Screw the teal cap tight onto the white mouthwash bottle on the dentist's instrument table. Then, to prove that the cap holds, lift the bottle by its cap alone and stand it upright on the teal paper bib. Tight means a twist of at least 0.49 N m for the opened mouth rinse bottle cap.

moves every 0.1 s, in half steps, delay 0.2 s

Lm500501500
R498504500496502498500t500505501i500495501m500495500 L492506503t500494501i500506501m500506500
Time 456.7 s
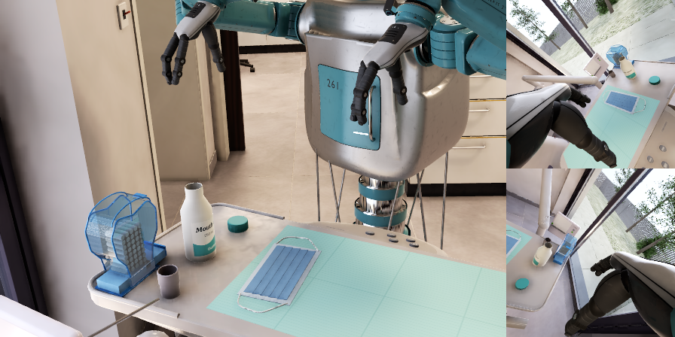C524 R469575539500600500423500436096t515488623i521606624m504606625e462555618 L550581485500600500577500563096t515512623i521394624m504394625e630572488

R494510499490508497500 L479514509t500489501i500511501m500512500
R488524497477514493500i500495501m500495500 L458528517t500489501i500512501m500512500
R481536496466522488500t500504500i500496500m500495500 L436542524t500487500i500512500m500512500
R477548495454528485500t500505501i500497501m500499500 L415558532t500495500i500502500m500501500
R473556493446534484500t500514502i500492501m500496500 L400568538t500483500i500510500m500505500
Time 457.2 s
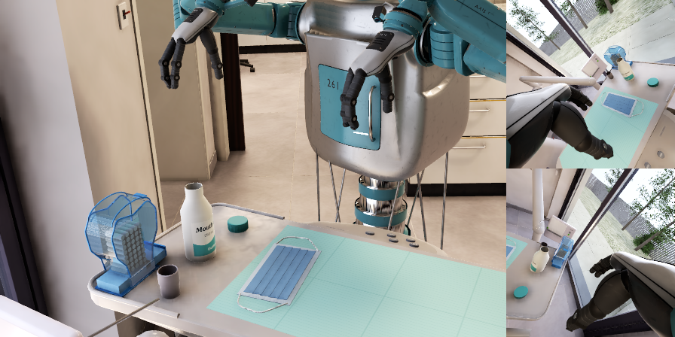C524 R468579539503599488418496443093t515493624i521600625m504601625e460558621 L544585487500600500577500563080t515501624i521406626m504406625e626573487

R471562493442536483500t500504501i500499500m500499500 L392572543t500497500i500503500m500504500
R473566491441538481500t500508501i500495500m500496500 L390574543t500490500i500506500
R475566491441538481500t500494499i500504499m500499500 L390574543t500504500i500499500
R475566489439538481500 L390576541e402534520
R479554490450530484500m500501500e511572521 L409566535
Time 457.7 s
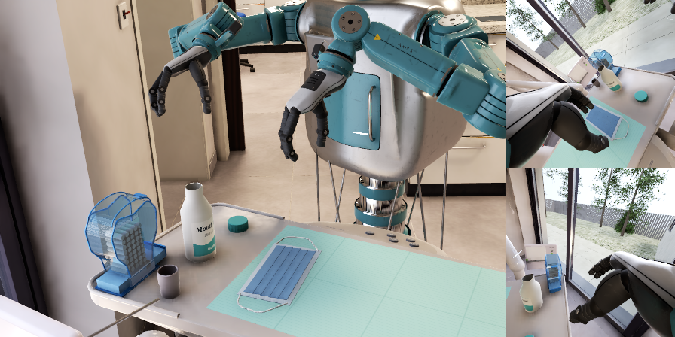C524 R461594535505580440403489477078t515503626i521594626m504597625e455578633 L517603498501600500577499563060t515489625i521415626m504412625e600583485

R489536493467520490500i500501500e501514512 L436548524
R497522492477514495500e486438504 L455538515
R501520492481512494500e484382486 L461534515
R492524497481512492500e495358472 L459538515
R486522500483512492500e513358458 L454546518
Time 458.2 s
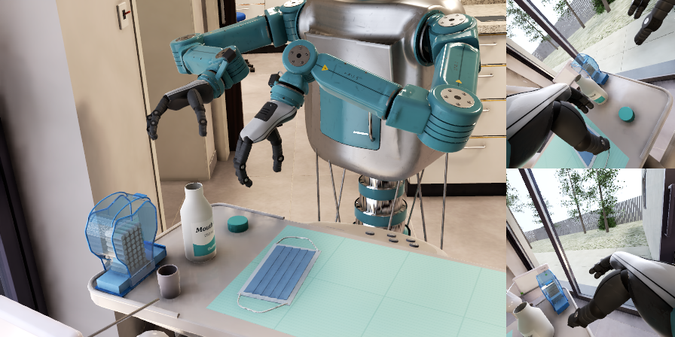C524 R457603531497553415400495501086t515497625i521597626m504597625e455586638 L498618506500600500577500563065t515493625i521414626m504413625e581590490

R486518502485512494500e528376448 L450552518
R490510503e526426461 L461544515
Re511472487 L475532509
L489516505
R500502502500502500500
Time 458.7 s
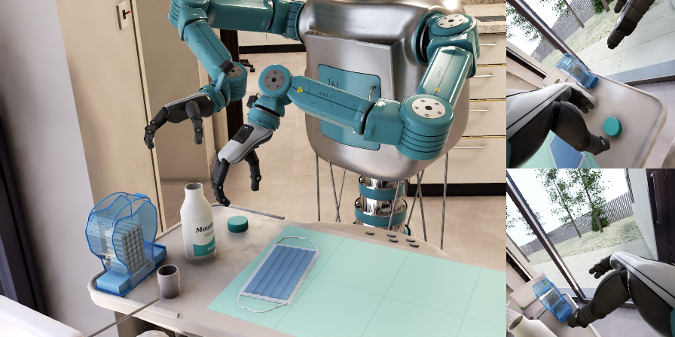C524 R455607531492542410400500509086t515497625i521597626m504597625e458555629 L486629510500600500577500563065t515493625i521414626m504413625e572595495

R500500500
hold
L498500500t500498500i500502500m500503500
L498510500t500496500i500504500m500505500
L500522498m500505500
L500538498t500496500i500504500m500505500
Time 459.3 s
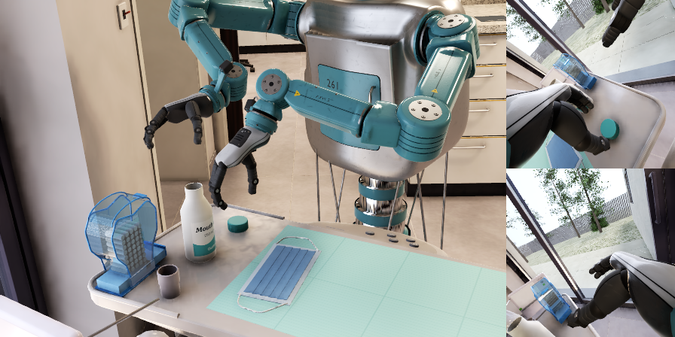C524 R455607531491542410400500510086t515497625i521597626m504597625e458555628 L485630510500600500577500563064t515493625i521414626m504413625e571596496

L500550498t500496500i500504500m500505500
L500550500t500496500i500504500m500505500
L500542500t500496500i500505500m500505500
L500530500t500496500i500505500m500505500
L500520498t500496500i500506500m500505500
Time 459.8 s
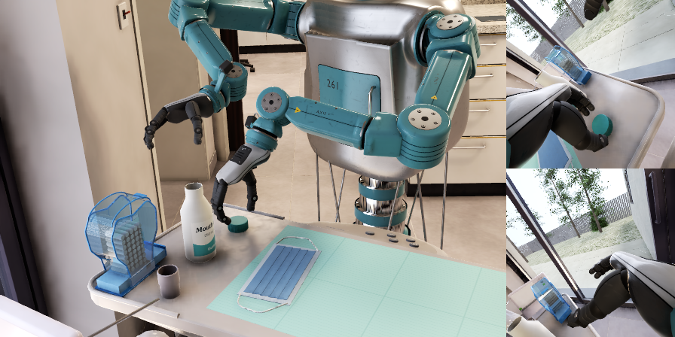C524 R455607531491542410400500510086t515497625i521597626m504597625e458555628 L485640510500600500577500563051t515487625i521420626m504421625e572601497

L500510498t500496500i500506500m500505500
Lt500496500i500506500m500505500
Lt500496500i500506500m500505500
Lt499500500i500502500m500505500
Lm500505500
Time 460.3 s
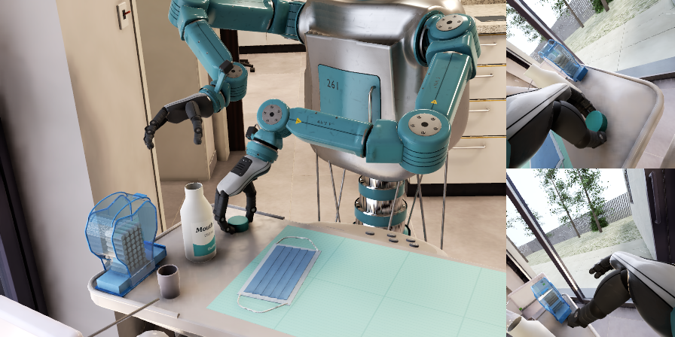C524 R455607531491542410400500510086t515497625i521597626m504597625e458555628 L485645510500600500577500563039t516482625i521428626m504428625e573603498

L500498500t500494499i500504499m500501499
L500488500t501487498i500508498m500501499
L502476500t501482496i500511497m500503498
L506458497500496500500
R500500498 L511440493500494500500m500505499e499470488
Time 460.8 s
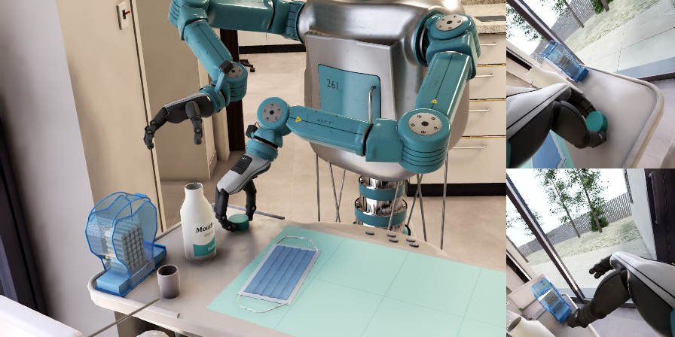C524 R455607531491542410400500510086t515497625i521597626m504597625e458555628 L485644510500600500577500563035t515481625i521431626m504431625e573603498

R503504494 L522426483500488500500t502484497i499511497e504462481
R508508485 L537418473500482500500e512460478
R515514472 L552416464500474498500m500505498
R520518461 L559418457500466498500
R525524453 L559424457500456500500
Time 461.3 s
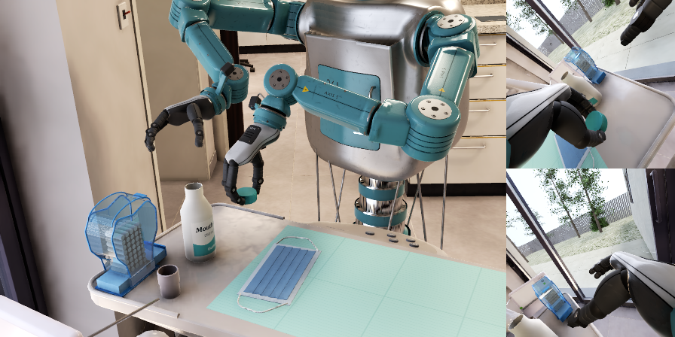C524 R456609529491542410400500510086t515497625i521597626m504597625e459556626 L492626505499600500570501572034t515480624i521431625m504432625e574595494

R528526444 L554430459502446500500e508444485
R529528442 L546438466502436498500e496418486
R529528442 L539446471500428498500e491396491
R527530442502500500500 L530456478500428498500e484386502
R527528442 L524462481500436498500e489390509
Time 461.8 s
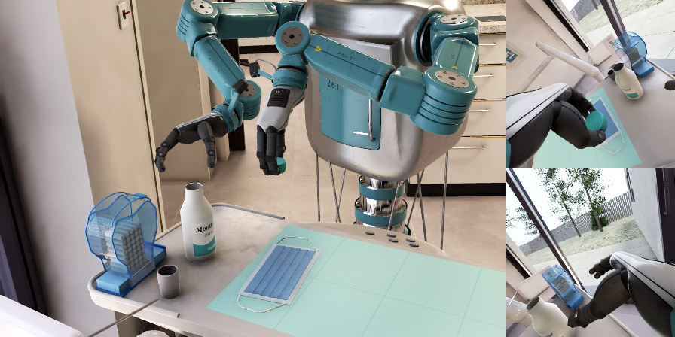C524 R463615515491542410400500510086t515497625i521597626m504597625e464562613 L506607495500600501529500596033t515480624i521431625m504432625e578581489

R526524451 L518472486500452500500e493422511
R523522459 L513482490500468500500e497454508
R516516468 L505492495e495476507
R510510479e513516488 L500496500500496500500
R505504491e504514496
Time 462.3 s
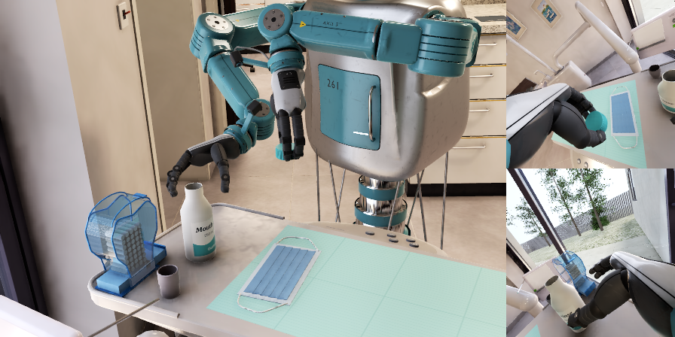C524 R469622502491543410400500510086t515497625i521597626m504597625e473570600 L511600491500600500485500599033t515480624i521431625m504432625e575559491

hold
hold
hold
R499504490t500501500i500498500m500497500
R497510478t500503500i500496500m500495500e509526493 L500502500498496498500e496488504
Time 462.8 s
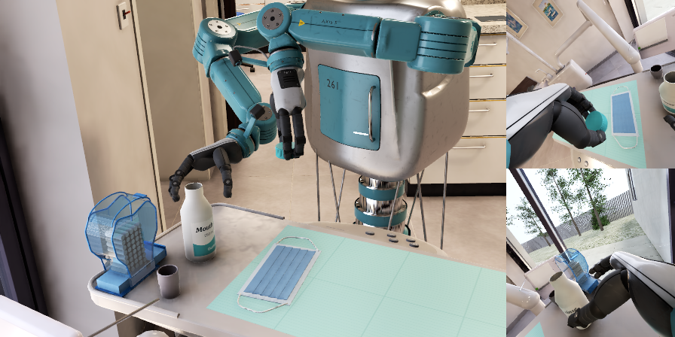C524 R470623499491543410400500510086t515497625i521597626m504597625e475572598 L511599491500600500483500599033t515480624i521431625m504432625e575557491

R496518462m500495500e518542486 L500502498498492498500e495484507
R493524455498500500500t500503500i500496500m500495500 L498500500500490500500
R495522454t500503500i500496500m500495500 L500500500500486500500e491488507
R497518460t500503500m500495500 L500500500500484500500
R497512474t500503500i500496500m500495500 L500498500500480500500e487488510
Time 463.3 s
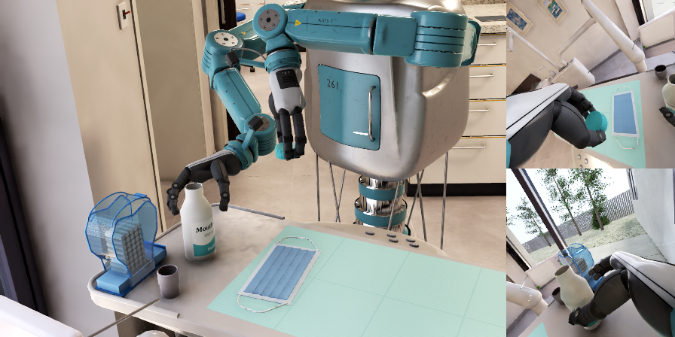C524 R469627491491542410400500510077t515500625i521592626m504591625e479579595 L511599491500600500477500597033t515480624i521431625m504432625e574555492

R498508484t500503500i500496500m500495500 L500498500500478500500e487482512
Rm500495500 L500500500500476500500e484476514
Rt500503500i500496500m500495500 L500502500500474500500
Ri500496500m500495500e498502500 L500500500500472500500e484484514
Rt500503500i500496500m500495500 L500500500500472500500e484476518
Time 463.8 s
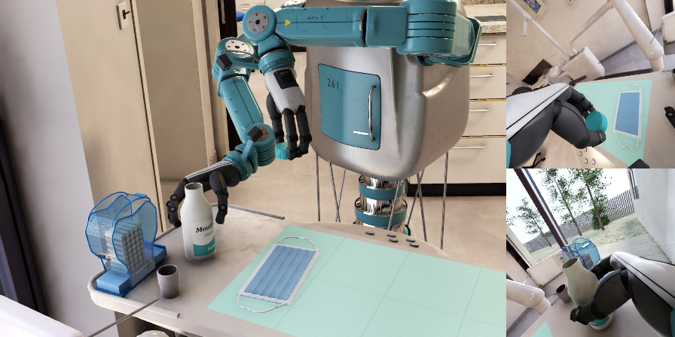C524 R468629486491542410400500510066t515504625i521587626m504584625e485583591 L511599491500600499458501591033t515480624i521431625m504432625e570551495

Rt500503500i500496500m500495500 L500498500500470500500
R500500500i500495500m500499500 L500498502500470500500e482488516
Rt500503500m500501500 L500500500500468500500e484484518
Rt500503500i500495500 L500500500500468500500e482482520
R502496502t500503500i500495500 L500500500500468500500
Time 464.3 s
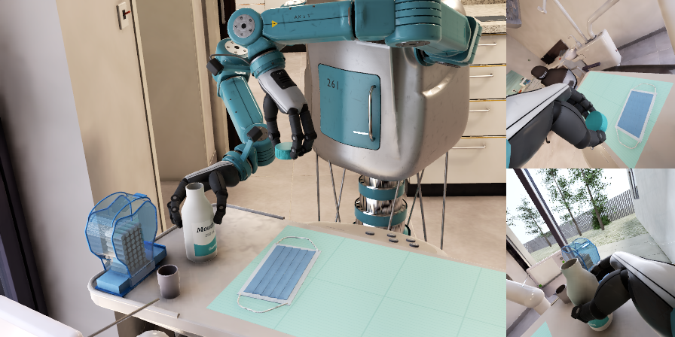C524 R468629486491542410400500510057t515508625i521580626m504579625e485584591 L511599491501600500435501576033t515480624i521431625m504432625e566547499

R507492505t500498500i500494500 L498498500500470500500e482490518
R520488516t500504499i500497499m500498499 L498500502500470500500e480488520
R534488528t501511499i500495499m500496499 L495500507498470500500e480490522
R549494541t501517498i500493498m500495499 L490500515500472500500e473494525
R562496547t502514499 L482500522500472500500e470494532
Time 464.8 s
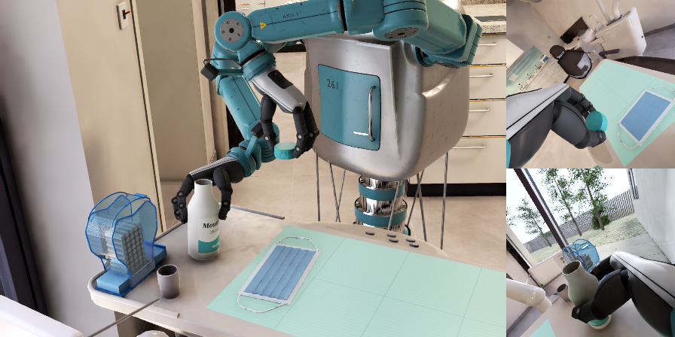C524 R470628487491542410400500510055t515508625i521575626m504580625e484582592 L511599491501600500417501556033t515480624i521431625m504432625e561544504

R569498552t502515499i500489498m500492499e493482505 L477504529500474502500e466500534
R569500554e498484500 L474506533500476502500e464504534
R567502553 L472510536500480500500e462510537
R560502547 L470512536500482500500e461510541
R546506535 L472514536500484500500e466512538
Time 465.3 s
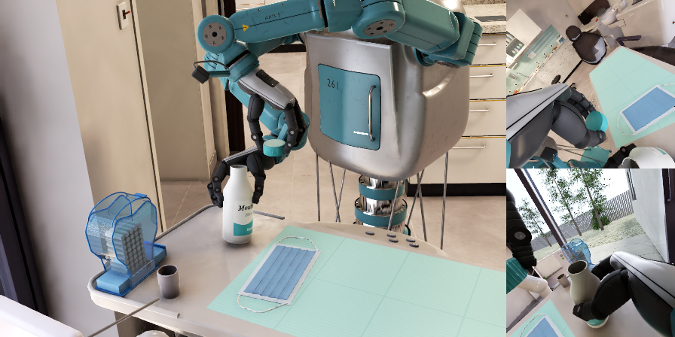C524 R486627500491542410400500510050t515512624i521575625m504578625e481578594 L506600497500600500406500534033t515480624i521431625m504432625e552543513

R533510522 L476512533500486500500e472514534
R520512512 L479512527500490500500e477514529
R511514507 L484512518500494500500e479512523
R506514503 L491510509
L496506504
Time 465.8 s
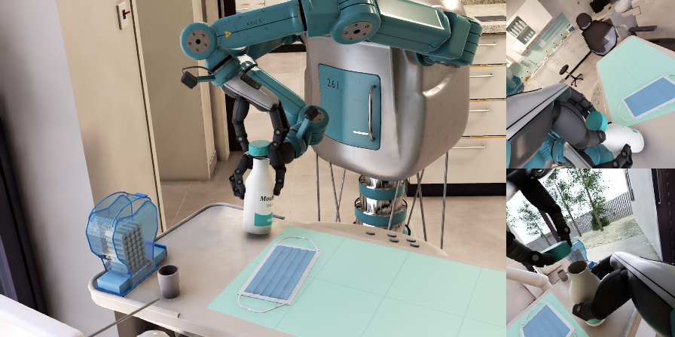C524 R497628508491541409401500510050t516511624i522575625m504577625e481579593 L499603506500600500402500520033t515480624i521431625m504432625e543547522

Rt498515498m500494499
hold
Rt495516498
L500500498
hold
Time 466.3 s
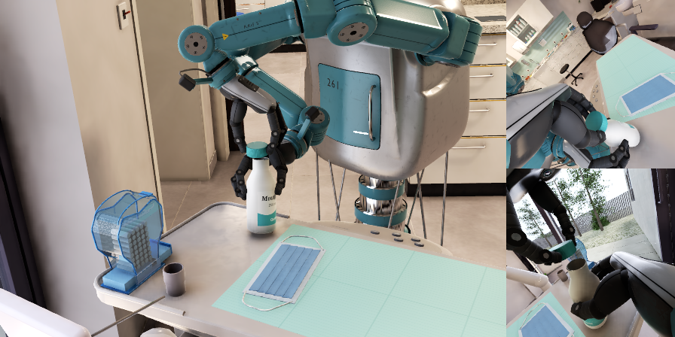C524 R497628509491541409400500510050t519512624i522575625m504577625e482579593 L498605508500600500402500519033t515480624i521431625m504432625e542548524

hold
R500510498504500500500
R500510496506500499500t494515499 L500502496
R501508494508500499500 L499502494
R499508492512498499500e500508500 L497502492
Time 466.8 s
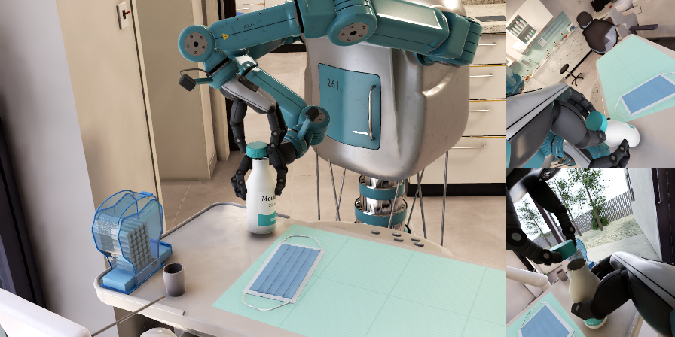C524 R497628508491542410400500510050t518512624i522575625m504577625e482579593 L498605508500600500402500519033t515480624i521431625m504432625e542548524

R499508490514498498500e500512500 L497502492500502500500
R499510490514500498500e502510500 L497504492
R501510490514500498500e504510498 L499504490500502500500
R499510490514500498500e502512500 L499504492
R499510494510500499500e500514502 L497504494
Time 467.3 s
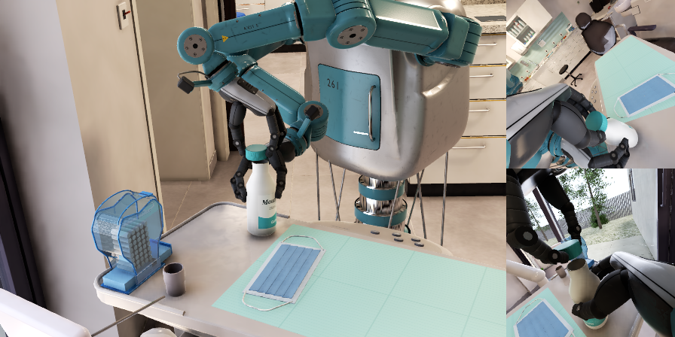C524 R497628506492550414400500510050t517511625i522575625m504577625e482580593 L498605506500600500402500520033t515480624i521431625m504432625e542549524

R500508496506500499500e500516502 L498502496
Re500514502 L500502498500502500500
hold
R500508500
hold
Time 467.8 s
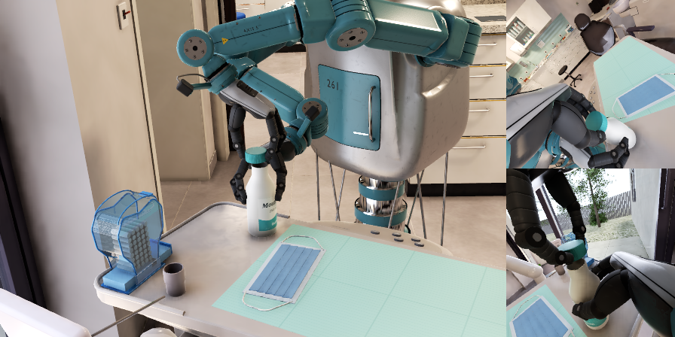C524 R497629505492555417400500510050t516512625i522575625m504577625e482582593 L497606505500600500402500521033t515480624i521431625m504432625e541550524

hold
L502502500
L506504499
Re502504500 L506508499e508500485
L504510500e511506487
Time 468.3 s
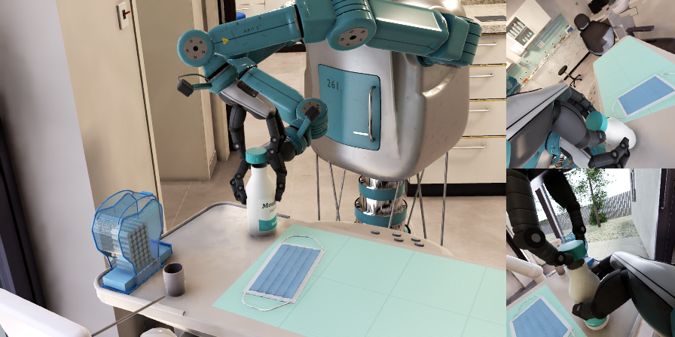C524 R497629505492555417400500510049t516512625i522575625m504577625e482583593 L498606505500600500402500521033t515480624i521431625m504432625e542550523

L502512500e505510489
L502512502e503506494
L500512500e503510494
L500512498
R500508500502500502500 L500514500
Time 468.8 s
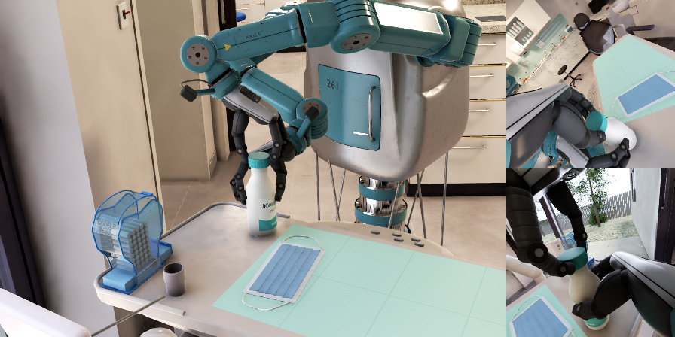C524 R497629505492555417400500510049t516512625i522575625m504577625e482583593 L499609505500600500402500521033t515480624i521431625m504432625e543551520

L498512500
L500510500
L500512500
R500506500 L500512500
R500500500500500500500 L500500500
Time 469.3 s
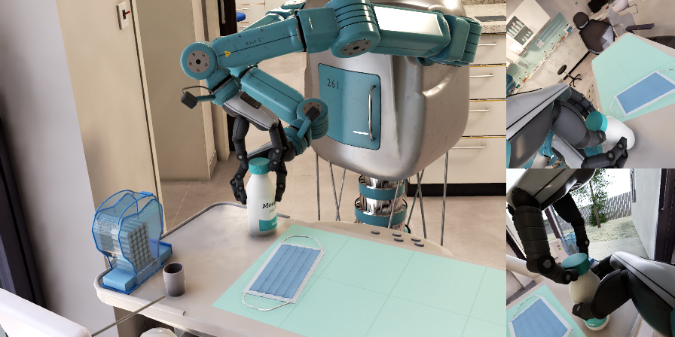C524 R497629505492556417400500510049t516512625i522575625m504577625e482582593 L499612505500600500402500521033t515480624i521431625m504432625e543553520

L500500498
hold
hold
hold
hold
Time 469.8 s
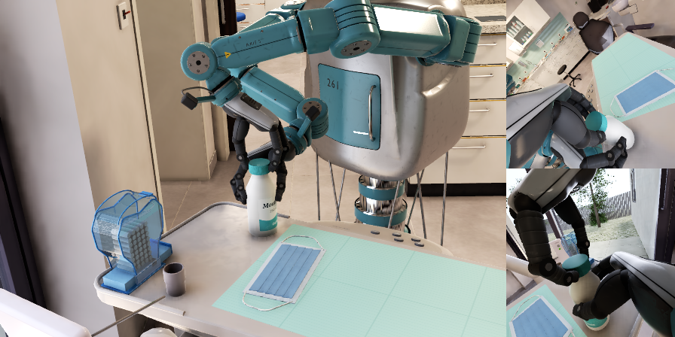C524 R497629505492556417400500510050t515511625i522575625m504577625e482582593 L499612505500600500402500521033t515480624i521431625m504432625e543553520

hold
L500502498500526500500
Rt497515498i499491499m501494499 L498502498500566500500
L498502498500592502500
L498502498500600500500
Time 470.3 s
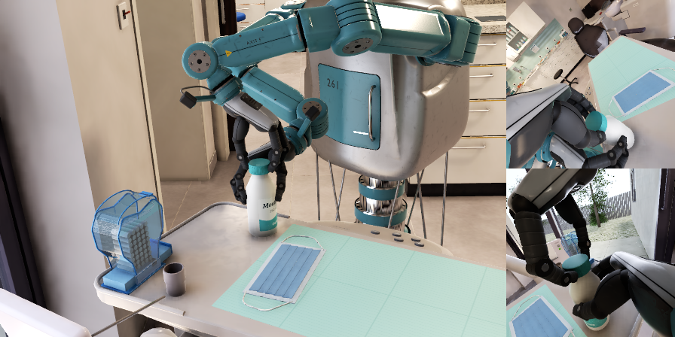C524 R497629505492556417400500510050t515512625i522575625m504577625e482582593 L498612505500600500406500535033t515480624i521431625m504432625e543552519

L498500498500600500500
L498500498500600500500
L498502498500600500500
L498502500500600500500
L498502500500600500500
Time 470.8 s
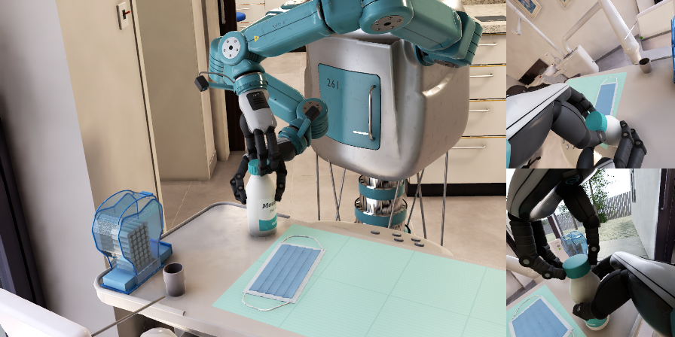C524 R497629505492556417400500510049t515512625i522575625m504577625e482582593 L498613504500600500462500593033t515480624i521431625m504432625e555541511

L498502500500600500500
L498502500500600500500
L500504500502600500500t500484497
L500504500502602500500
L500504502500602500500
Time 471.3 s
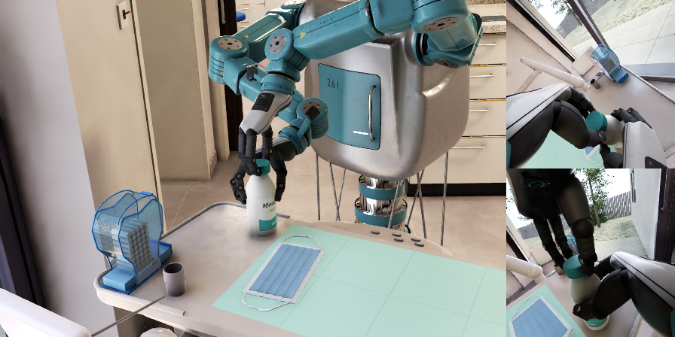C524 R497629505492556417400500510049t515512625i521575625m504577625e482582593 L498613505500600500560500580033t516480624i521431625m504432625e574540498

L500504500500574500500
Rt499515498i499490498m501494498 L500502498500534500500
hold
L500502500
Lt500485497m501504499e496490504
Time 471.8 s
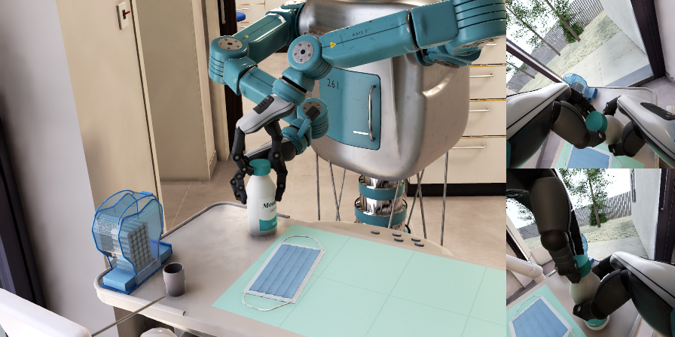C524 R497629505492556417400500510049t515512624i521575625m505577625e482582593 L498613505500600499595500530033t515480624i521431625m504432625e589546490

Rt500526496i499484497m501491498 Lt500493499i500505499m500502500
Rt501537491i499477494m500487497 Lt500501500i500499500m499500500
Lm500499500
Rt502538490i499476493m500485496 Lt500501500i500498500m500498500
Lt500502500i500498500m500497500
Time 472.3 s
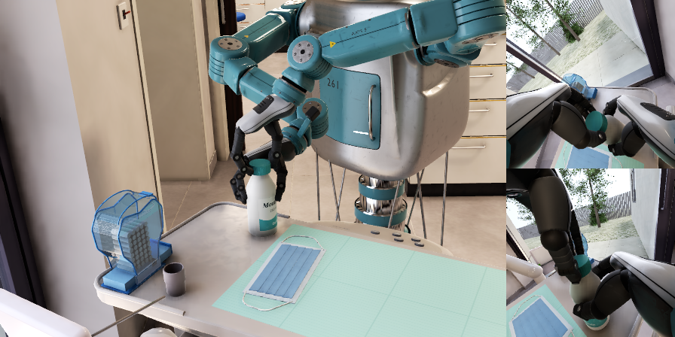C524 R497629505492556417400500510048t515512624i522574625m505576625e482582593 L498613505500600500595500530036t515482624i521430625m504432625e588545490

Lt500503500i500497500m500496500
Lt500504500i500494500m500493500
Lt500501500i500495500
hold
hold
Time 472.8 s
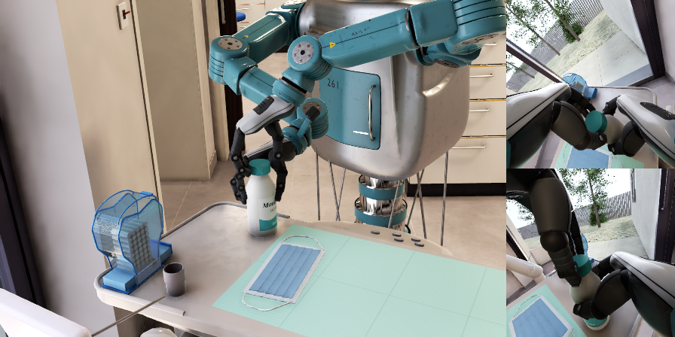C524 R497629505492556417400500510048t515513624i522574625m504576625e482582593 L498613505500600500595500530043t515484624i521426625m504427625e588545490

L500502500502474500500t500499500e492508499
L502502500502434500500
L500502500502406500500
L500500502500398500500
L500500500498396498500
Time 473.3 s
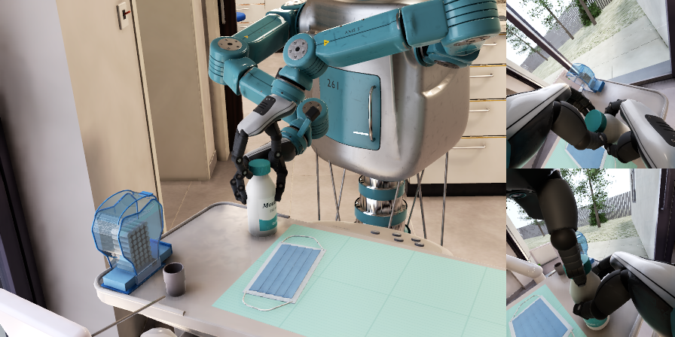C524 R497629505492556417400500510048t515513624i522574625m504576625e482582593 L498613505500600501581499558046t515484624i521423625m504423625e585546491

L500500500498396498500e413494547
L500500502500396498500
L500500502500398498500e422500554
L500500502500424498500
L500500502498464500500
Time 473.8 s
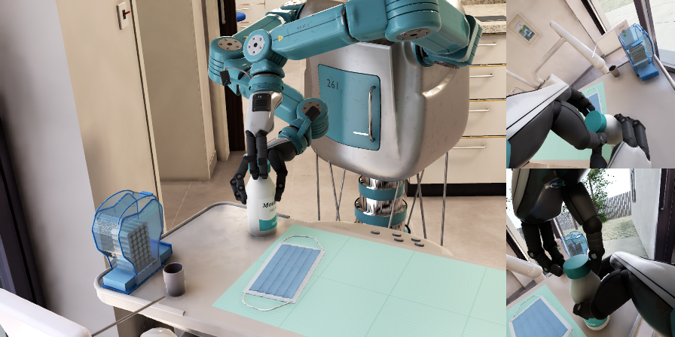C524 R497629505492556417400500510048t515513624i522574625m504576625e482583593 L498613505500600502499498600046t515484624i521423625m504423625e565544501

hold
L500500498
Lt500499500i500501500
L500498500500502498500t500495500i500505500m500505500
L500498498
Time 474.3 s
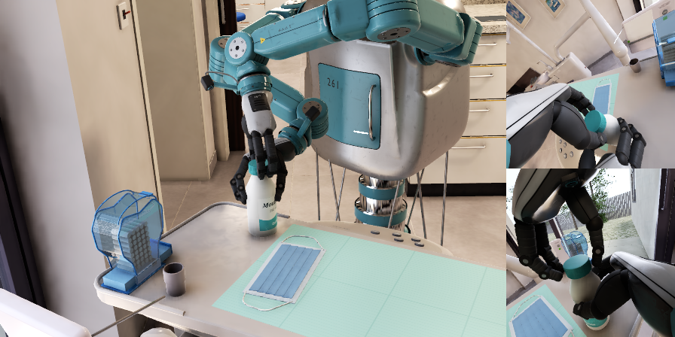C524 R497629505492556417400500510048t515513624i522574625m504576625e482582593 L498613505500600501474499597046t515484624i521423625m504423625e558544506

L500498498498502498500t500495500i500505500m500505500
Lt500501500i500505500m500505500
L500500500500528500500t500501500i500505500m500505500
L500502498502570500500i500501500m500505500
L500502500502598500500t500491499i500504499m500501499
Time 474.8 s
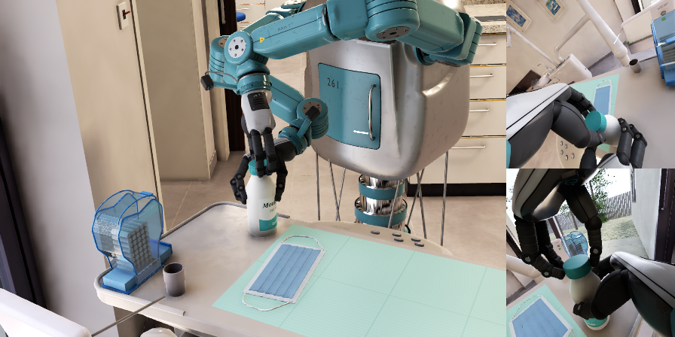C524 R497629505492556417400500510048t515513624i522574625m504576625e483582593 L498613505501600499478501598037t515482625i521429626m504430625e557544507

L500504500500606500500t501477495i500513497m500504498
L500504502502606502500t502465489i499522493m501508497
L500504500502604500500t503464488i499524492m501510497
L500504500502606500500t503464487i499525491m501512496
Rt503538490i498475493 L500504500502606500500
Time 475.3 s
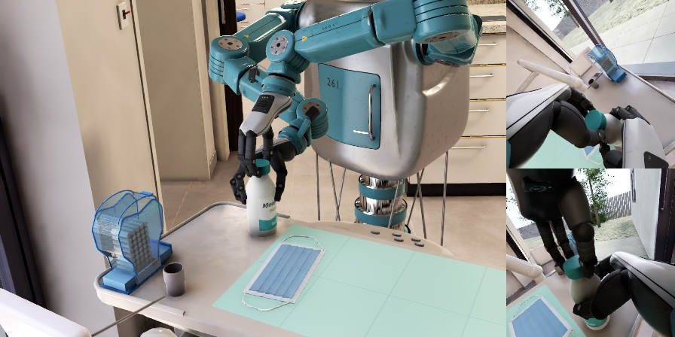C524 R497629505492556417400500510048t515513624i522574625m504576625e483582593 L498614505501600500563500578032t516478624i521430625m504432625e575545495

L502504498502590500500
L502504498502566500500
L500506498502550500500
L500506498502542500500
L502506498502536500500
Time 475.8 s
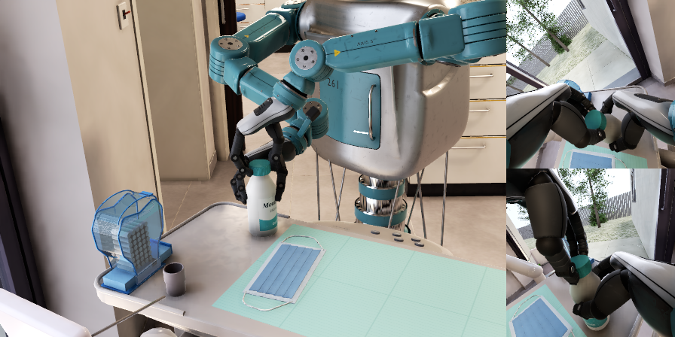C524 R497629505492556417400500510048t516513624i521574625m504576625e483582593 L498614505501600499599500510032t516478624i522430625m504432625e591552488

L502506500502532498500
L500504500502528498500
L500506498502524498500
L502506498500522498500
L502506500500520498500
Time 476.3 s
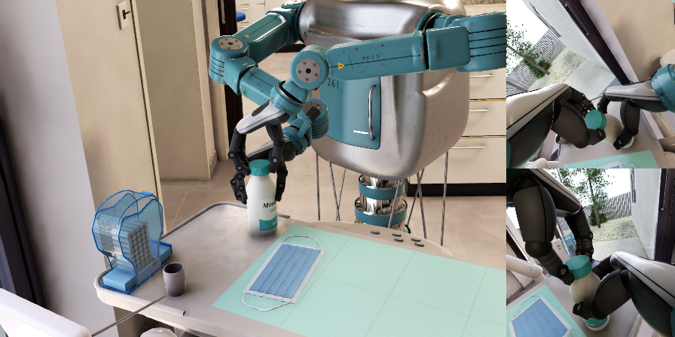C524 R497629505492556417400499510048t516513625i521574625m504576625e483582593 L498614505500600500598500479032t516478624i522430625m504432625e592556487

L500506500502520498500
L502506500502522498500
L502506500500522498500t499465487i498526491
L502506502500522498500
L502506502502522498500
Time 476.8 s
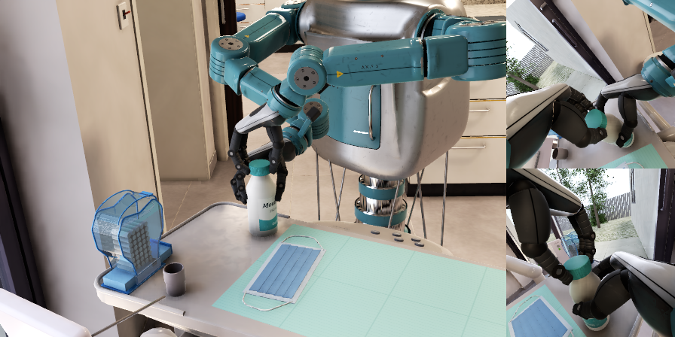C524 R497629505491556417401499510048t516512625i521574625m504576624e483582593 L498614505500600499592500461031t520478624i522430625m504433625e590560486

L502506500502522498500t496465488
L502506502502524498500
L502506502500524498500t494466488
Rt500538490 L502506502500518498500
Lt492466488
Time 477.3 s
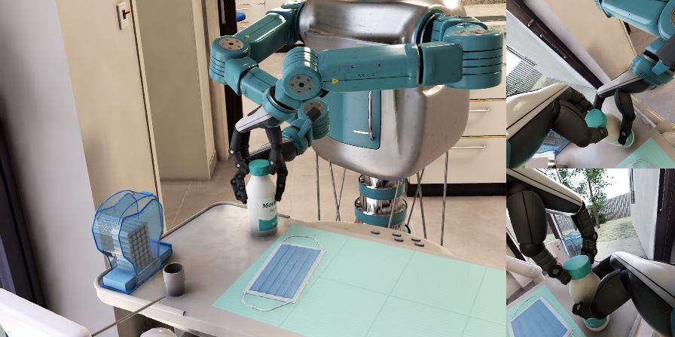C524 R497629505491556418401499511048t517512625i521574625m504576624e483582593 L498614505499600500584500446031t521478624i520429625m503434625e588563486

hold
hold
L502506502502512498500t491466487m501509497
L502506502502520498500
L502506502502524496500
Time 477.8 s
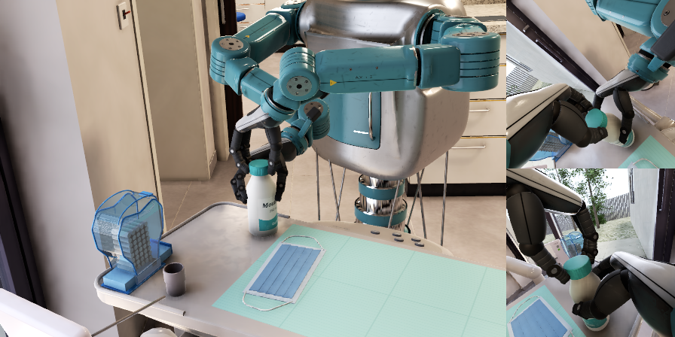C524 R497629505490556418401499511048t517512625i521574625m504576624e483582593 L498614505499600499580500440031t521478624i520429625m503434624e587564486

L504506502500524496500
L504506502500524498500
L504506504500524498500t491466487i500528490
L504506504502520496500
R500500500500500500500 L500500498500496500500t490467487m502508497
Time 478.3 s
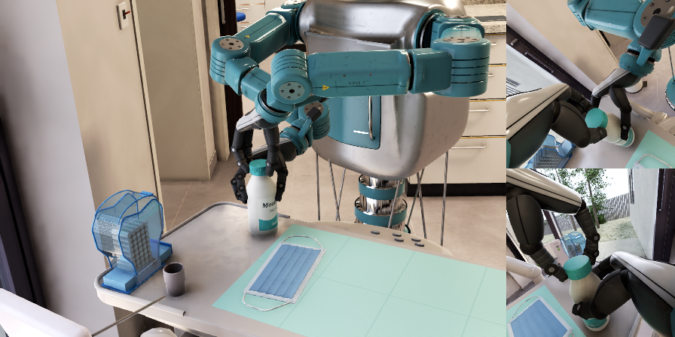C524 R497629505490556418401499511048t517512625i521573625m504575624e483582593 L497614504499600500569500427030t520477624i520429625m503435624e583566487

Rt499539490i499477494
hold
Lt490467487
hold
L502500502500504498500
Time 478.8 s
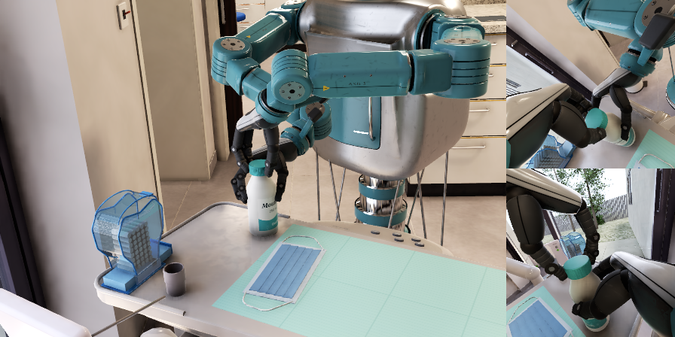C524 R497629505489556418401498513048t517512625i520573625m504575624e484583592 L497614504498600499568501427030t518477624i520429625m504434625e583567487

L502500502500512498500
Rt497539489i500477493m502487497 L500500502500520498500
L502502500502524498500
R500500500500500500500 L500500500500498500500
Lt490467487
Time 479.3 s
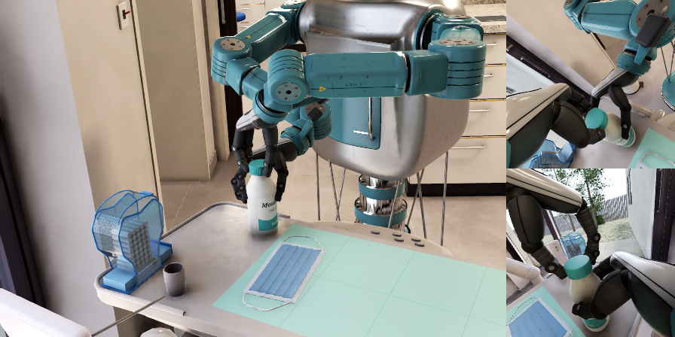C524 R497629505488556418401498513048t517512625i520573625m504575624e484582592 L497614504498600499564501423030t517477624i519429625m504434625e581567488

Lt500471490
hold
Lt517476492i500524492m500508498
Rt502539490i499479494m500488497
L502502498500508498500i499523492
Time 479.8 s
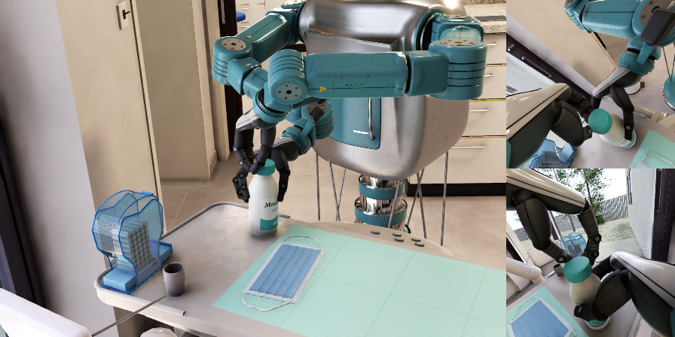C524 R498628504489556418401499513048t513511624i521572625m506575624e485582592 L497614505498600500565501424006t500460618i520436624m505442622e582567488

Rt505540490 L504502496500516498500t513485494i497522492m500508498
L504504496498520498500t511485494
L505504495498520498500i496518493m500512496
Rt507541490m499489498 L505504495498520498500t507488495m500513495
L505504493500520498500i496516492m499514494
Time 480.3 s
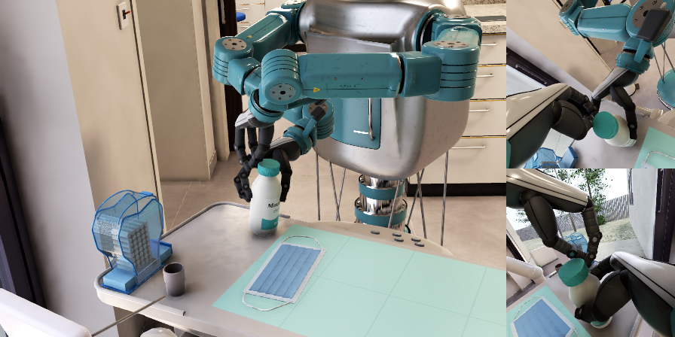C524 R499628504489555418401498512048t510510624i522570625m506574624e485582591 L496613505497600500555501416000t511447616i524448623m505441625e579568489

L505506493500520498500t507487494i498517492m499515494
Rt508541490 L505506493500520498500t508486493i499518491
L507506493498522498500i499518491m502515493
L507506493498522496500t507485492i498518491m502515493
L505506493498520496500m502516493e479494511
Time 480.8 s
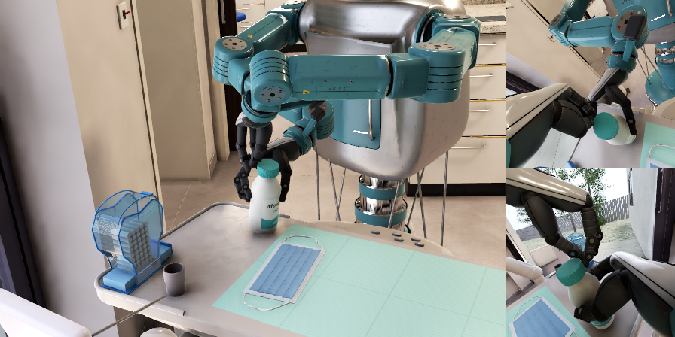C524 R499628504489556418401498512048t512509624i522570625m506574624e485582591 L496613505497600500538501408000t511447617i521450623m502443626e574569491

Rt509542490 L505506493500520498500
L507506493500520498500t507484491i498518491m502516492
L507508493498518496500
L507508493498510496500
Li499518491m500517492
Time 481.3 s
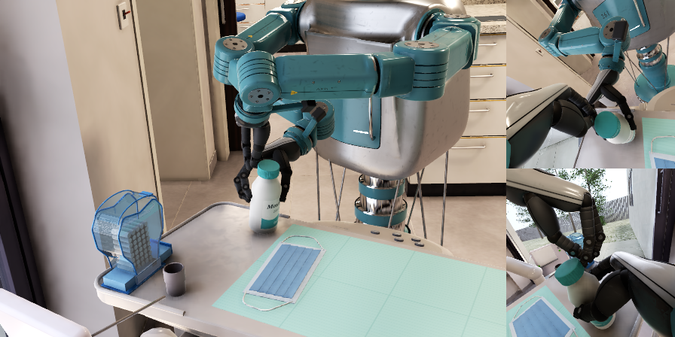C524 R499628504488556418401497512048t513509624i522570625m506574624e485582591 L496613505497600500521501402000t512448618i521452623m505443627e568568494

hold
R500500500500500500500t509542490 L500500500500500500500i499518490
Lt507483490i500518491
Lt507482489
Lt506483489i500516492
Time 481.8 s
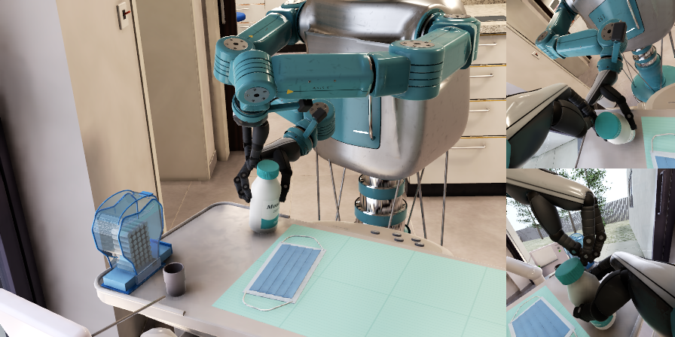C524 R499628504488556418401496512048t514510624i521571625m505575624e486582591 L496612506497600500516501401000t511448618i520454623m506444627e566568494

Li501516492
Rt504522497i499489497m500494499 L500496500t505487491i502512494m498512493
R496502504498500498500t499500500i500499500m500499500e493512507 L495486509t503508500i504494502m498497498
R497502506494502497500t500499500i500501500m500501500e491516509 L493472513500494496500t500530503i506472505m499482500
R499502512490502497500t499498500i500501500m500502500 L493464513499488494500t499538504i506465506m499477501
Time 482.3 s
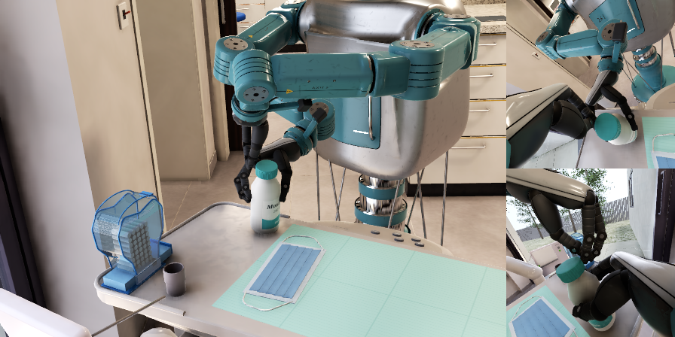C524 R499628504488556418401496512049t515510624i521572625m505575624e486582591 L496612506497600500516501401000t509450618i518454623m504445627e566568494

R502504514486502498500t500499500i500502500m500502500e493502507 L497472506499478494500t503532504i503474503m500483500
R500506516484502498500t500498500i500502500m500503500e496490502 L500486502502468496500i501485499m500488499
R500506516484502498500t500495500i500512500m500509501e498482498 L504498500500456500500t504505501i500495498
R500504514486502498500t500495500i500514500m500511501e500482496 L506502499500442500500i499497499
R499504510490502499500t500497500m499508501e504488496 L506500499500430500500t501500501i499500499
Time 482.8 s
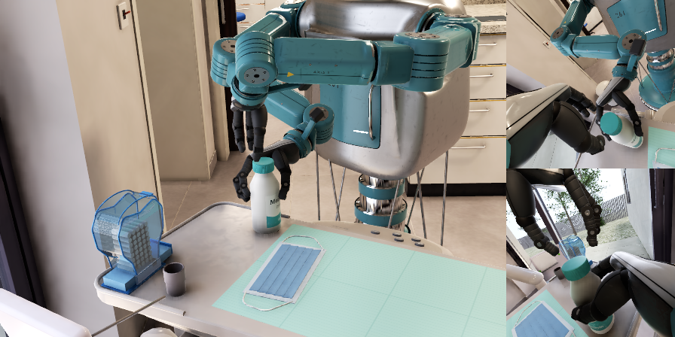C524 R498629507488548413401499514055t515506624i521574626m505577624e484583593 L495606508501600500531499405049t511486622i523422628m503423626e568565494

R501502506494502501500t501501500m499504500e505494495 L506500499500424502500t501500501
Rt500503500e502496498 L506500501500422502500i499500499
R500500502 L508502499500420500500
Rt500502500 L506500499500422500500t501499501i499500499m500501500
L506500501502426502500e527456503
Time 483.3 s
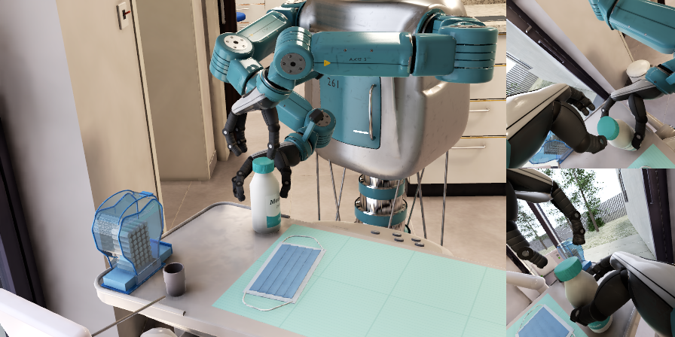C524 R499629509487540410401501515070t515503624i521588626m504588625e484581592 L497606508501600499581499442053t514488623i522420626m504419626e585561487

L504500502502434502500t501499501
L504500500500446502500
L502502500500460500500
L502500500500474500500
L500500500500488500500
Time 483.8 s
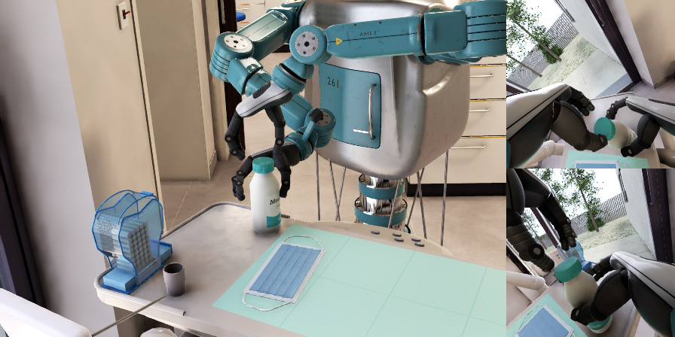C524 R498629509486541410401501515069t515505624i521588626m504588625e484580592 L498606508500600500600500505052t515487624i521420625m504420626e592552488

L500500500500496500500
hold
hold
R502500498t500504500i500498500m500497500 L502502500t500498500i500503500m500502500
R506502497t500506500i500496500m500495500 L502506500t501495500
R508502497500498502500i500496500m500495500 L504510502t500498500i500502500
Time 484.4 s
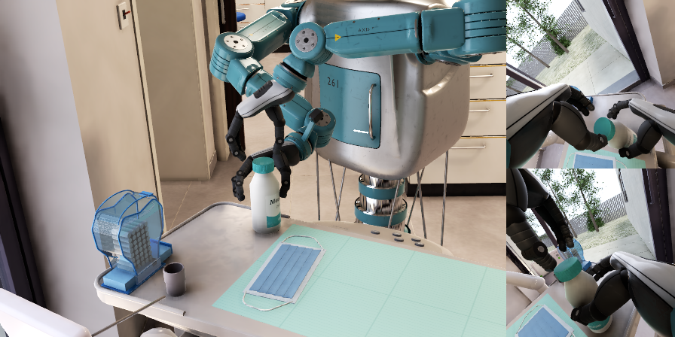C524 R498629509486541410401501515069t515505624i521588626m504588625e484580592 L498606508500600500599500513052t515487624i521420625m504420626e591550488

R506500497t500499500i500495500m500495500 L504512502t500495499i500503499m500503499
Ri500495500m500495500 L504512500t500501500i500501500m500501500
Ri500495500m500495500 L504514500t500501500i500499500
Rt500499500i500495500m500495500 L502516500
Ri500495500m500495500 L500516500i500499500
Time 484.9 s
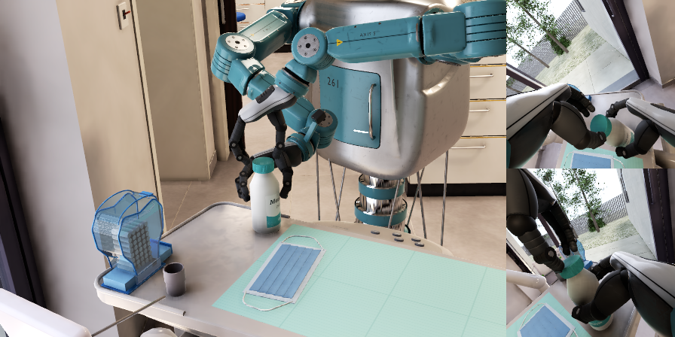C524 R500629508487541410401500515059t515507624i521581626m504581625e485581591 L499609508500600500599500513044t515483624i521423625m504423625e592552488

R500502500i500495500m500501500 L500514500
Ri500495500m500501500 L500512500
R502502500t500502500i500499500m500499500 L500510500
R502502500t501511500i499494499m500495499 L500506500
Rt501524498i499487497m500491498
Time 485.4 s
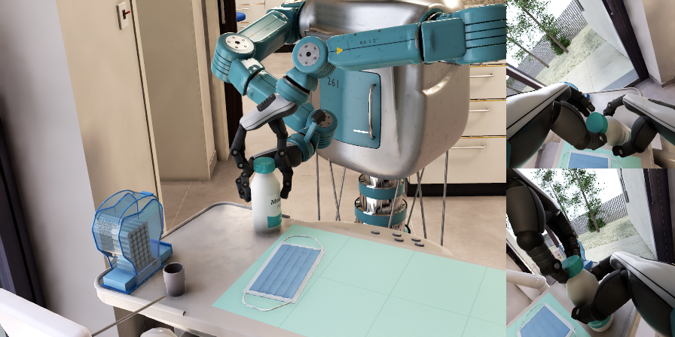C524 R499630508487541410401500514056t515507624i521576626m504578625e485581591 L499613508500600500599500513047t515484624i521422625m504422626e592553487

Rt502535493i499478494m500488497
Rt503536492i499476494m500488497
Rt503538491i499474493m500485496
Lt500497500i500503500m500504500
Lt500495500i500505500m500506500
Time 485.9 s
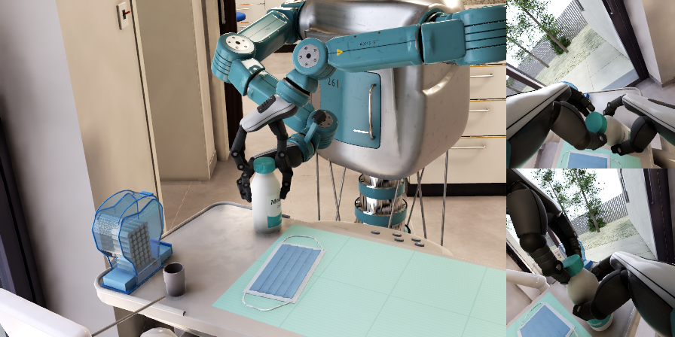C524 R500630508487541410401500514049t515512624i521575625m504576625e485581591 L499613508500600500599500513047t515484624i521422625m504422626e592554487

Lt500499500
Li500505500m500506500
Lt500501500i500505500m500506500
Lm500506500
Li500504500m500506500
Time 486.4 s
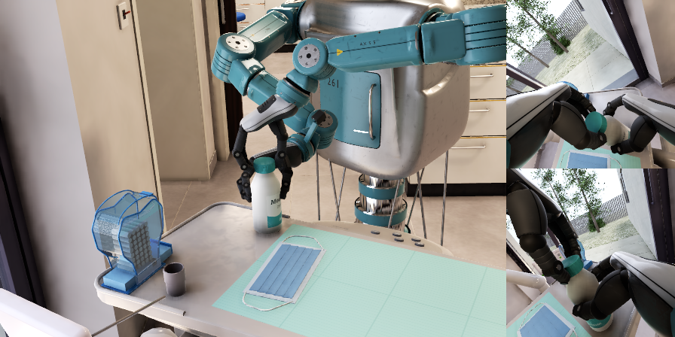C524 R500630508487541410401500514049t515511625i521574625m503575625e485581591 L499613508500600500599500513041t515484624i521427625m504429626e592554487

L500502500i500504500m500501499
L500504500i500504500
Lt500498500i500499500m500502499
L502504500t501484498i500507498m501507498
Rt502538491m501487497 L502506500t502473494i499514495m501510497
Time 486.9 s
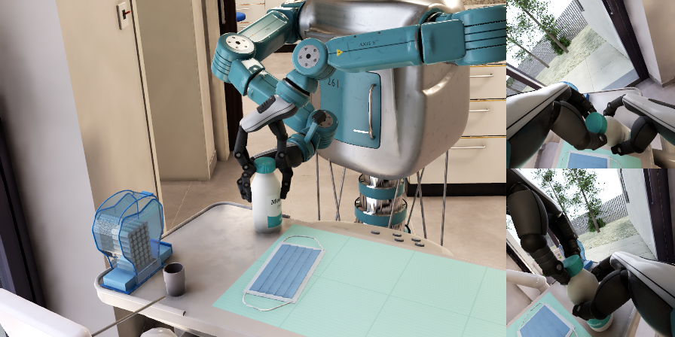C524 R500630508487541410401500514049t515511625i521574625m503575625e485581591 L499613508500600500599500513037t515485625i521433625m504433625e592554487

Lt502472493i499516495m501511496
Lt502470492i499518494m500512496
Lt503467490i499520493m500513495
L500506500t503464489i499522492m501514495
Lm501514495
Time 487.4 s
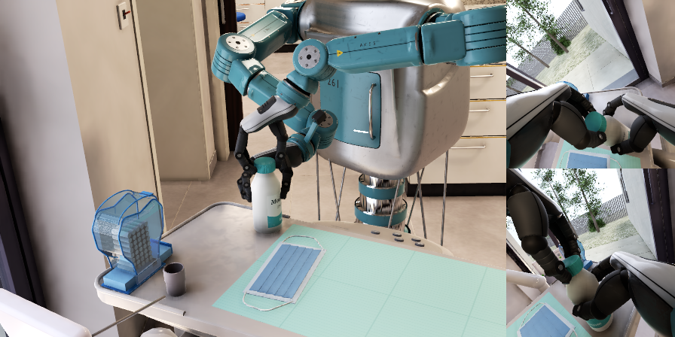C524 R500630509487541410401500514049t515511625i521574625m504575625e485581591 L499614508500600500599500513033t515482624i521434625m504434625e592554487

hold
L500506500502502500500
L500506500502510500500
L500506500500518500500
L500506500500526500500
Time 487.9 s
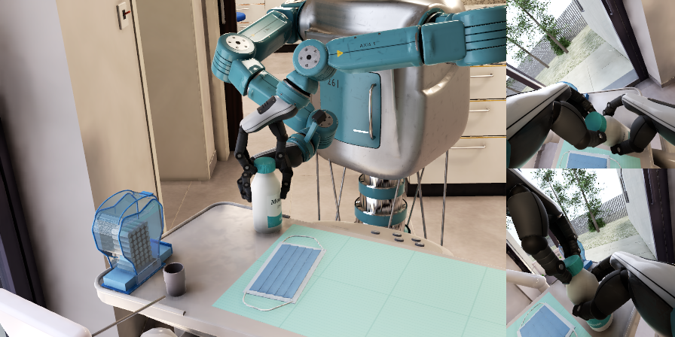C524 R500630509487541410401500515049t515511625i521574625m504575625e485581591 L499614508500600500599500512032t516482625i521434625m503435625e592554487

Rt501538490 L500506500500528498500
L500504502500530500500t499464488m501512495
L500506502502530500500
L502506502502528500500t496464488m501511496
L502506502500526500500
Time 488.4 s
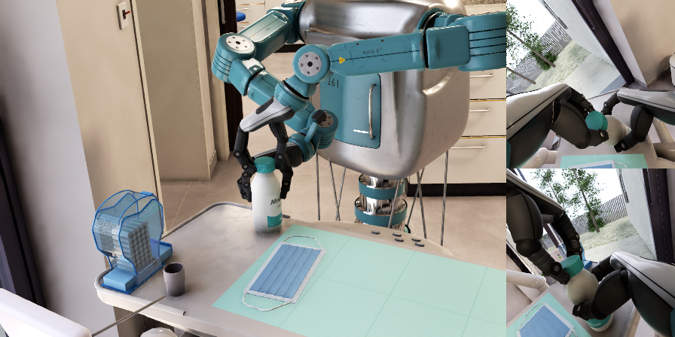C524 R500630509486541410401500515049t515511625i521574625m504575625e486581591 L499614508500600499600500492032t520482625i520434625m503436625e593556486

R500502498 L502506504500526500500t492465488
L502506504500524498500
L500506502502518498500t489465488i501524491
L500508504502514500500
R500500500500500500500 L500500500500500500500t487466488
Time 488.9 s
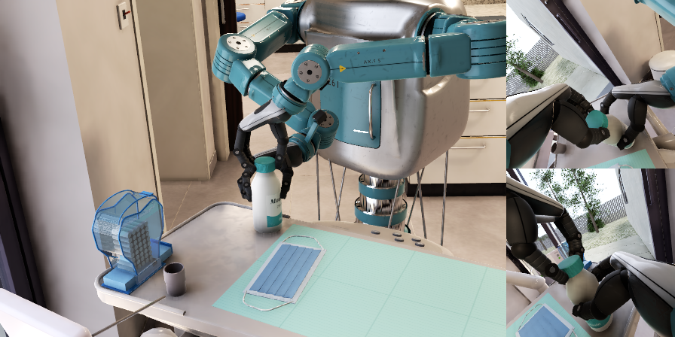C524 R500630509486541410401500516049t516511625i520574625m504574625e486581591 L499614508500600500595500470030t524480624i519432625m503438625e592559486

hold
Lt486465488i498523492
hold
Rt499538490i500476493 Lt486465488
hold
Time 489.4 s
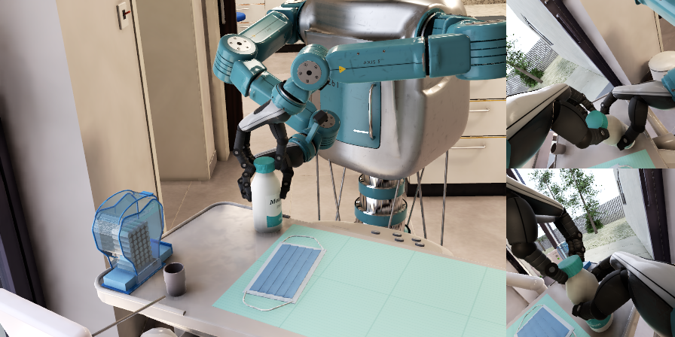C524 R500630509484541410402500517049t516511625i520574625m504574625e486581590 L499614508500600500596500471030t522481624i522433625m503437625e592560486

L500502500500508500500t485466487
L500502500500516500500
L500502500500520500500
L500502502500522500500t485466487i499524491m502511495
L500502502500516500500
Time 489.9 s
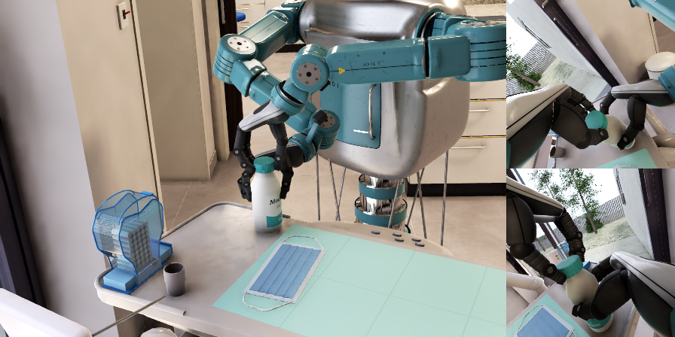C524 R500630509484541410402500518049t516510625i521573625m504574625e486581590 L499614508500600500594500465031t520480624i522432625m503437625e592560486

L500502502500510500500
R500500500500500500500 L500500500500500500500
hold
hold
Rt497539490i500477494
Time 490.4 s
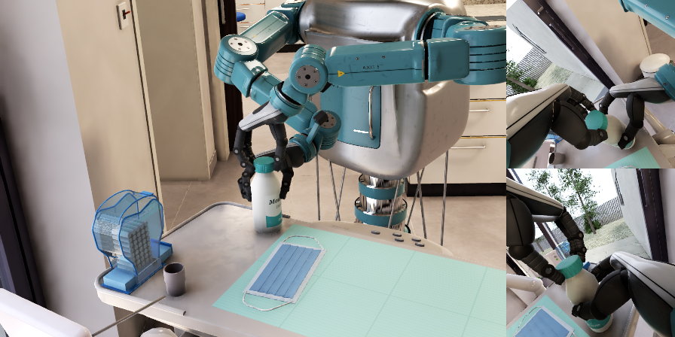C524 R499630509482541410402500520049t516510625i521573625m504574625e487582590 L499614508500600500592500461031t519480624i523433625m503437625e591561486

Lt486466488
Rt497531494i500481496m500491498
Rt499512499i500493499m500496499
Rt500499500i499500500m500501500
Rt500499500i499501500
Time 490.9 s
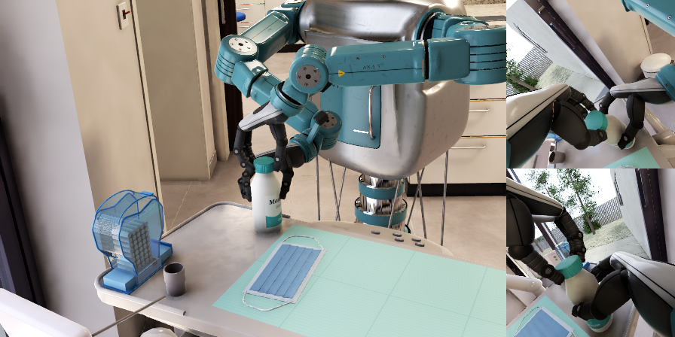C524 R499630509482541411402500520049t516510625i521573625m504574625e487582590 L499614508500600500592500461031t518481624i523433625m503436625e592561486

Rt499500500i500501500m500503500 Lt494466488i497521492
Rt500499500i500502500m500503500 Lt509469491i497516493m501516494
Rt500497499i500505500m500506500 Lt517473495i497512495
Rt500494499i500511500m500511500 Lt520480498i497507497m500514495
Rt499494499i500512500m500512500 Lt521480498m500513495
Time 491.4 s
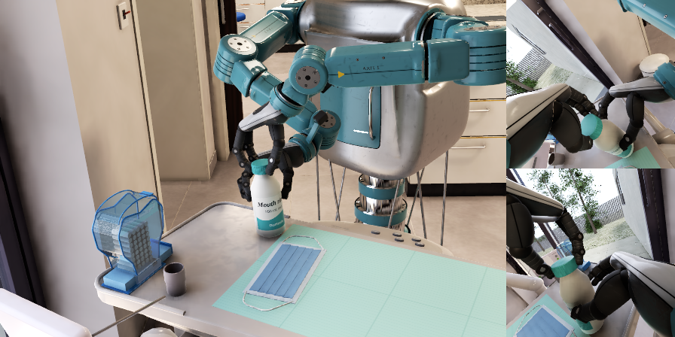C524 R500630509483541410402500518055t516507625i521576625m504576625e487581590 L499614508500600500591500460026t492477620i523440623m505433626e591562486

Rt499497500 Lt519478497
Rt499502500 Lt514475495i498512496m501512496
hold
Lt506473494i498516495m500510497
Lt504472493
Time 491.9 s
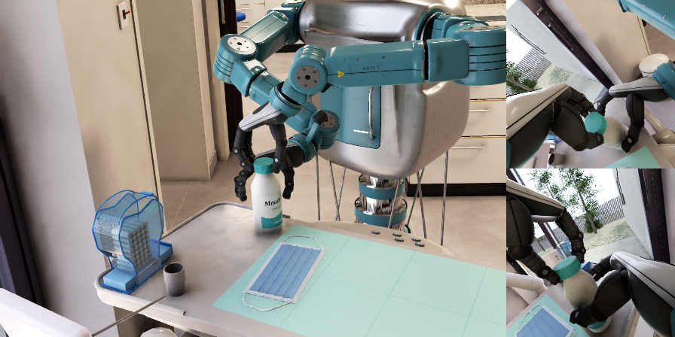C524 R499630509484541410402500518072t515502624i521589625m504589625e486581590 L499614508500600500591500459032t511482624i522434625m505435625e591562486

Lt504471493i499517494
Lt505470492i499518493m501510496
hold
R500500502t500500501i500501500m500501500
R501496512t500495500i500506500m500505500 Lt505473494i499516495m501509497
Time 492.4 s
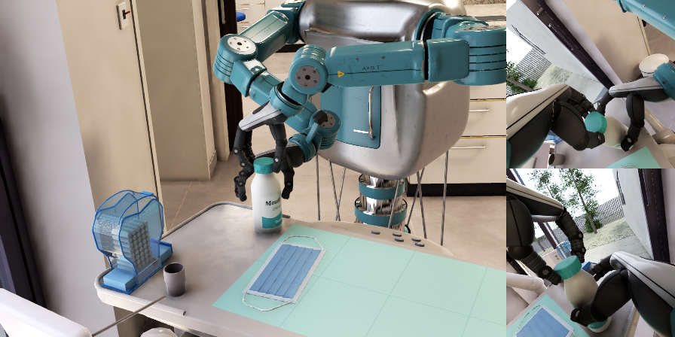C524 R499630509484541410402500518070t515504624i521589625m504589625e486581590 L499614508500600500591500459032t512482624i522434625m504435625e591562486

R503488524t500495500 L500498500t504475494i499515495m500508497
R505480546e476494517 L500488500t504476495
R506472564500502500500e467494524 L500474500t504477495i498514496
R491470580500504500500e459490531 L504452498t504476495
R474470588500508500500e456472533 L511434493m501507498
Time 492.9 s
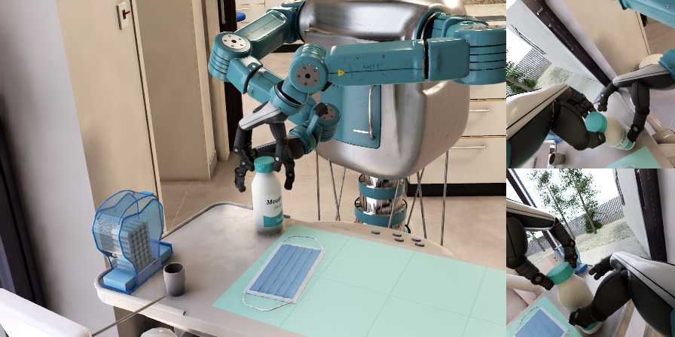C524 R500627516484541410402500518080t515499624i521594625m504594625e483580592 L499612508500600500591500459033t514482624i522434625m504436625e591561486

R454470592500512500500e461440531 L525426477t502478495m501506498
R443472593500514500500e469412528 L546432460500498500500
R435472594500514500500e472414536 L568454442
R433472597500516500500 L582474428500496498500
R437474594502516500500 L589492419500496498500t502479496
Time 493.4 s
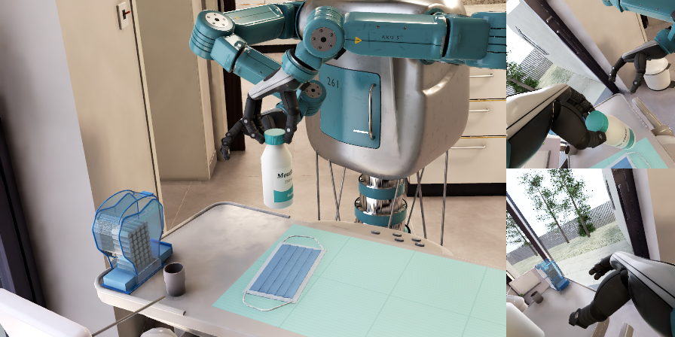C524 R490619540476540412403500526080t515499624i521594625m504594625e473568601 L507596501499600500592501460032t515482624i520433625m504436626e597556486

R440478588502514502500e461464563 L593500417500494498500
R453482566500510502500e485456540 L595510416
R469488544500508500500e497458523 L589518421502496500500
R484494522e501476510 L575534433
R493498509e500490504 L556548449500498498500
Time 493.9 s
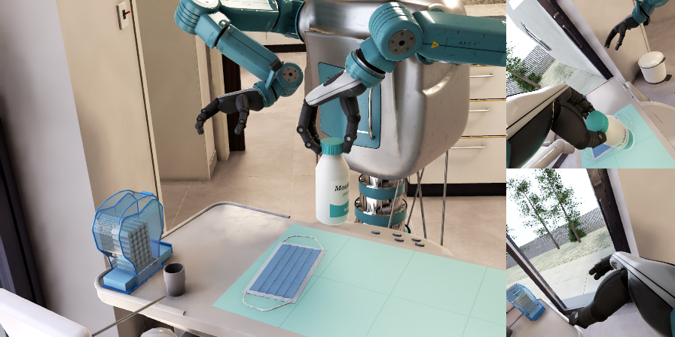C524 R475612562467540415407500536080t515499624i521594625m504594625e464555615 L531596480500600500593500464032t515482624i520433625m504436626e618560486

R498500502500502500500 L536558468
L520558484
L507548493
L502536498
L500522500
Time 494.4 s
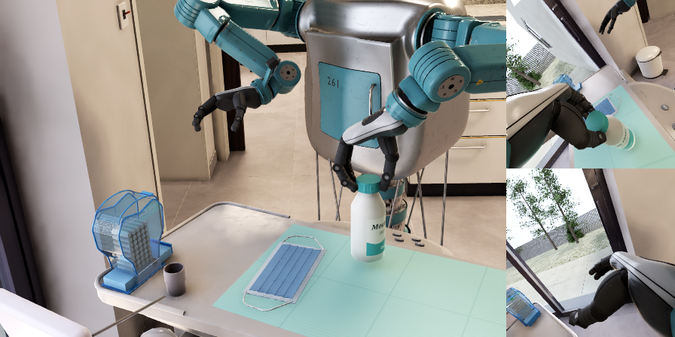C524 R474612564466541415407500538080t515499624i521594625m504594625e464552616 L542608470500600500594500465032t515482624i520433625m504436626e627566488

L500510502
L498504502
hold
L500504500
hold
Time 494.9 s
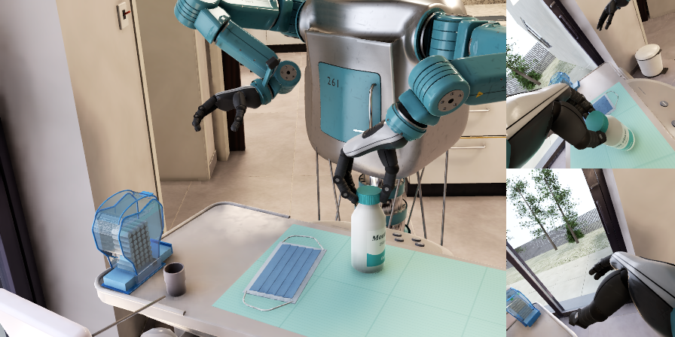C524 R474612564465541415407500538080t515499624i521594625m504594625e464552616 L542613470500600500594500465032t515482624i520433625m504436625e628568488

L500498500t501479495i500514495m500505498
hold
hold
hold
hold
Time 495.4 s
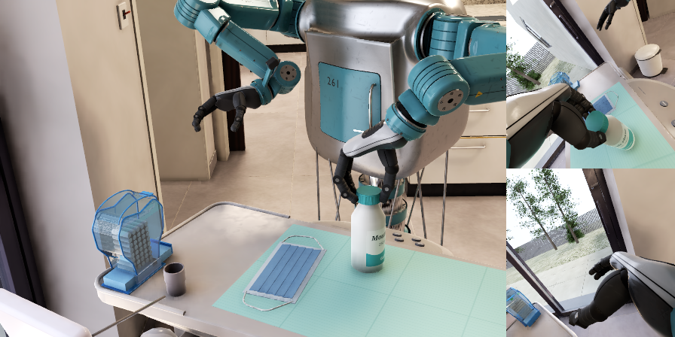C524 R474612564465541415407500538080t515499624i521594625m504594625e464552616 L542613469500600500594500465032t515482624i521433625m504436625e628568488

L500500500t501485497i500510497m500504499
Lt500496500i500503500m500501500
L500500500t500501500i500499500m500499500
Lt500501500i500499500m500498500
Lt500501500i500498500m500498500
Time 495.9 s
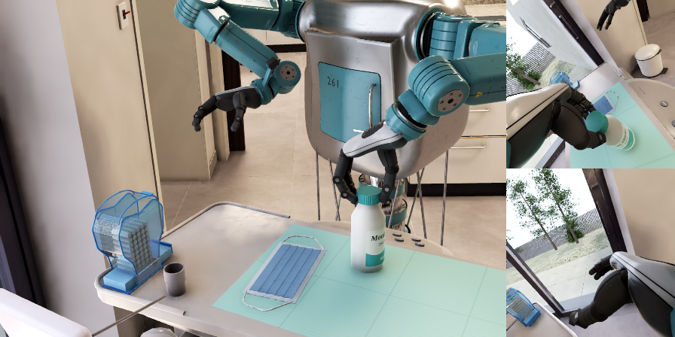C524 R474612564465541415407500538080t515499624i521594625m504594625e464552616 L542613469500600500594500465033t514482624i522433625m504436626e628568488

Lt500502500i500498500m500497500
Lt501505500i500493500m500492500
Lt501508500i500489500m500486500
Lt501505500
Lt501501500
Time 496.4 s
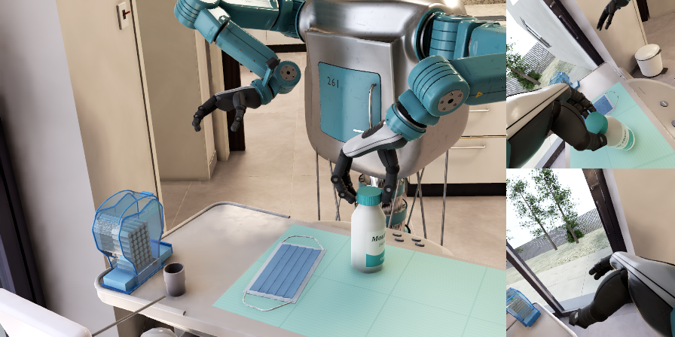C524 R474612564465541415407500538080t515499624i521594625m504594625e464552616 L542613469500600500594500465041t514486624i521429625m504431626e628568488

Lt500497500
hold
L500498500
L500488500t500499500
L502470502
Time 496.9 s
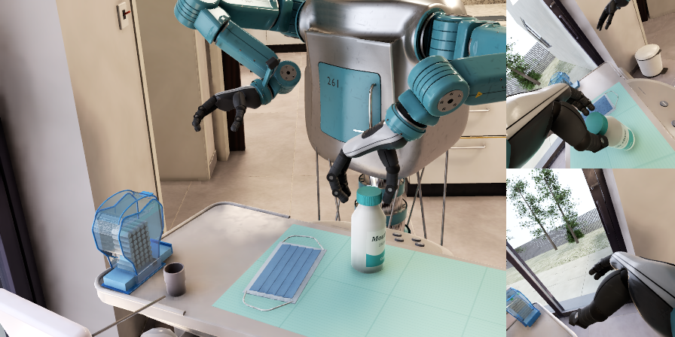C524 R474612564465541415407500538080t515499624i521594625m504594625e464552616 L542613470500600500594500465054t515488624i522420625m504419626e628568488

L507446511
L515426522
L524418535
L529422543
L527440537
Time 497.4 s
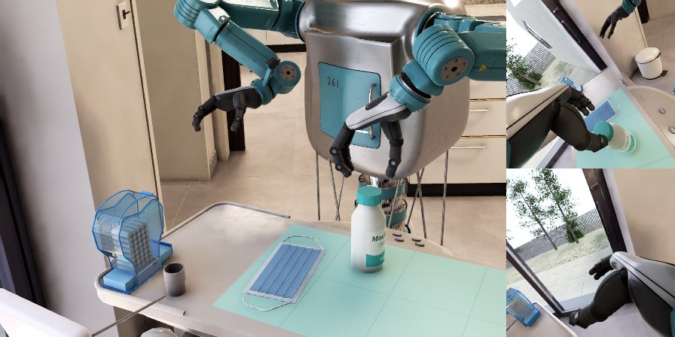C524 R474612564465541415407500538080t515499624i521594625m504594625e464552616 L544600473500600500594500465053t515488624i521420625m504419626e629565488

L517460526
L507482511
L502496504
hold
L500500500
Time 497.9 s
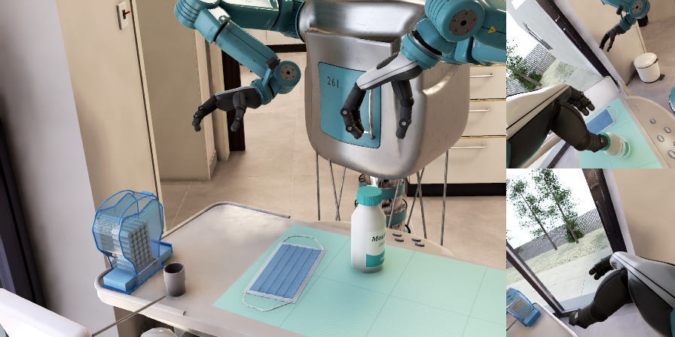C524 R474612564465541415407500538080t515499624i521594625m504594625e464552616 L549589480500600500594500465053t515488624i521420625m504419626e634564490

hold
hold
hold
hold
hold
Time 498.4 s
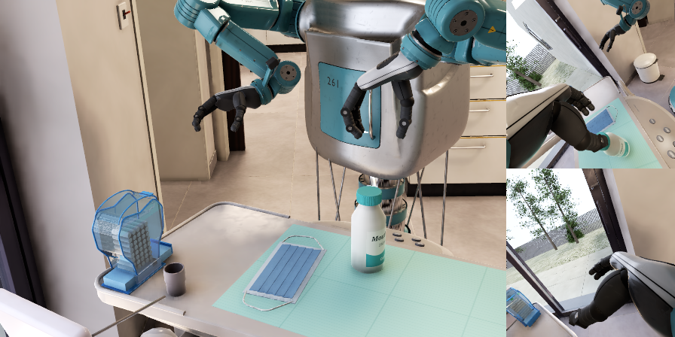C524 R474612564465541415407500538080t515499624i521594625m504594625e464552616 L549589480500600500594500465053t515488624i521420625m504419626e634564490

hold
hold
hold
hold
hold
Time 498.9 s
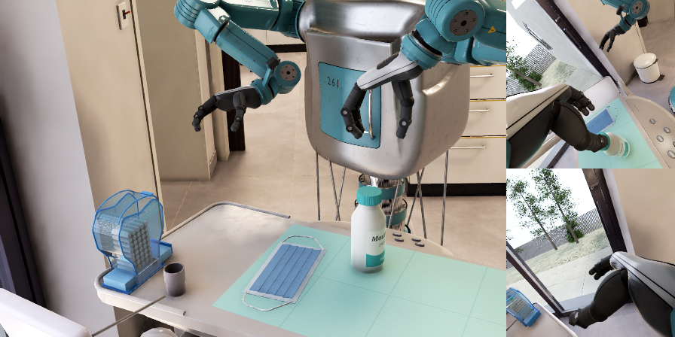C524 R474612564465541415407500538080t515499624i521594625m504594625e464552616 L549589480500600500594500465053t515488624i521420625m504419626e634564490

done
